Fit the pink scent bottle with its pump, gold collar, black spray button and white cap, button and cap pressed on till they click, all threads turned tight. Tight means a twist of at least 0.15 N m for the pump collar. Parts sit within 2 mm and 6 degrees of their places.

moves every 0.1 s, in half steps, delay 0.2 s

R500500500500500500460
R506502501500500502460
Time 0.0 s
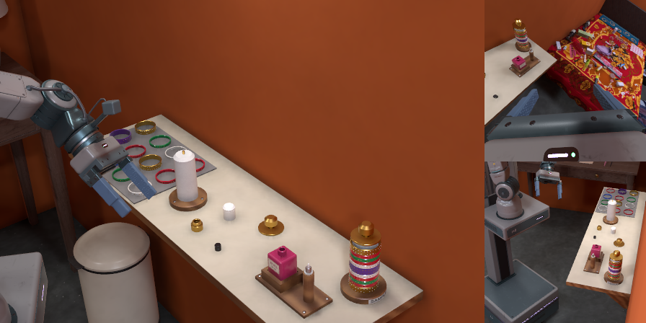C532 R451688527564566460476467409110e352614500

R516504502502500504460
R536512504503500510460
R558518506504502517500
R578524508508502521500
R589528511510500523500
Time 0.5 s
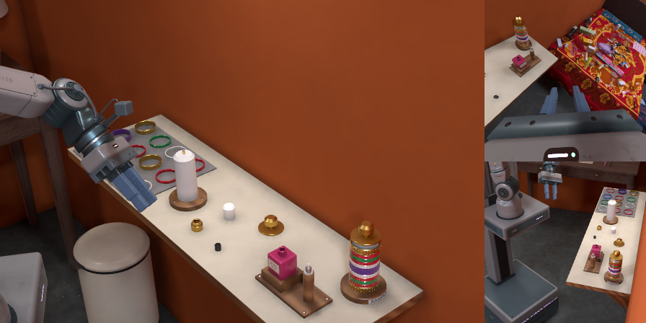C532 R458691527558571461478467408030e359612506

R595530511512498523500
R597532512514498521500
R599534512516498518500
R597534512517498516500
R597534514519498512500
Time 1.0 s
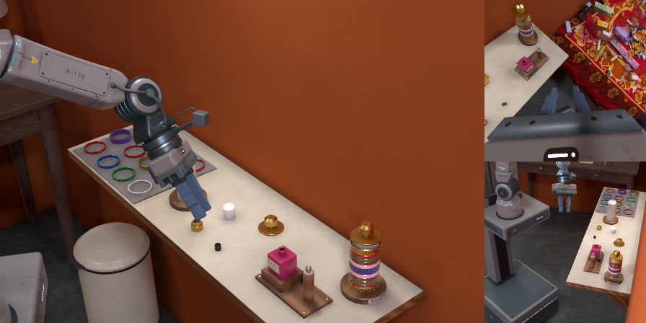C532 R481698530544585469485473405030e378612519

R597536514519498510500
R597540514520498506500
R597542514520496504500
R593546513520498502500
R589552513518498498500e584550500
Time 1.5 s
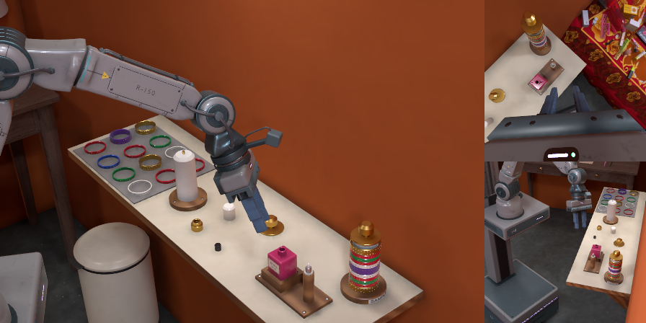C532 R507708534535592485489488401030e405620528

R575560511514498497500e572548503
R555564509e560544502
R532556505e541530496
R510540503e521516492
R500520502
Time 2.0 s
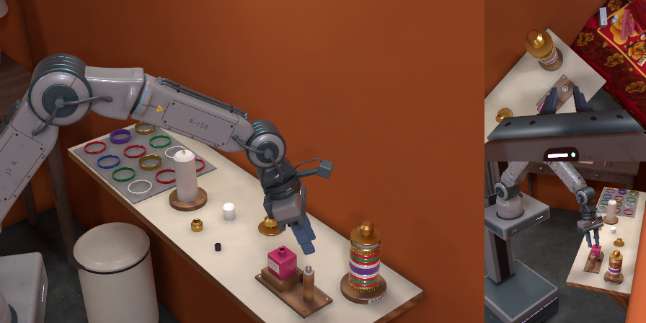C532 R528724537535594496490500400030e428634528

hold
hold
hold
R494508501
R492520503
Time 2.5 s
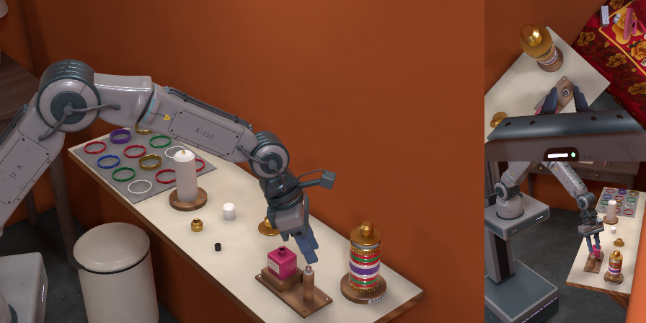C532 R528727537536593496490500400030e429635528

R492532501
R496538502
R498534500
R500522500
R500510500
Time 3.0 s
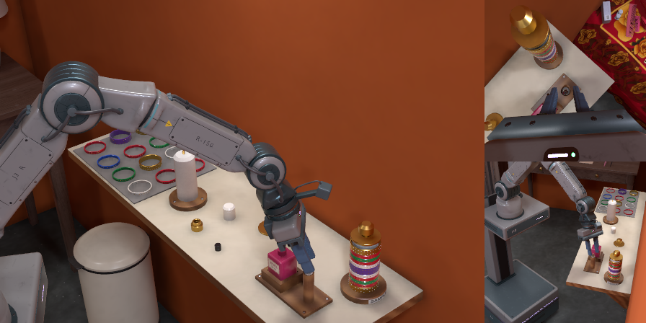C532 R526734537535593496490500400030e430636528

hold
R500500500
R500500500500500500478
hold
hold
hold
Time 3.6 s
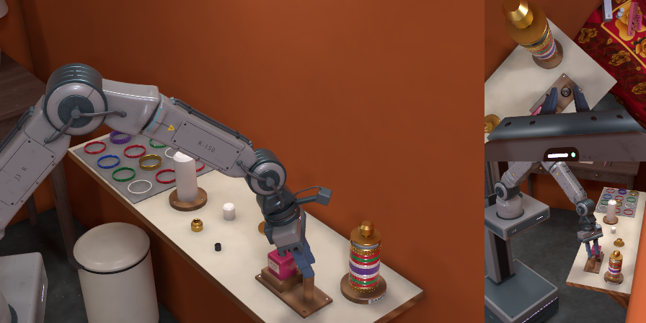C532 R526736537535593496490500400013e431637528

hold
R500500500500500500497
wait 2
R500490500
R500478500
R500456498
R500438500
R500422502
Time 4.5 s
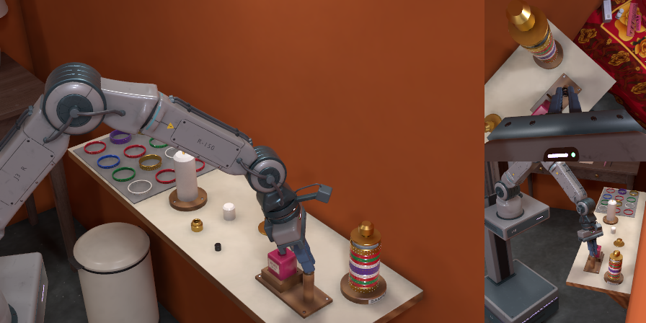C532 R526734537535593496490500400011e430637528

R495418508
R477438530500494500500
R458466556500488500500
R451486566500486500500
R458498556500488500500
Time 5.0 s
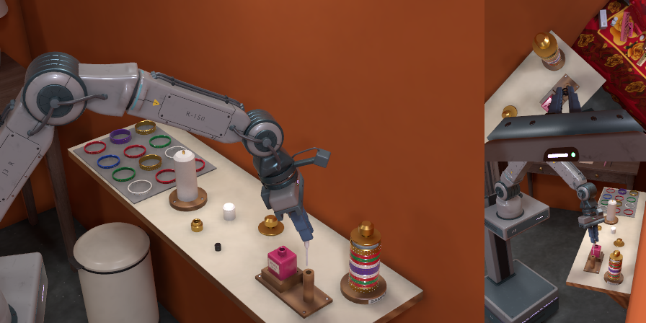C532 R524715540536593497492500400011e423630527

R470502539500492500500
R482502524502494500500
R491502513
hold
hold
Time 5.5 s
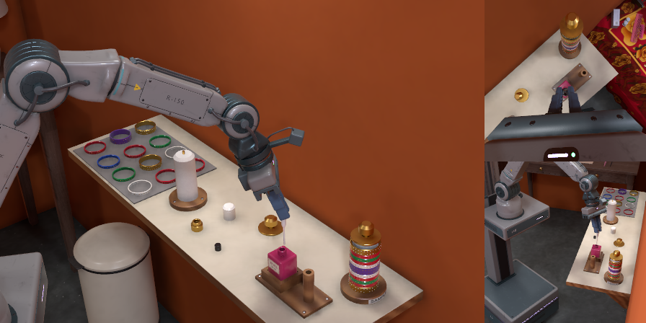C532 R514714553536593501502500400011e416626529

hold
R500510498
R500524498
R500546500e513510515
R498560500e518516518
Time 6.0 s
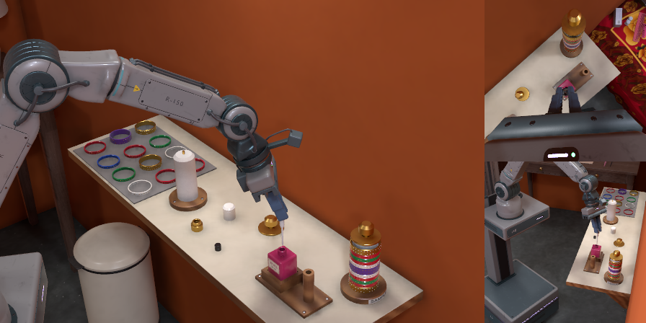C532 R514716553536593501502500400011e417627529

R498558502e519516512
R500544500
R500536500
R500532500
R498524500
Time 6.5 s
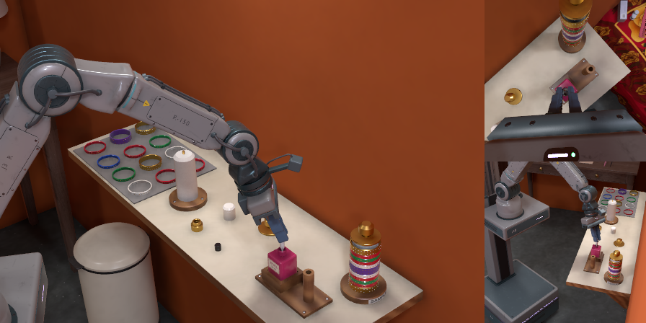C532 R514730553536593501502500400011e422631532

R500516500
R500508500
hold
hold
R500500500500500500531
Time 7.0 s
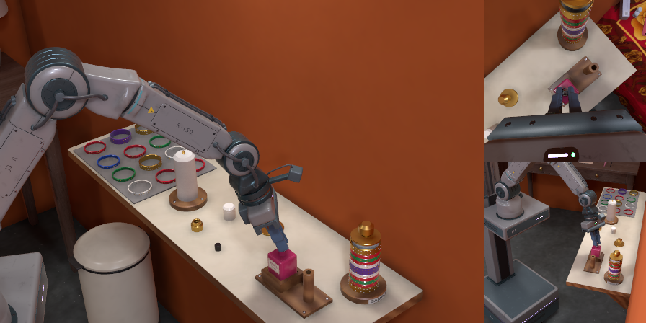C532 R515734553536593501502500400011e423632533

hold
hold
hold
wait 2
R500488498
R498474500
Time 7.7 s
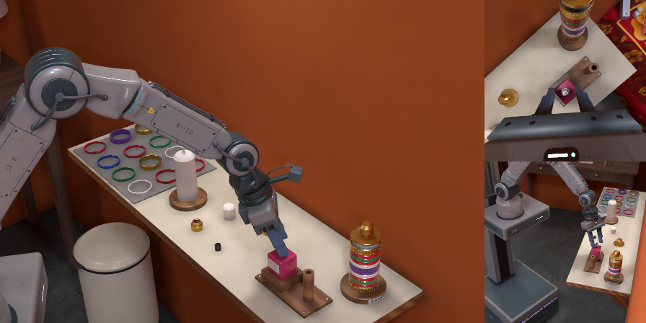C532 R515734553536593501502500400042e423632533

R491454509500498500500
R480446522498496500500
R457468546498492502500
R437502566500488502500
R428524575500486502500
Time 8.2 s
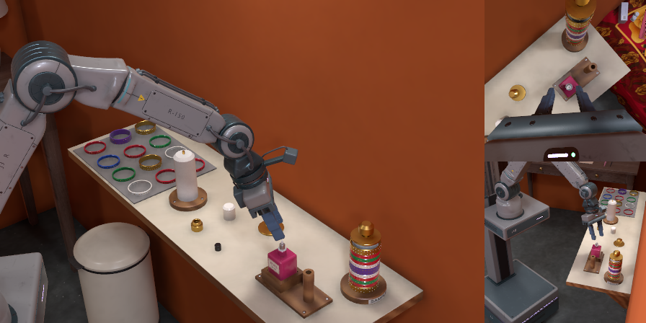C532 R511724556536593501504500400042e419628532

R426532575500486502500
R426532575500486500500
R428532575500484500500
R428532575500484502500
R428534575500486502500e478502540
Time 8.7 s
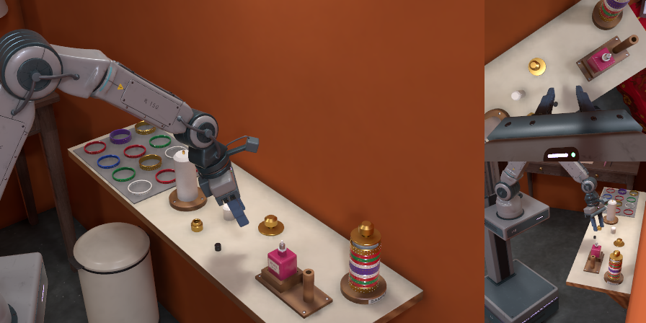C532 R490732578535594506518499402042e410625540

R427534573500486502500e476504544
R427532573500486502500
R437530564500488500500
R449530553500490500500
R469530531
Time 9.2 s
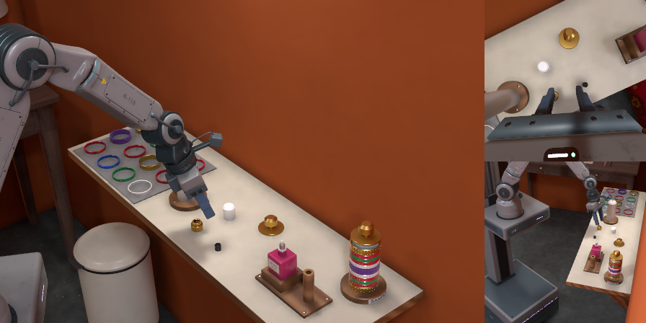C532 R472741598533594510531499405042e404627550

R489526511
R500514500
R500504498
hold
hold
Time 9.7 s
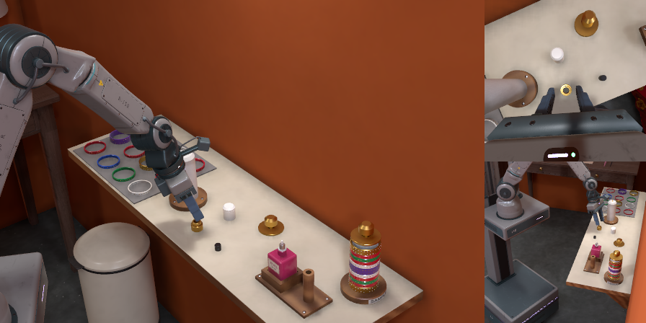C532 R468746602532594510533499406042e404629555

R502510500
R502522500502498500500
R502534500
R502536498
R500530500
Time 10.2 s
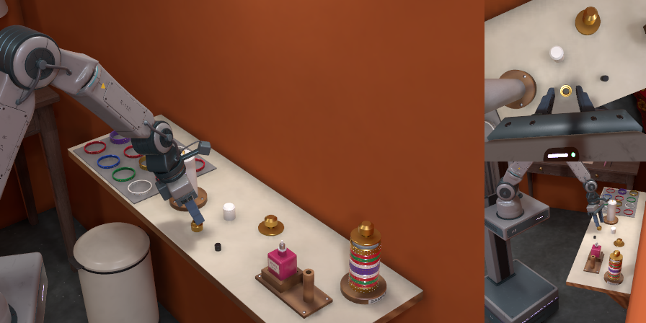C532 R468750602532594512534500406042e406631556

R500522500
hold
hold
hold
R498500500500500500478
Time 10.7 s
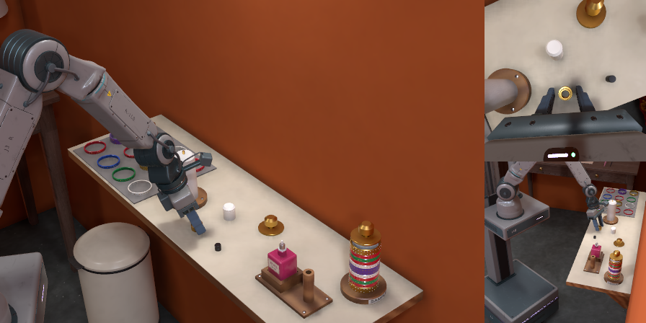C532 R468755602532594512534500406042e408633559

hold
hold
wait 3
R502488498500500500490
R502474498
R504450496
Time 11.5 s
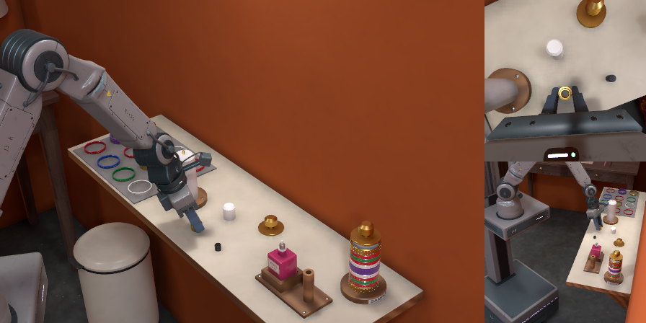C532 R468755602532594512534500406026e407633558

R509432491
R523424472500506500500
R539426454500510500500
R554444437500512500500e500480456
R564462424500514500500e510490463
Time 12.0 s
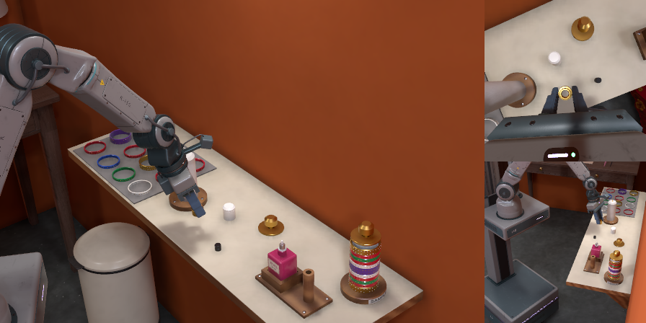C532 R471740598533594511531500405026e404625547

R568472420500516500500e515496465
R568474418500516500500e519500468
R568476418500516500500e521500470
R568476418500516500500e523502472
R568476418500516500500e523506474
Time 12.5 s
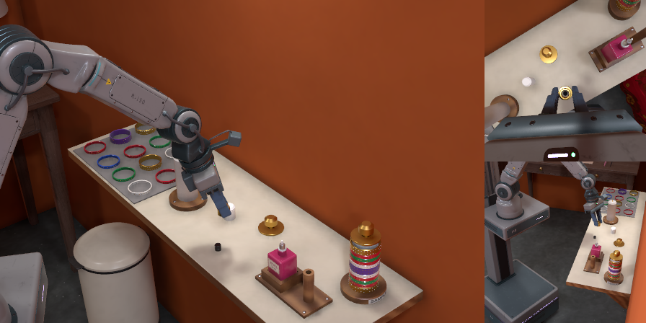C532 R487730580533594507520500402026e407624539

R566476420500516500500
R560482425498514500500
R550488439500512498500
R532504463500508498500
R514516485
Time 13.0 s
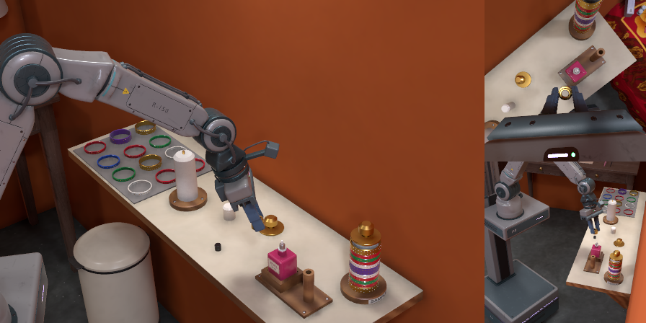C532 R504724558534594502505500400026e414625532

R502514496
hold
hold
hold
R506500501
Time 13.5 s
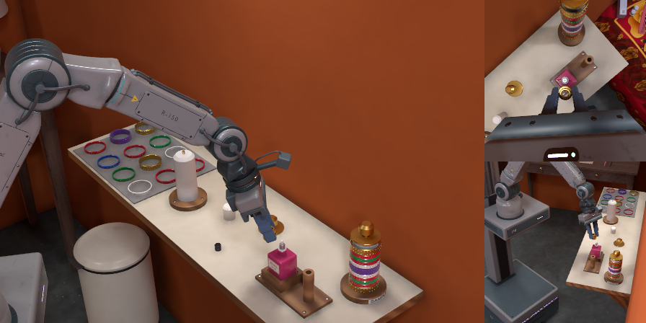C532 R508726553534594501502500400026e417627531

R514502499
R520506500
R522508500500500502500
R522510502499500508500
R518514500498500516500
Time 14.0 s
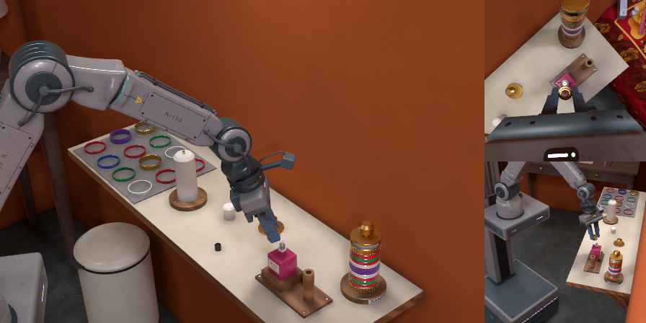C532 R512727553534594501502500400026e420629531

R512518499500500520500
R506520501500500522500
R502516500500500516500
R500512500501500508500
R500506500
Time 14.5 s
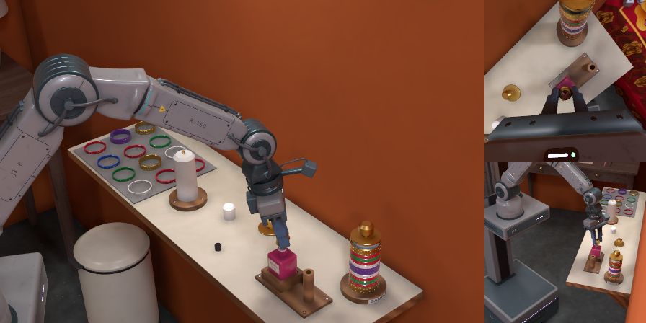C532 R515731553519598500502500400026e429636531

R500502500
hold
hold
R498504498498506500500
R498510498498512500500
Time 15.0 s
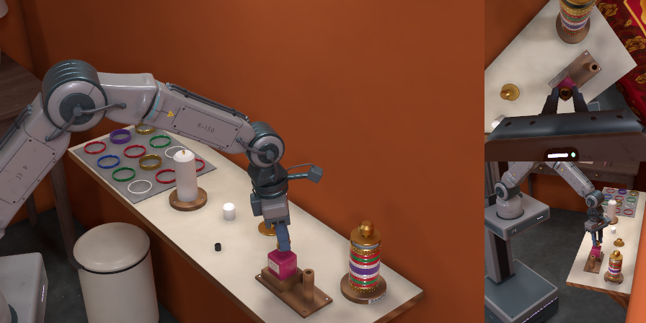C532 R515732553517599501502501400026e430637531

R498510498500522500500
R498506498500532500500
R498502498500538498500
R498502500498538496500
R496502500497536492500
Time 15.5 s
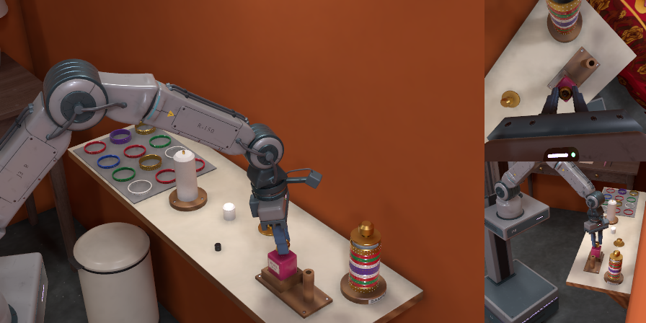C532 R515734553517599498486500401026e430637533

R496500500495536487500e480496540
R498500500493534485500
R500502500491528485500
R498506498491520489500
R500506498493512491500
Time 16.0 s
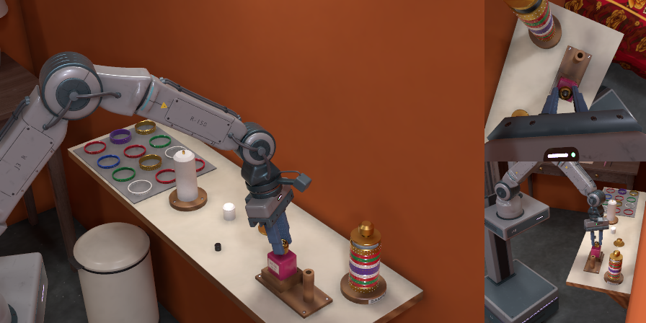C532 R514735553524596487452500413026e425637544

R500504498497506494500
hold
hold
R500502500
R500502500500500500510
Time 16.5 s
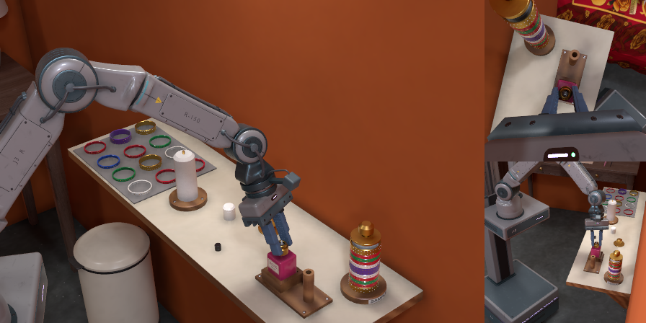C532 R514735553528594481444500417026e424637547

hold
R500500500
hold
R500498500500496502500
R500500500503488508500
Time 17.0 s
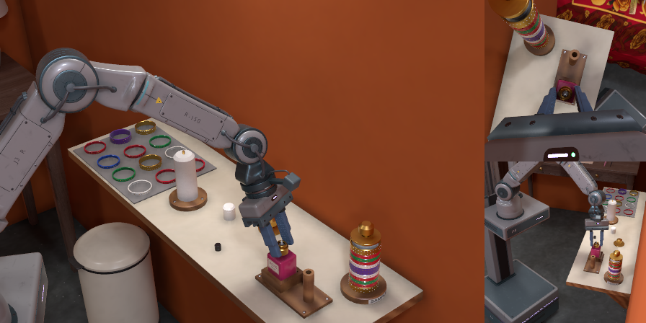C532 R514736553528594481444500417036e424637547

R500502500505480515500
R500502498506474517500
R500504502506472519500
R498502502506472519500
R498502502508472519500
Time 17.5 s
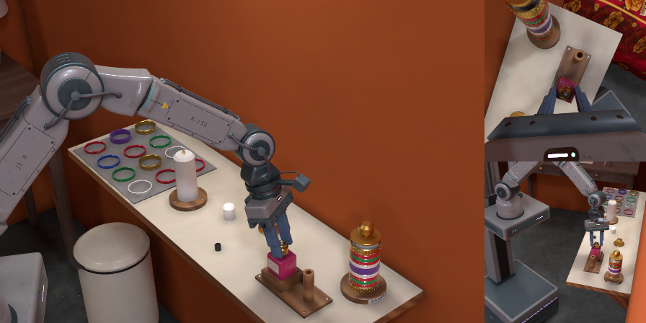C532 R514736553520597489461498408036e428638540

R498502500508472519500
R498504498506472519500
R498502500506472519500
R498502500506470517500
R500500500503454510500
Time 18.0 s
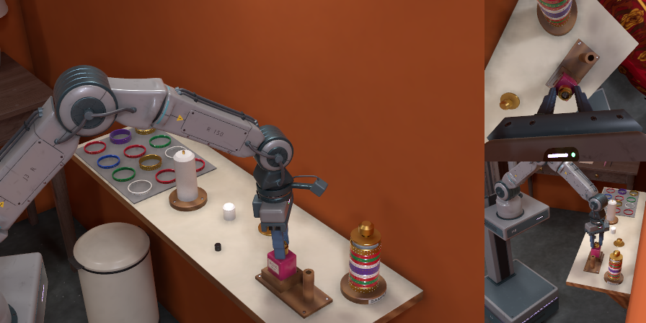C532 R513736553504600498487499401036e435642533

R498502500502440504500e516508461
R498502502500440502500e523510432
R500502500502448500500e531522407
R502498500502454500500e532534401
R500496502502472498500e521526434
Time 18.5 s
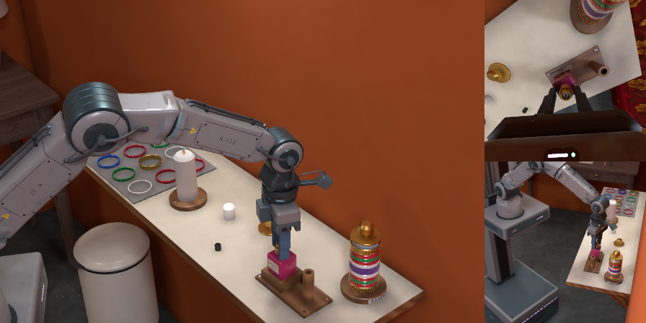C532 R513737553499600499530500405036e439644524

hold
hold
R500500502
R500500500500500500486
hold
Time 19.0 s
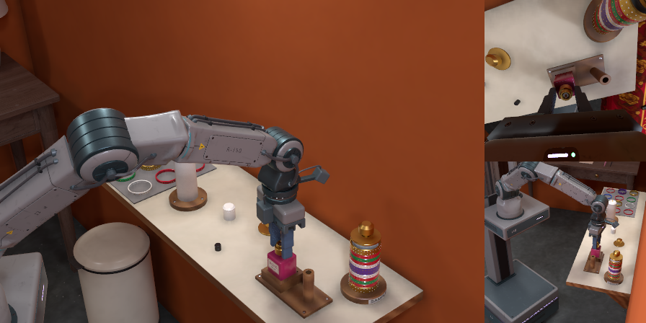C532 R513736553500600500546500411036e443649510

hold
hold
R500500500500514500494
R500500500500542500500
R500500500500570500500
R500500500500592500500
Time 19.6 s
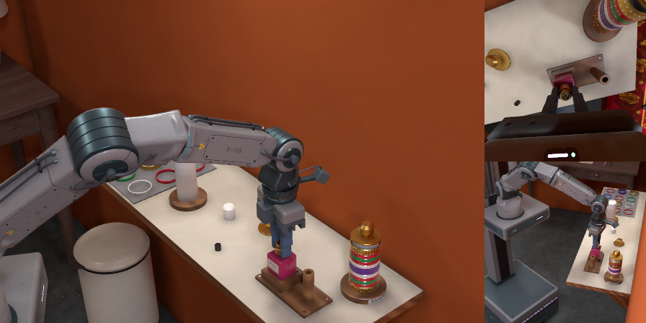C532 R513736553500600500538500408026e443648511

R500500500500604500500
R500500500498610502500
R500500500498610502500
R500500500500610500500
R500500500498610500500
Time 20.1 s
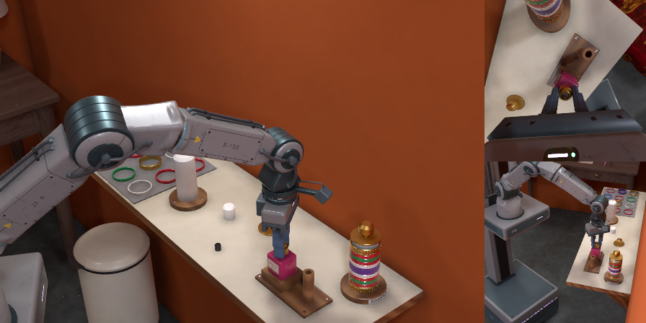C532 R513736553500600500452500413026e441646518

R500500500498610500500
R500500500498608500500
R498502498500608500500
R500500498500610500500
R500500498498610500500
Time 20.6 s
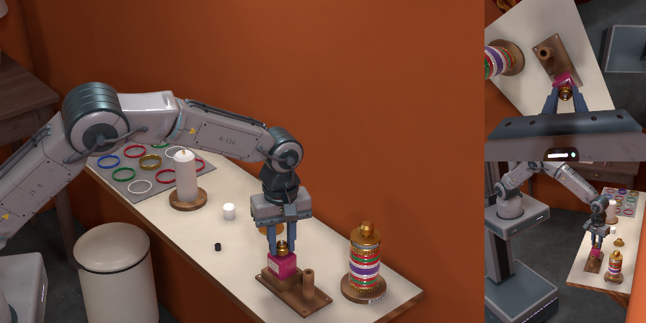C532 R513736553500600500400500495026e438644525

R500500498498610500500
R498500498500610500500
R498500498500610500500
R500500498498608500500
R500500498498608500500
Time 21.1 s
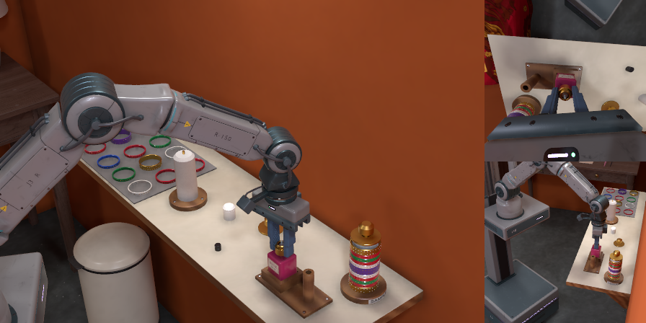C532 R513736553501600501435500576026e436643532

R500500498498610500500
R500500498498610500500
R500500498498610500500
R498500498498610498500
R498500498498610498500
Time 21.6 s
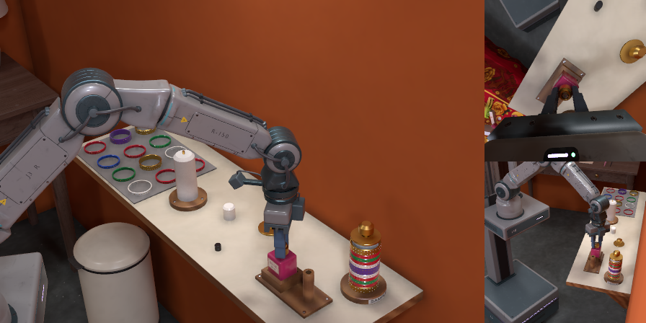C532 R514737553500600500540500592026e434644541

R498500498498608500500
R498500498498608500500
R498500498498610500500
R498500498498610500500
R500500498498610500500
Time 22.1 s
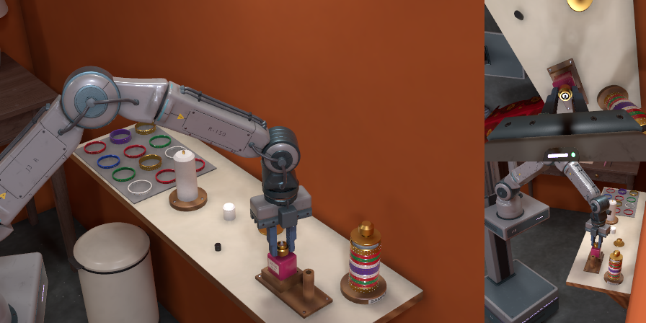C532 R513737553500600500597500525026e433646547

R500500498498610498500
R500500498498610498500
R500500498498608498500
R500500498498600498500
R500500498498584498500
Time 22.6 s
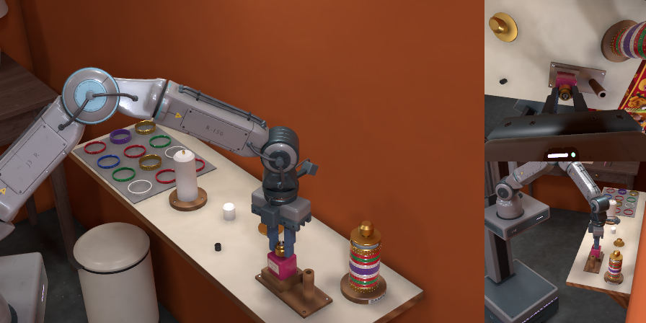C532 R513737553499600500565501424026e431650556

R500500498498556498500
R500500498498526498500
hold
hold
R500500498498500500510
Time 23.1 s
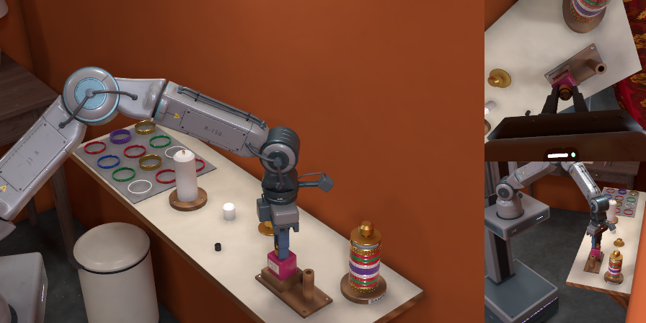C532 R513737553500600501516501401026e431652559

hold
R500498500
hold
R500500500500496500500
R500500500500472500500
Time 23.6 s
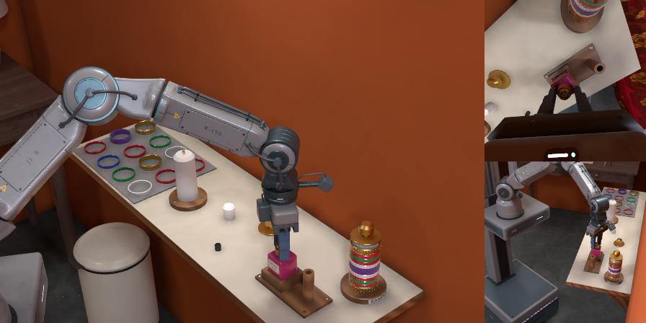C532 R513737553500600500516500401036e430652560

R500500500500444500500
R500500500502418502500
R500500498502400502500
R500500498500392502500
R500500500500392502500
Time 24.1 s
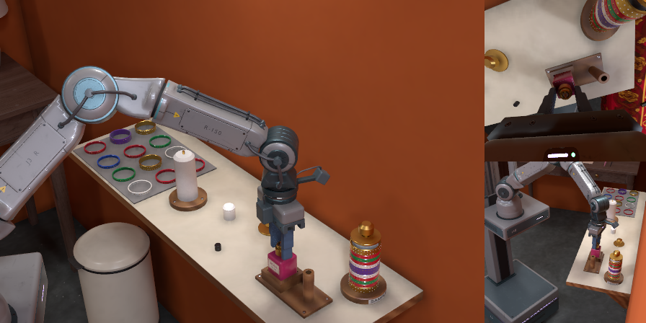C532 R513737553499600500559500419036e431649555

R500500502500392502500
R500500500502390502500
R500500500502390502500e504490476
R500500500502392500500
R500500502500392500500
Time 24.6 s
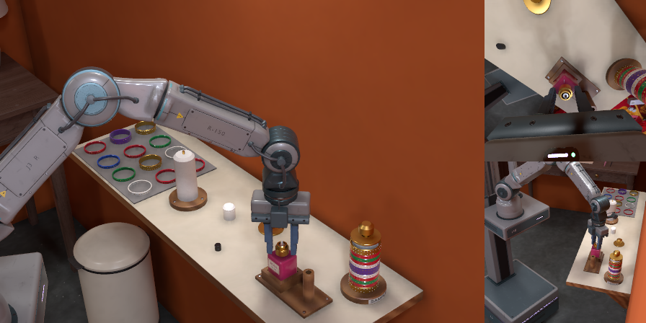C532 R513737553500600500600500508036e433646548

R500498500500392502500
R500500500500390502500
R500502500502390502500
R500500500502392502500
R502498500500392500500
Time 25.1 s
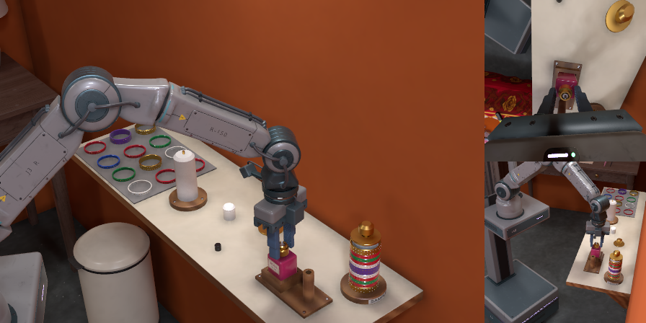C532 R513737553500600499546500589036e434644540

R500500500500392500500
R498500500502392502500
R500500500502390502500
R500500500500390500500
R500500502500392500500
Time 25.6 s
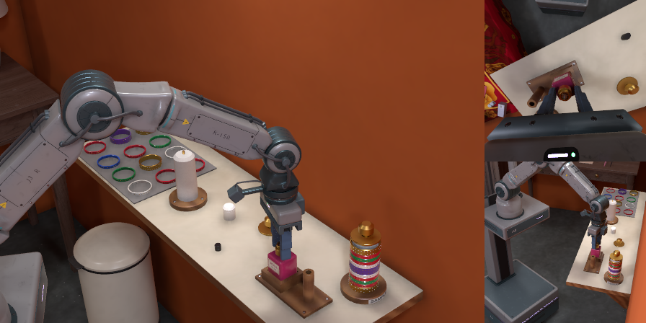C532 R513737553500600500459500591036e436643533

R500500500500392500500
R500500500502392500500
R498500500502390502500
R498500500500390500500
R500500500500392500500
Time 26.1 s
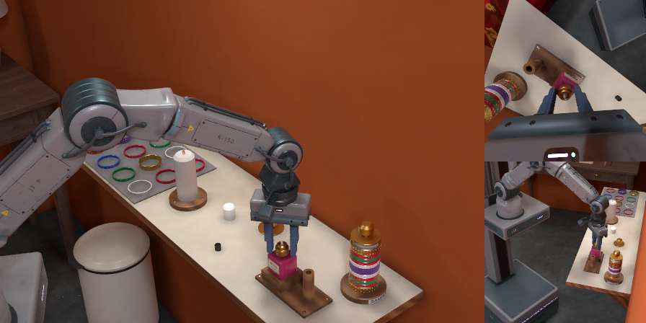C532 R513737553500600501400500504036e439644524

R500500500500392500500
R502500500502392500500
R500500500502392500500
R500500500500390500500
R498500502500390500500e508510481
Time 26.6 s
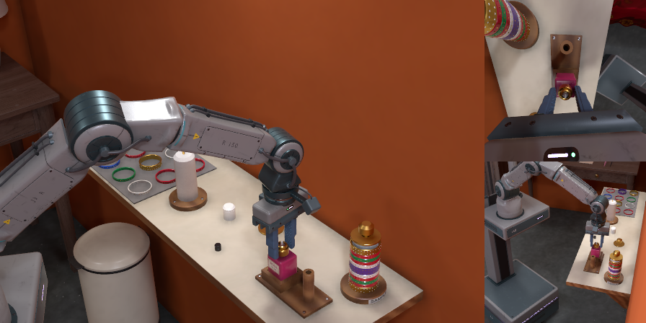C532 R513737553500600500444500417036e441646516

R500500502500394500500
R500500500502408500500
R500500500502428500500
R500500498500460500500
hold
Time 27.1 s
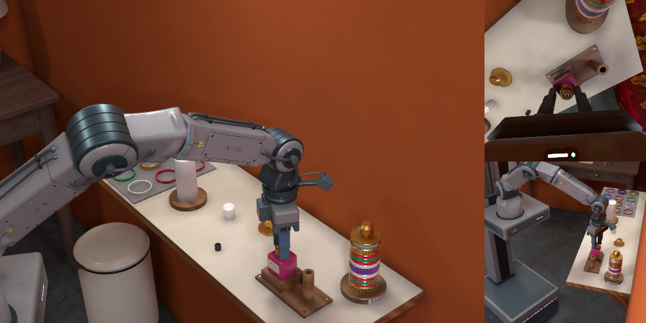C532 R513737553500600500526500404036e443649511

hold
R500500500500500500486
hold
hold
hold
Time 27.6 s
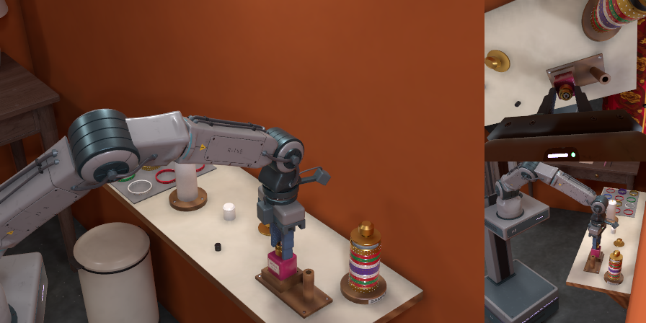C532 R513737553500600500543500410026e444649510

R500500500500506500500
R500500500500528500495
R500500500500556500500
R500500500500582500500
R500500500500600500500
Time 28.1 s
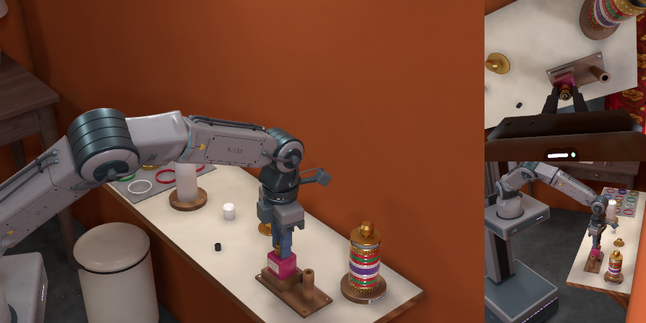C532 R513737553500600500530500405026e443649511

R500500500498608500500
R498500500498608500500
R498500500498608500500
R500500500500608502500
R500500500500610502500
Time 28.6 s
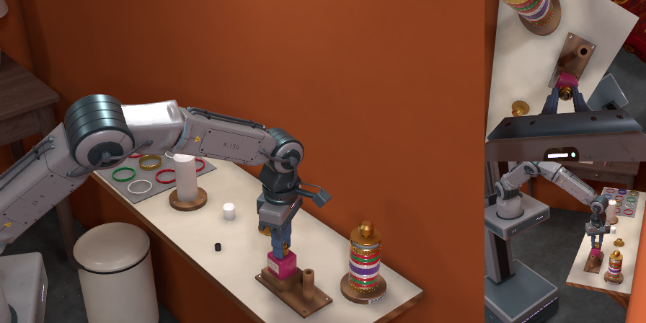C532 R513737553500600500450500414026e441646517

R500500498498610500500
R498500498498608500500
R500500500500608500500
R500500500500610500500
R500500500498610500500
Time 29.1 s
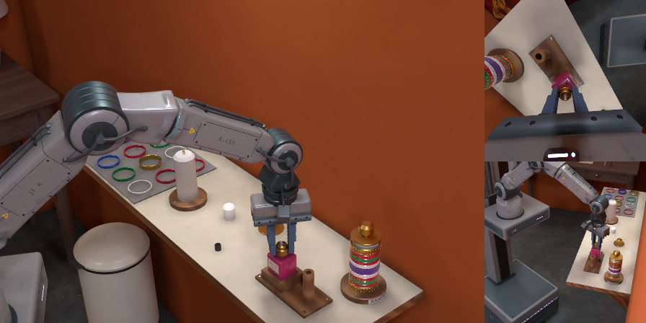C532 R513737553500600501400500507026e438644526

R498500498498608500500
R500500498500608500500
R500500498500610500500
R500500498498610500500
R498500498498608500500
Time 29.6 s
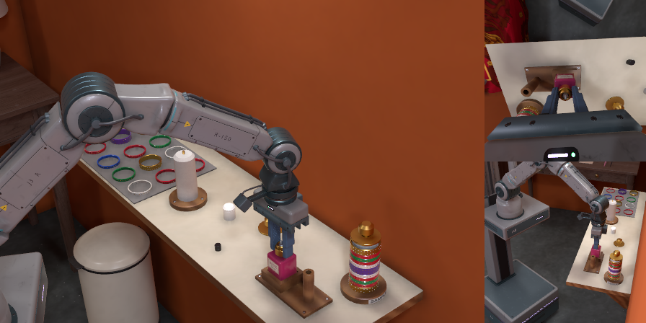C532 R513737553500600501453500588026e436643534

R498500498498608500500
R498500498498610500500
R498500498498610500500
R498500498498608500500
R498500496498608500500
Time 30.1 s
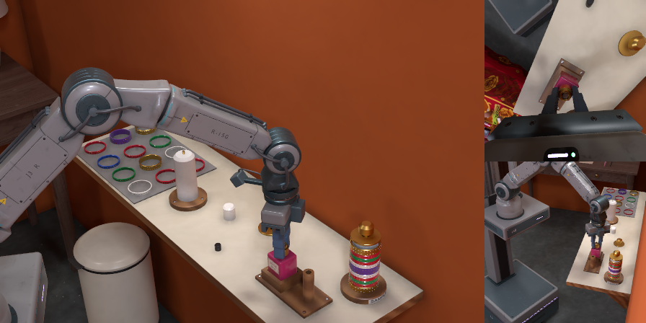C532 R513737553500600501550499587026e434644541

R500500496498608500500
R500500496498610500500
R498500498498610500500
R498500498498608500500
R498500498498608498500
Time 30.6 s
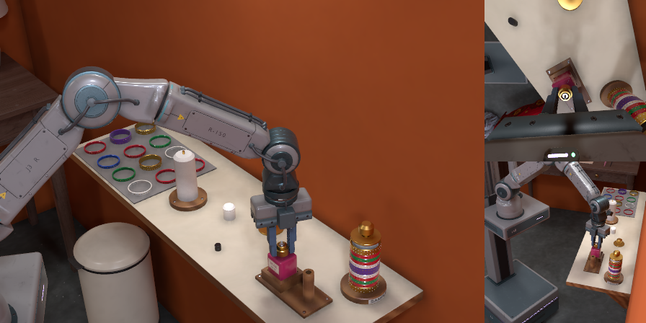C532 R514737553500600501600500504026e433647549

R498498498498610498500
R500498498498610500500
R500500498498606500500
R500500498498592498500
R500500498498572498500
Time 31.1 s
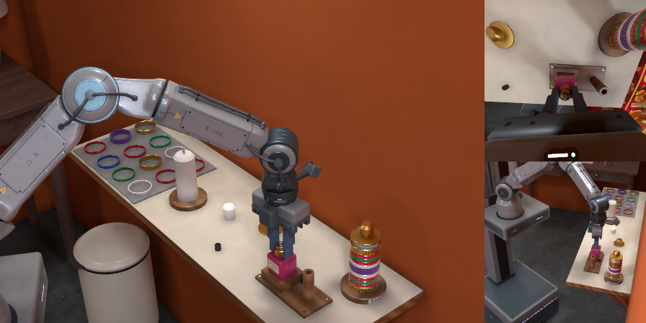C532 R513737553499600501557501418026e431650557

R500498498498540500500
R500498498498514500500
hold
hold
R500498498498500500510
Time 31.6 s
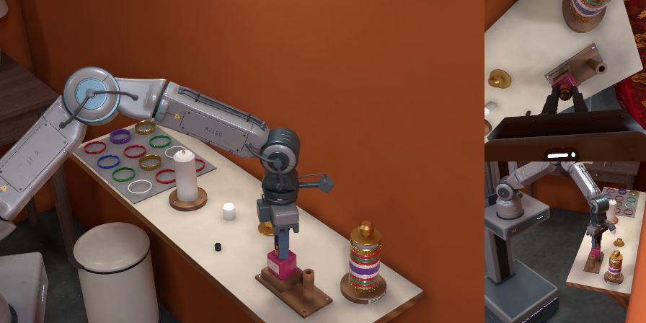C532 R513737553499600501516501401026e431652559

hold
hold
hold
R500500500500484500500
R500500500500458500500
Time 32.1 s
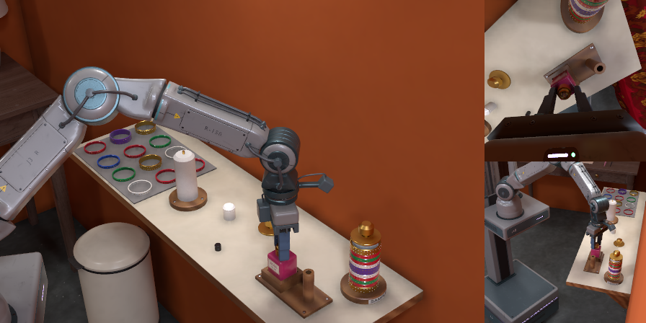C532 R513737553499600500516500401036e431652559

R500500500500430500500
R500500500500408502500
R500502498500396502500e504490478
R500500500500392502500
R500500502502390502500
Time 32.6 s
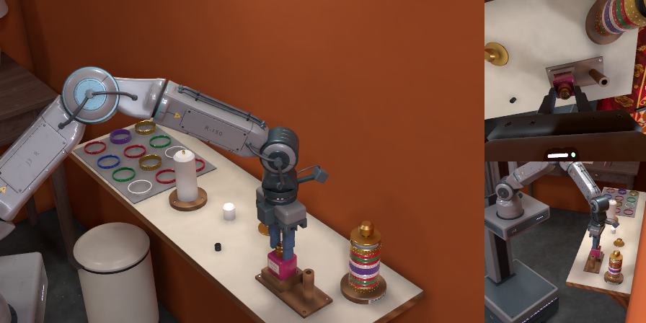C532 R513737553499600500567500426036e432649555

R500500500502390502500
R500500498502392500500
R500500500500392500500
R500500500500390502500
R500500500500390502500
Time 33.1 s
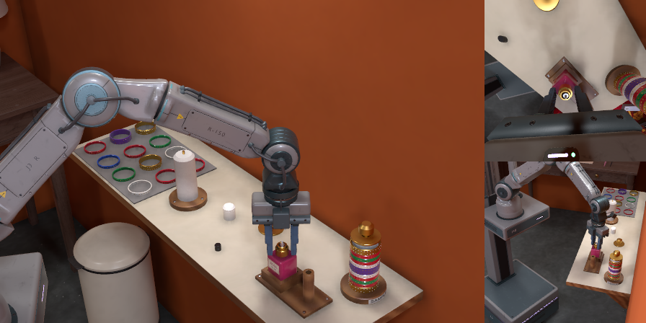C532 R513737553500600500599500517036e433646547

R500500500502392502500
R500500500502392502500
R500500500500392500500
R500500502500392500500
R500498502500390502500
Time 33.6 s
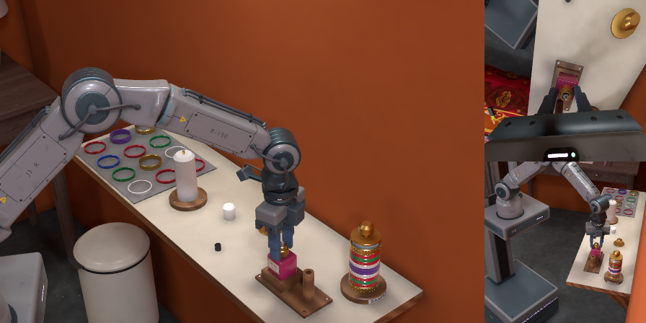C532 R513737553500600500547500588036e435644540

R500500500502390502500
R500500500502392502500
R498500500500392500500
R500500500500392500500
R500500500502392500500e506502477
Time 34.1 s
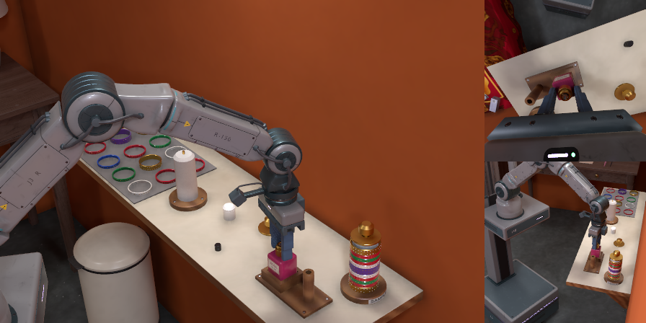C532 R513737553500600500442500581036e437643531

R500500500502390500500
R500500502500390500500
R500500500500392500500
R500500500500392500500
R500500500500392500500
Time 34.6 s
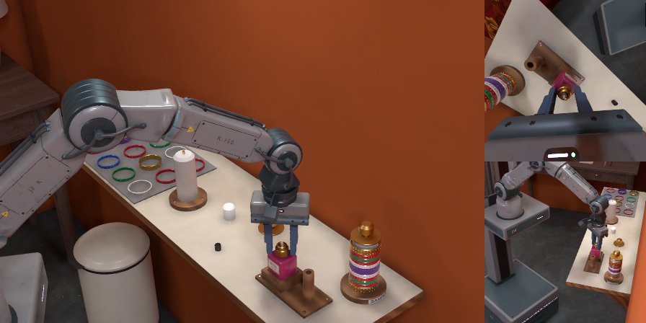C532 R513737553500600500400500493036e439644524

R500500500500390500500
R500500500500390500500
R498500500502392502500
R498500500502392502500
R500500500502392500500
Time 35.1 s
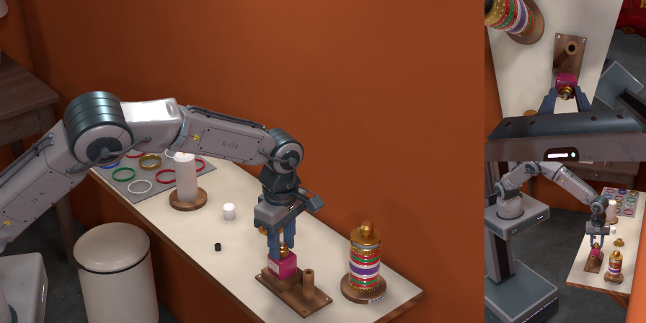C532 R513737553500600500444500417036e441646517

R500500500500400498500
R500500500500416498500
R500500500500444500500
R500500500500474500500
hold
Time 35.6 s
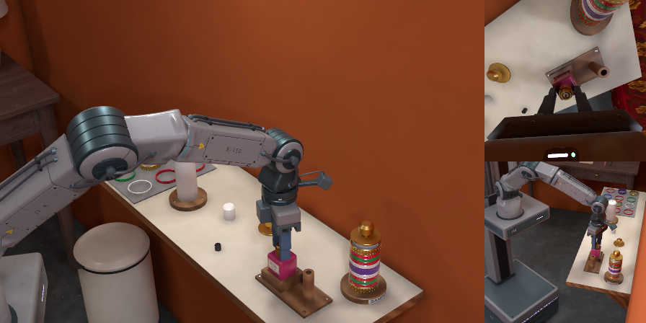C532 R513737553500600500533500405036e443649510

hold
R500498500500500500484
hold
hold
R500500500
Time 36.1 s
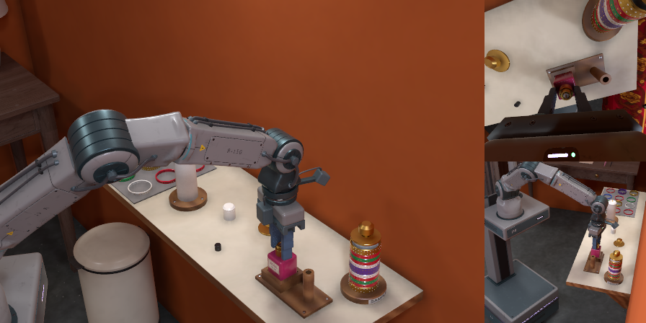C532 R513737553500600500544500410026e444649510

R500500500500506500491
R500500500500528500500
R500500500500556500500
R500500500500582500500
R500500500500600500500
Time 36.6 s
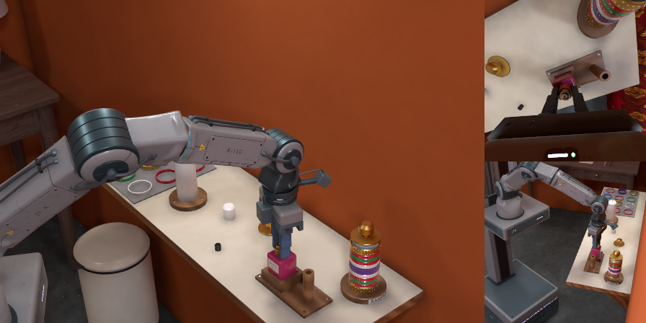C532 R513737553500600500530500405026e443649510

R500500500498608500500
R500500500498610502500
R500500498498608502500
R500500498498608500500
R498500498498610500500
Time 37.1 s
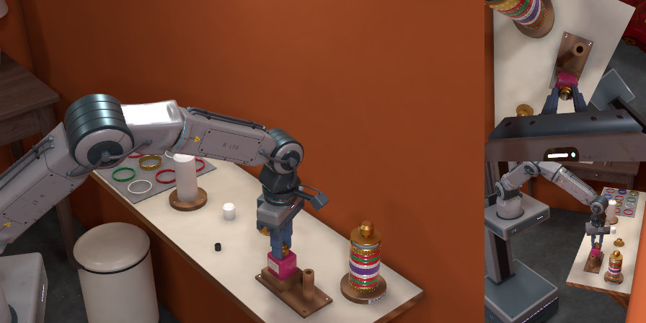C532 R514737553500600501433501425026e441646518

R498500498498610502500
R498500498498608502500
R498500500498608502500
R498500500498610500500
R500500498500610500500
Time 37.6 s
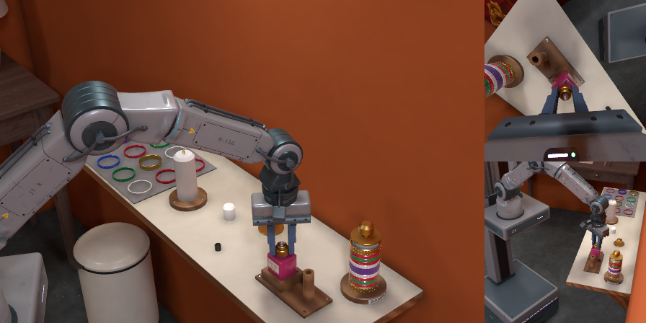C532 R513737553501600501400501507026e439644524

R500500498500608500500
R500500498500608500500
R498500498498608500500
R498500498498610500500
R498500498500610500500
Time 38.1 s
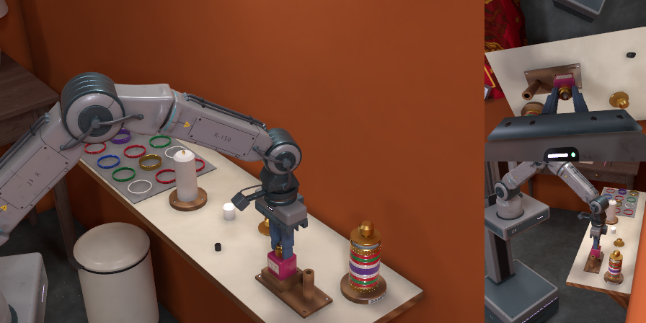C532 R513737553501600500462500592026e436643534

R500500498500608500500
R500500498498608500500
R500500498498610500500
R498500498498610500500
R498500498498608500500
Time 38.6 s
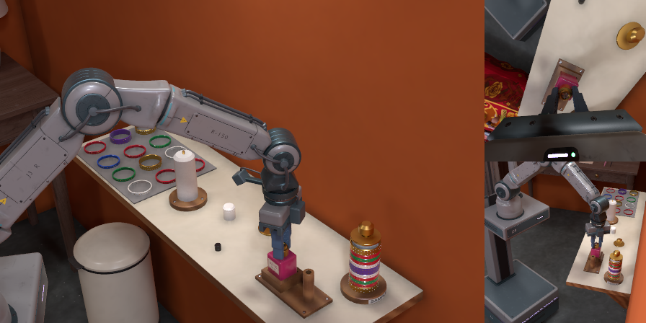C532 R514737553500600500558500581026e434645541

R498500498498608500500
R498500498498610500500
R498500498498610500500
R498498498498608498500
R500498498498608498500
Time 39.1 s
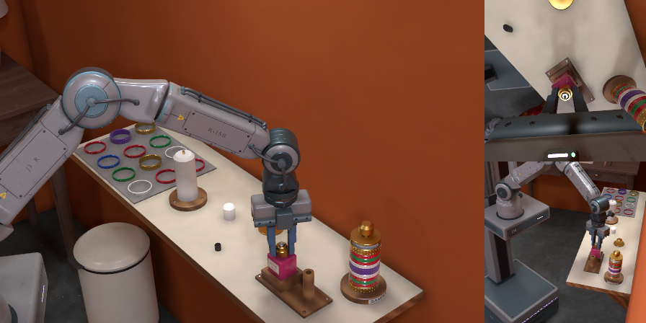C532 R513737553500600500600500504026e433646548

R500498498498610500500
R500500498498610500500
R500500498498606498500
R500500498498592496500
R502500498498574498500
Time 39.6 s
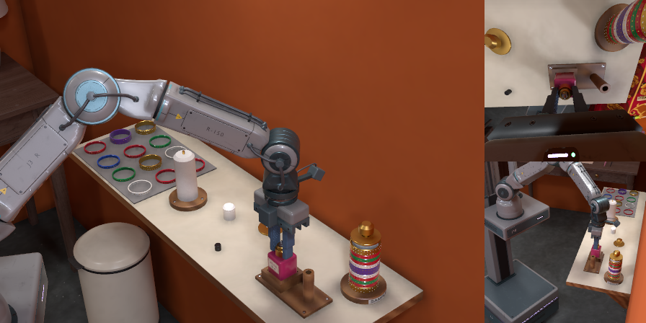C532 R513737553499600500550501413026e431650557

R502500498498546498500
hold
hold
hold
R500500496500508500500
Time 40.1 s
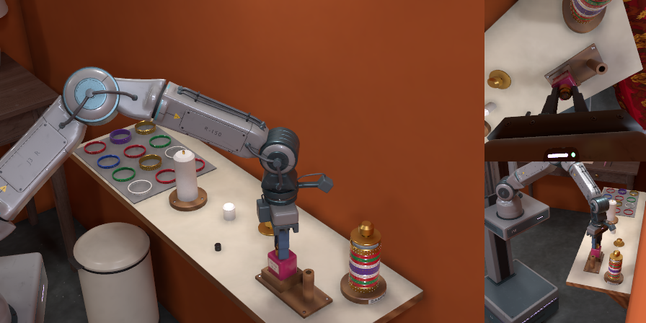C532 R513737554500600500517500401026e431652559

R500500496500516500500
R500500498498518500500
R500500498498518500500
hold
hold
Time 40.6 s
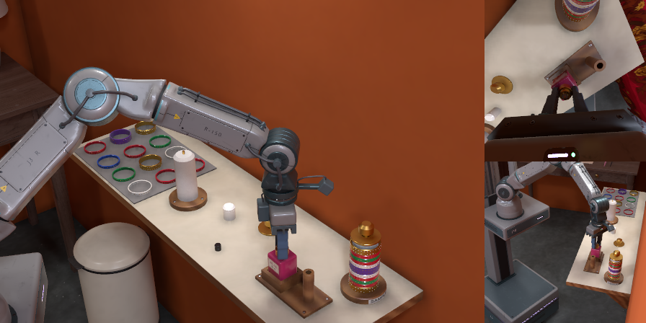C532 R513737553500600500506500400026e431652560

hold
R500500496498502500512
hold
R500498498
hold
hold
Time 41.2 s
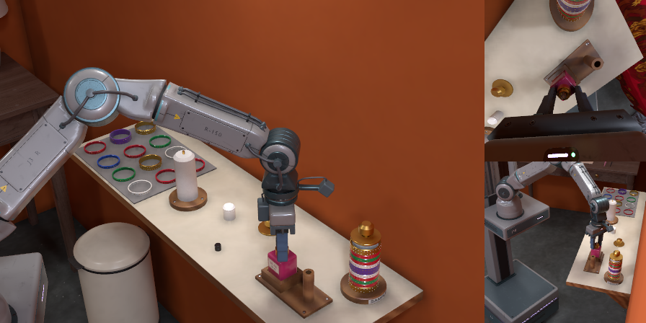C532 R513737553499600500502500400038e431653560

hold
R500490500
R500478500
R498456502e488486501
R493440507502496498492e480476500
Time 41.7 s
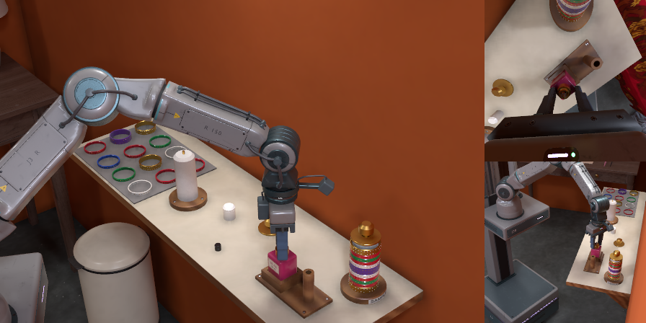C532 R513735553499600500502500400038e430652560

R473450526503482492500
R452478542503468486500
R438510554504462480500
R434532558504460480500
R432544558504460480500
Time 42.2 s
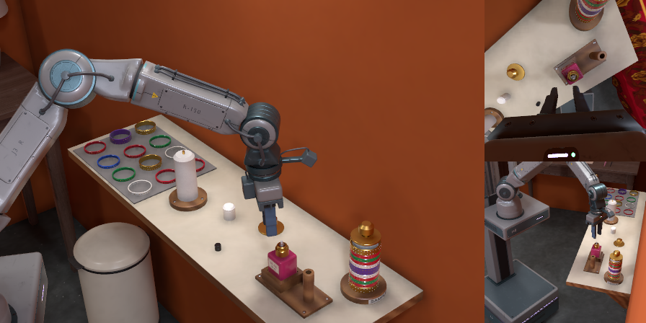C532 R504727561509600503522501402030e417640562

R432546558506460482500
R432546560510460483500
R434546558512460485500
R443542551509466487500
R456538540507474489500
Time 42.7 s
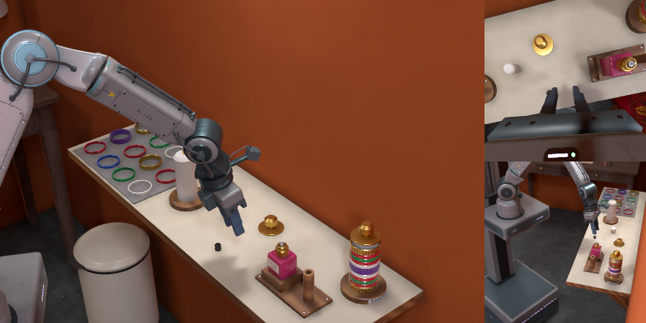C532 R488738576522597514553501415030e405632560

R474532522505484494500
R489526507
R500516500
R500506500
hold
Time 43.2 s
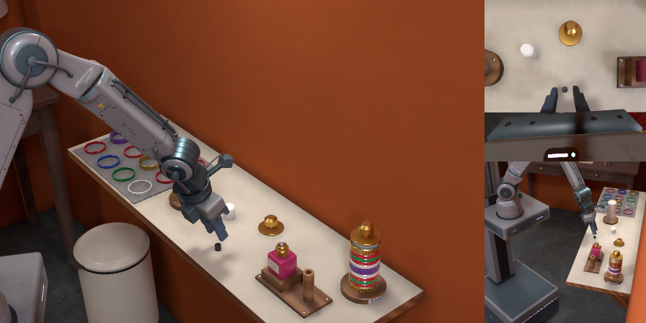C532 R480747583525594522566500425030e406630556

hold
R500508500
R500518502
R500528502500500498500
R500532502
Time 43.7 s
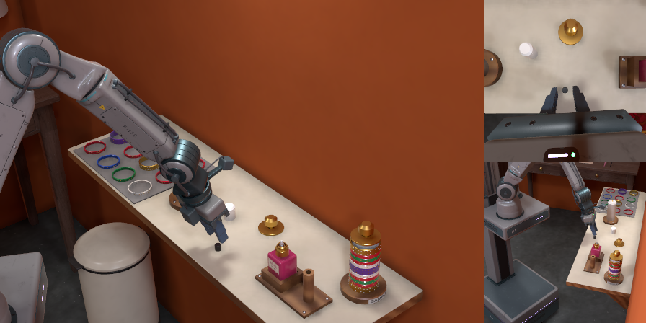C532 R480749583525594522566500425030e406630556

R500526500
R500518502
R500510502
R500502500
hold
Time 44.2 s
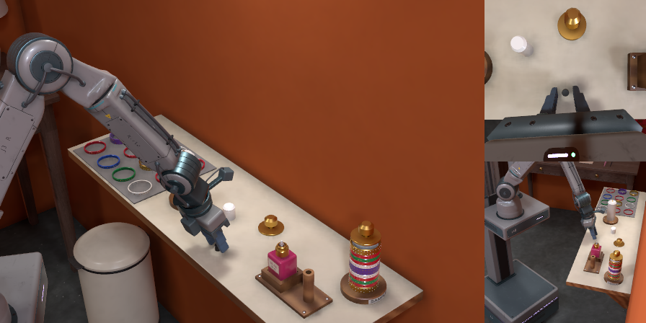C532 R480755583526594522566500425030e411633557

R500498500500500500470
R500500500
hold
hold
hold
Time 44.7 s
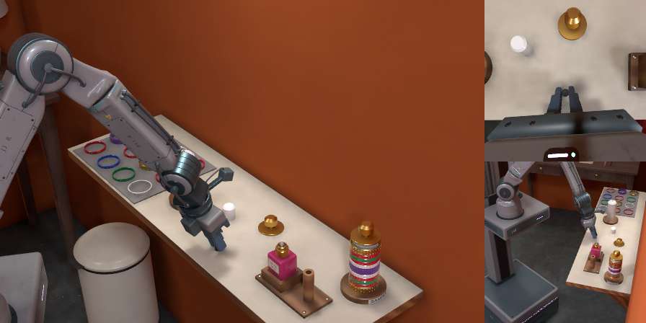C532 R480755583526594522566500425013e411633557

hold
R500488500
R502476496
R515458485500502500500
R533448469500506500500
R551442453500508500500
R562440440500508500500
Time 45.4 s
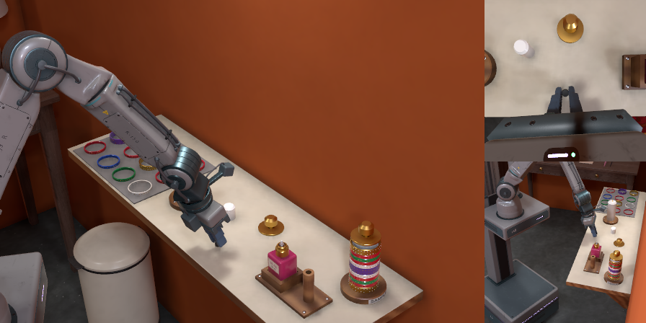C532 R482749581526594522565500424013e408631555

R567442434500508500500
R567442434500508500500
R567442434500508500500
R567444436500510500500
R562450442500508500500
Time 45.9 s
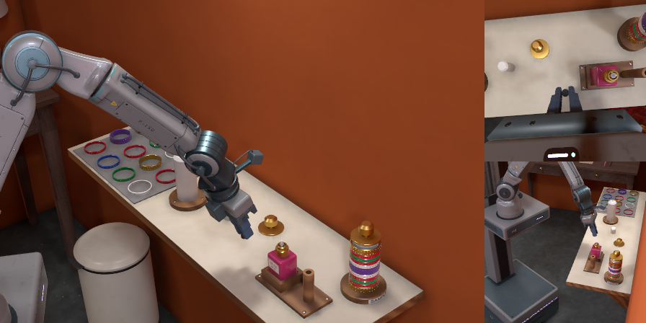C532 R499733565528594520559500420013e411630549

R551460451500506500500
R533484469500504500500
R515508485
R504514496
hold
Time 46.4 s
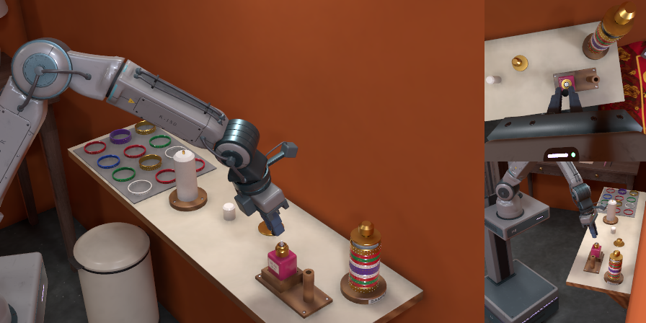C532 R512724552528594519555500416013e417632547

hold
hold
R503504506
R509506511
R511512511
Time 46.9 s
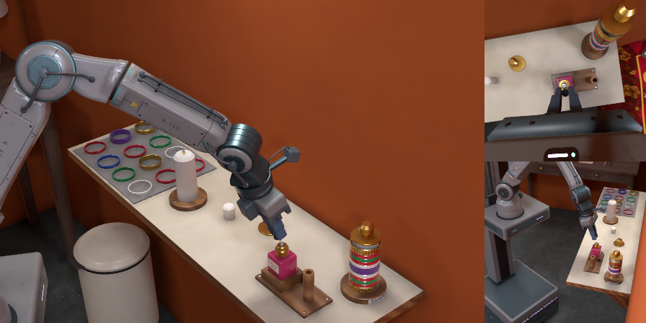C532 R512725552528594519555500416013e417632547

R507518509
R504516504
R502510502
R500506500
hold
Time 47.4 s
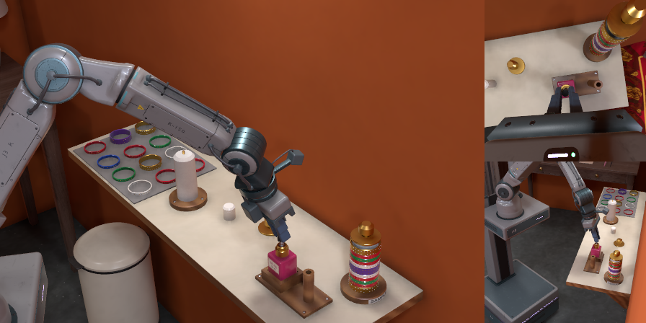C532 R514728554528594519555500416013e419634548

hold
R500500500
R500498500
hold
R498500498
R498502498
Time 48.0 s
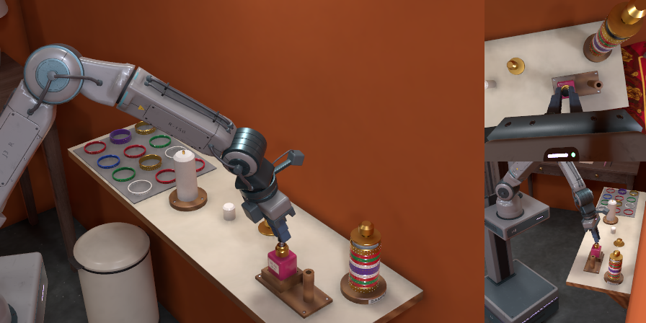C532 R514728554528594519555500416013e419634548

R500506498
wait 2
R500504500
hold
R500506500
R500510500500494500500
R500516500500488500500
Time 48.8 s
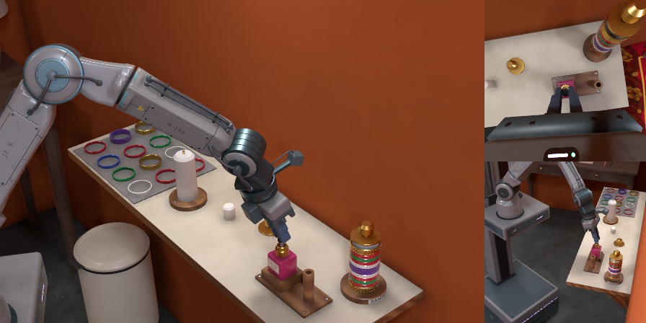C532 R514728554529594519555500416013e419634548

R500522500500478502500
R500526502498468502500
R498524502498462502500
R498522502500460504500
R498522502500458504500
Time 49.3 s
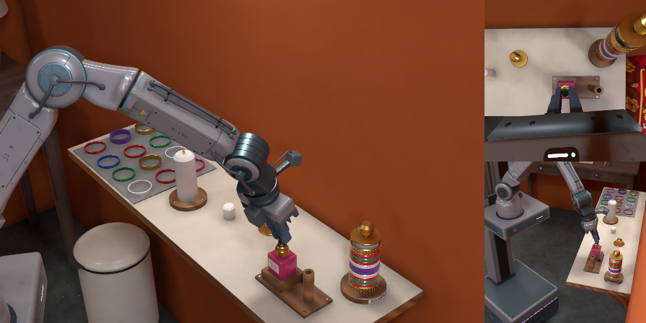C532 R514729554526593524570499428013e422634545

R498522502500458504500
R498518502498460504500
R498516502498460502500
R498516502500458502500
R498516502500460502500
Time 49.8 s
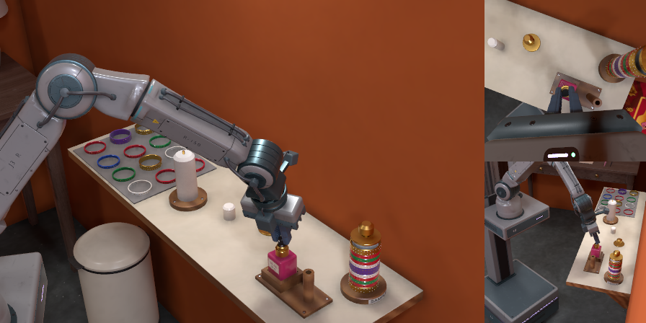C532 R514730555515594531591499458013e427636539

R498516502500476502500
hold
hold
R498518502498504502500
R498518502498512502500
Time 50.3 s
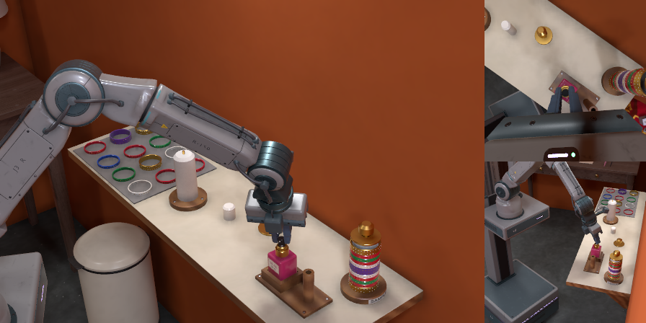C532 R514730555509594534598499478013e430638536

R500518502500524504500
R500518500500534504500
R500518500498538502500
R500518500498540502500
R500518500500540502500
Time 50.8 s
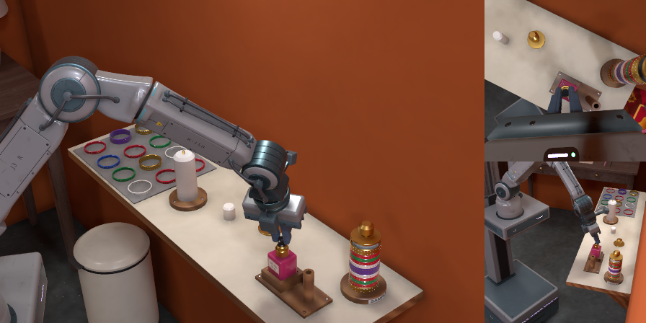C532 R514730555516594531590499457013e427636539

R500518500500542502500
R500518500498542502500
R500516500498542502500
R500516500498540502500
R500516500500538502500
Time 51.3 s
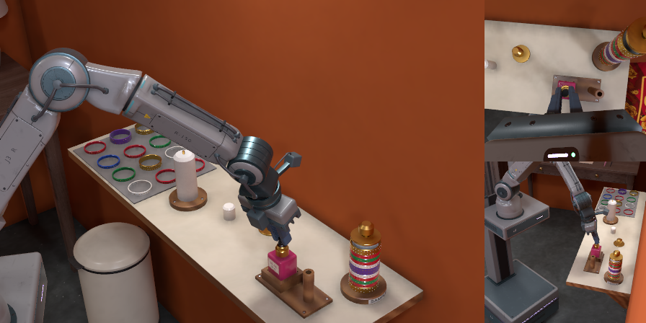C532 R514730554525594525571499430013e423635543

R500516500500524502500
R500516500500510502500
hold
hold
R500508500
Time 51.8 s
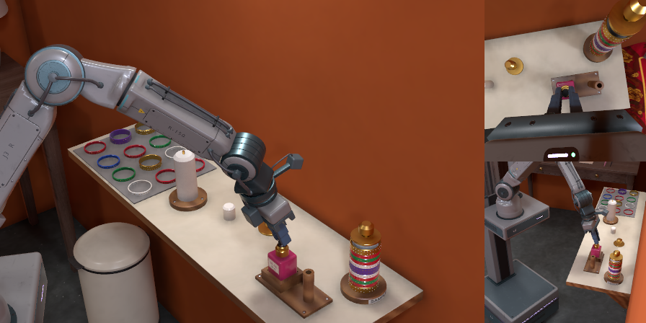C532 R514730554530594519555500416013e420635547

R500502500
hold
R500500500498500500532
hold
R500500500500500500500
hold
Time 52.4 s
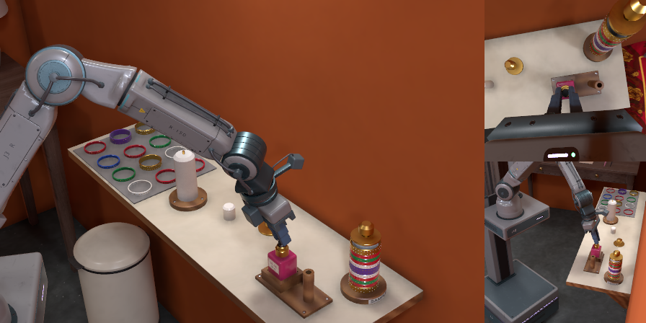C532 R514730554529594518555500416025e420635548

hold
hold
R500488500
R498474502
R495454510
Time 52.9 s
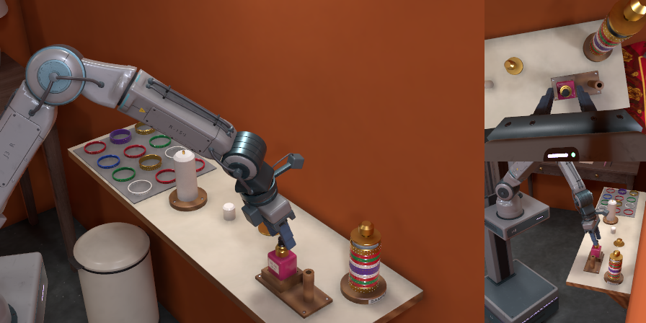C532 R514730554529594518555500416045e420635548

R490444521500498500500
R477466550500494500500
R462502579500488500500
R455526592500486500500
R455534592500486500500
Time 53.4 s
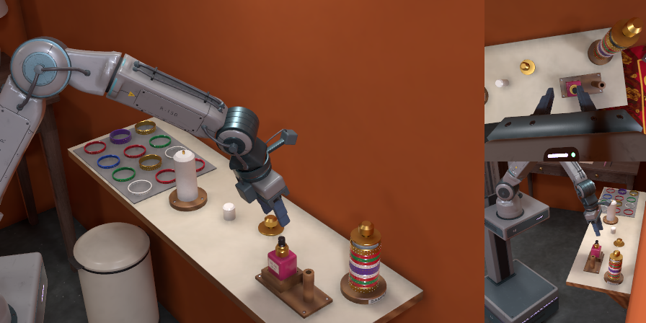C532 R510720562528594519557500418045e414631548

R455536590500486500500e480508536
R457536592500486500500e482510538
R455536592502488500500e482512536
R455536590502488498500
R455536588500486498500
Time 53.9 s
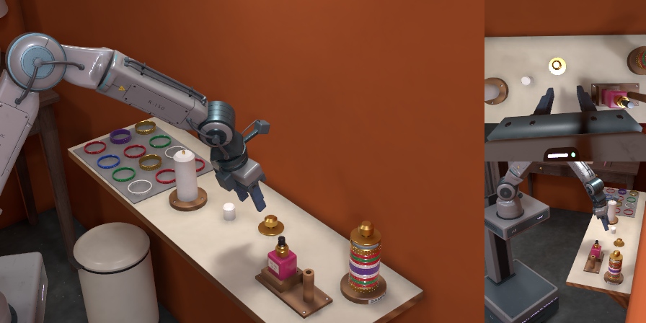C532 R498730587526594523567499426045e409632557

R455536588500486500500
R462534579502488500500
R470534561502490500500
R482530536
R493526513
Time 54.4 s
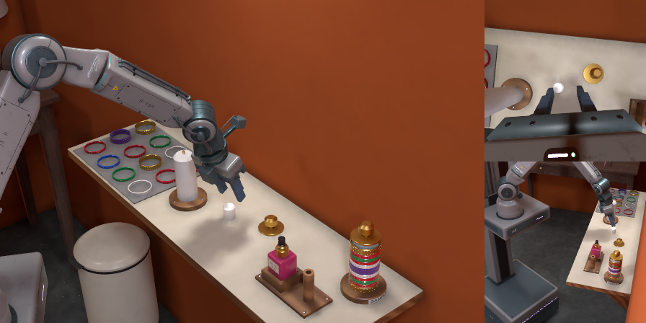C532 R487740611523593527576500435045e405638568

R498514502500500500500
R500504498
hold
hold
R500512498
R500526498
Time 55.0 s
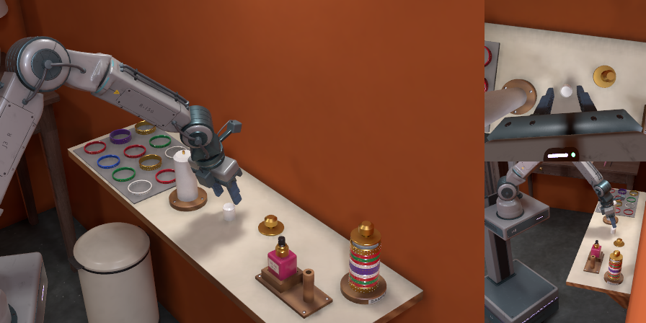C532 R486743613523594527576500435045e406639569

R502540498
R500544498
R500536498
R500524500
hold
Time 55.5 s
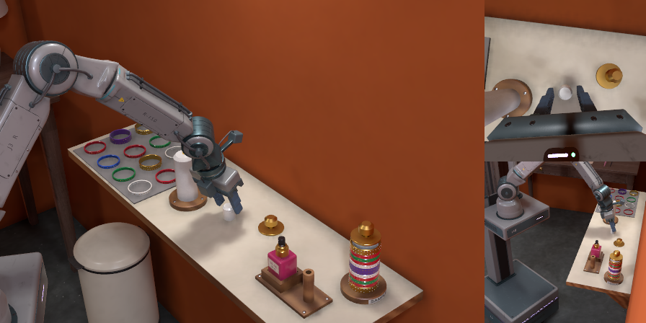C532 R486751612523594527576500435045e409642571

R500502500
R500498498500500500473
hold
R500500500
hold
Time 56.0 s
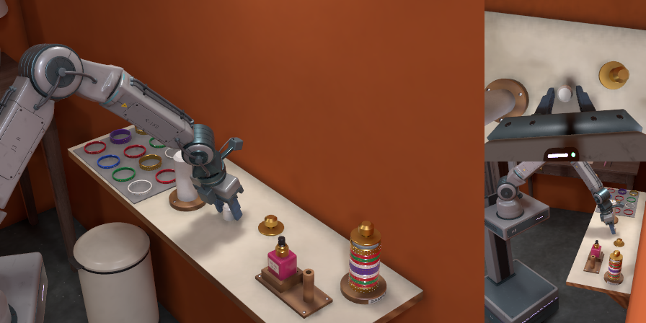C532 R486754612523594527576500435028e410644571

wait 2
R500490500
R502478496
R508462481500502500500
R516454461500506500500
R528454438500510500500
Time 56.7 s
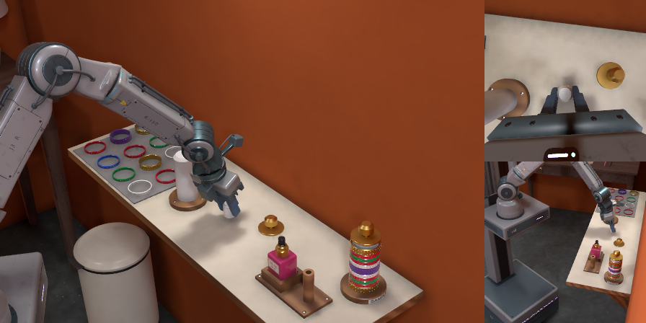C532 R487750611523594527576500435028e409641570

R536458419500512500500
R539458411500512500500
R539458411500512500500
R537458411500512502500
R539458411500512502500
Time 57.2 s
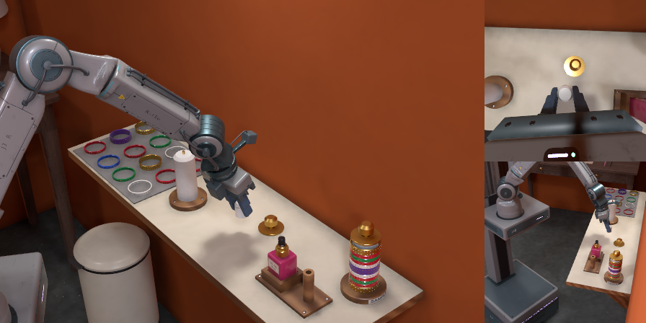C532 R495738590526593525569500428028e410635560

R539458411500512500500
R539458411500512500500
R539458413500512500500
R539458413498512500500
R534466423498512500500
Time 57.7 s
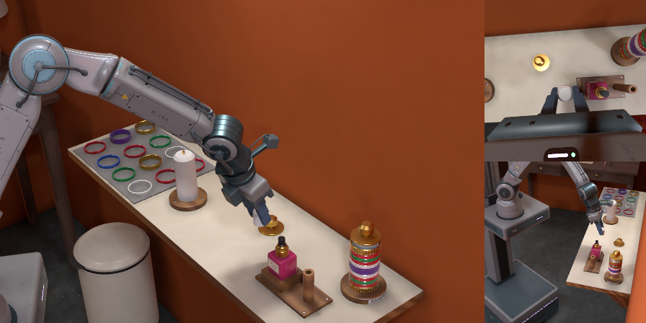C532 R506727567528594522560501420028e413631550

R529474434500510500500
R516496461500506500500
R508512483
R500514498
R500506500
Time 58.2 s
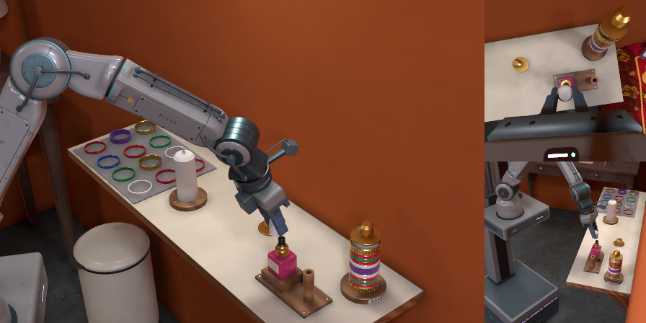C532 R512723553529594519555500416028e416631546

hold
hold
R506502505
R511506507
R513512507497500506500
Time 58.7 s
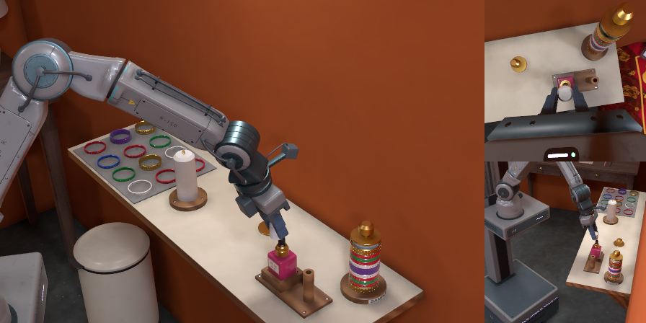C532 R512724553529594519555500416028e416631546

R512518505493500511500
R508520505491498513500
R504518504491500513500
R500512500493500509500
R500508500
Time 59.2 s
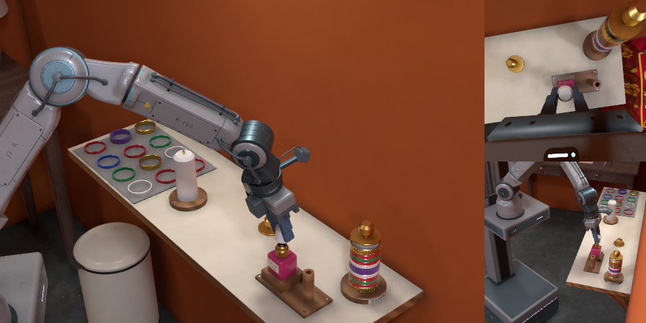C532 R515728554522597514555500417028e421636550

R500504500
hold
hold
R498504498500506500500
R498508498500514500500
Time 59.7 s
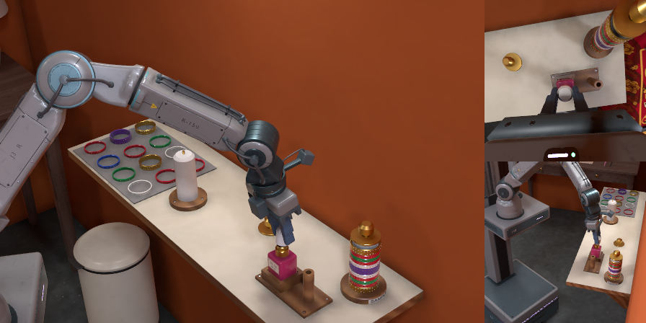C532 R515729555519597512555500417028e423639552

R498508498500524500500
R500504498500532500500
R498502498500536498500
R498502498500538498500
R498500498501538494500
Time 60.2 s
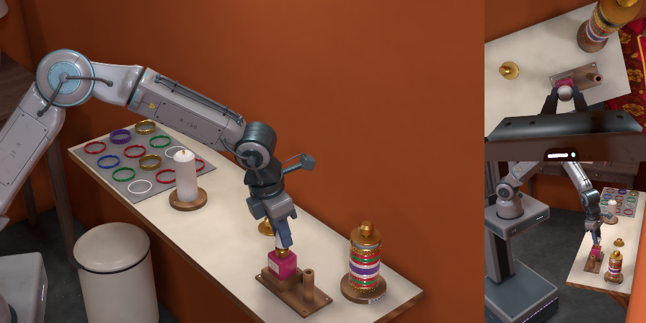C532 R514731554521597508534500406028e422640556

R498500498501536490500
R498500498501532488500
R498502500501528486500e477506532
R500504500499520486500
R500504500499512490500e483508527
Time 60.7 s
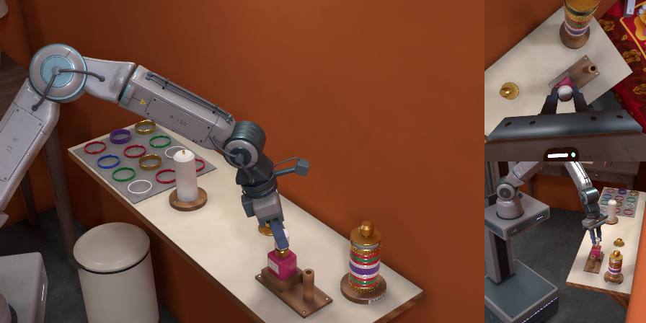C532 R514731554529596502506500400028e418640560

R500502498501506494500
hold
hold
R500506500
R502510500
R502518500
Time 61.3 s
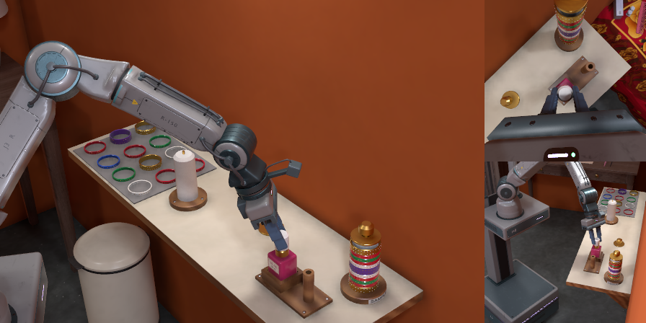C532 R514732554536593499497500400028e414642566

R502524500
R502530500
R502532500
hold
R502534500
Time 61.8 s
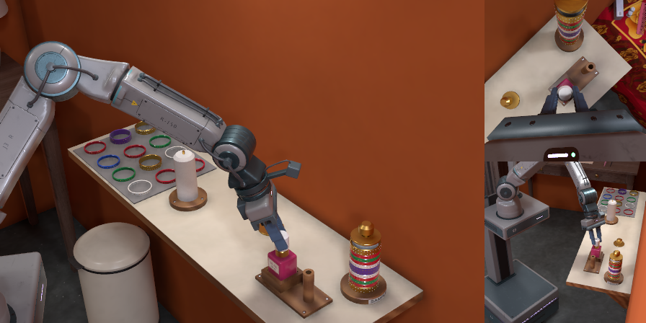C532 R514732554537593500497501400028e414642566

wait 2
R500518500
R500504500
R498502500
R498502498498500502517e499508512
R498500498e501510514
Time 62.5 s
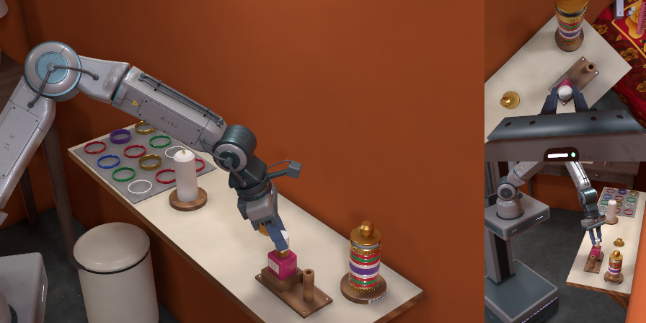C532 R514732554536593499497501400028e414642565

hold
hold
hold
hold
R500492500
R500480500
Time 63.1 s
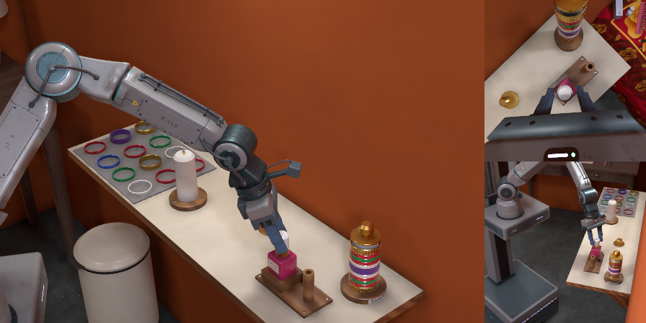C532 R514732553535593499497500400045e414643567

R500460500
R498444500
R482438502e467482505
R466440503e452482513
R453452503e446484519
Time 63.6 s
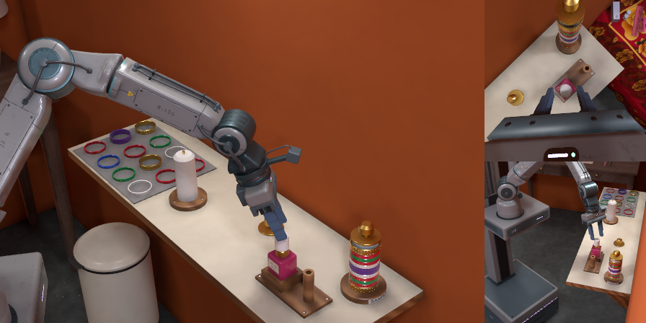C532 R513721553535593499497500400045e409639567

R452464501e446484515
R462476500e459490510
R476486500e475496510
R490494499e487500507
hold
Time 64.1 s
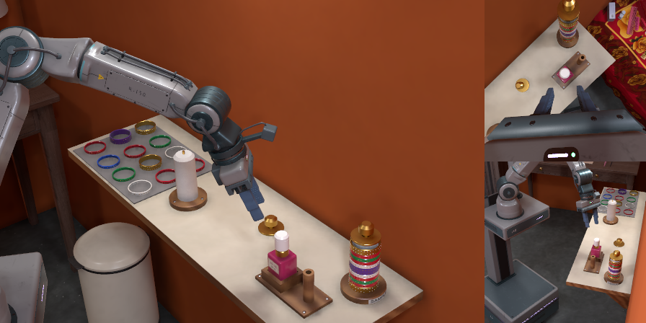C532 R502712554536593499497500400045e398636570

hold
hold
hold
hold
hold
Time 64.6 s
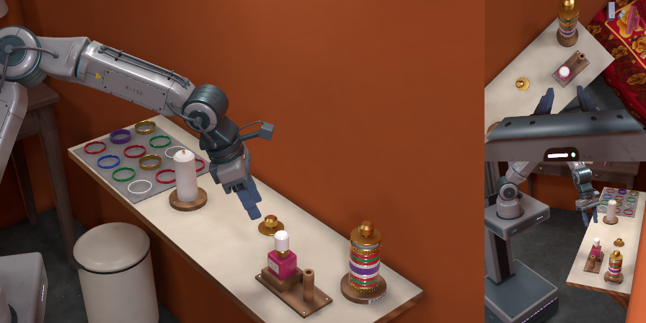C532 R502712554535594499497500400045e397636570

hold
hold
hold
hold
hold
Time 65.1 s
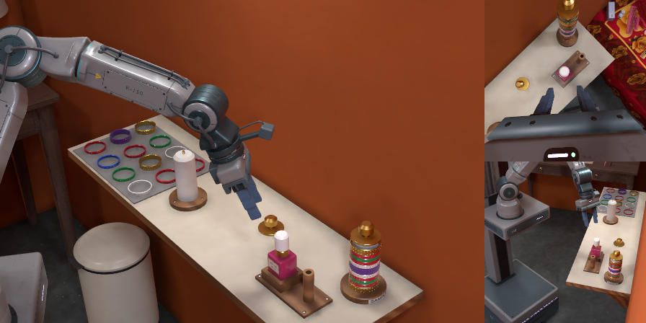C532 R502712554535594499497500400045e397636570

done
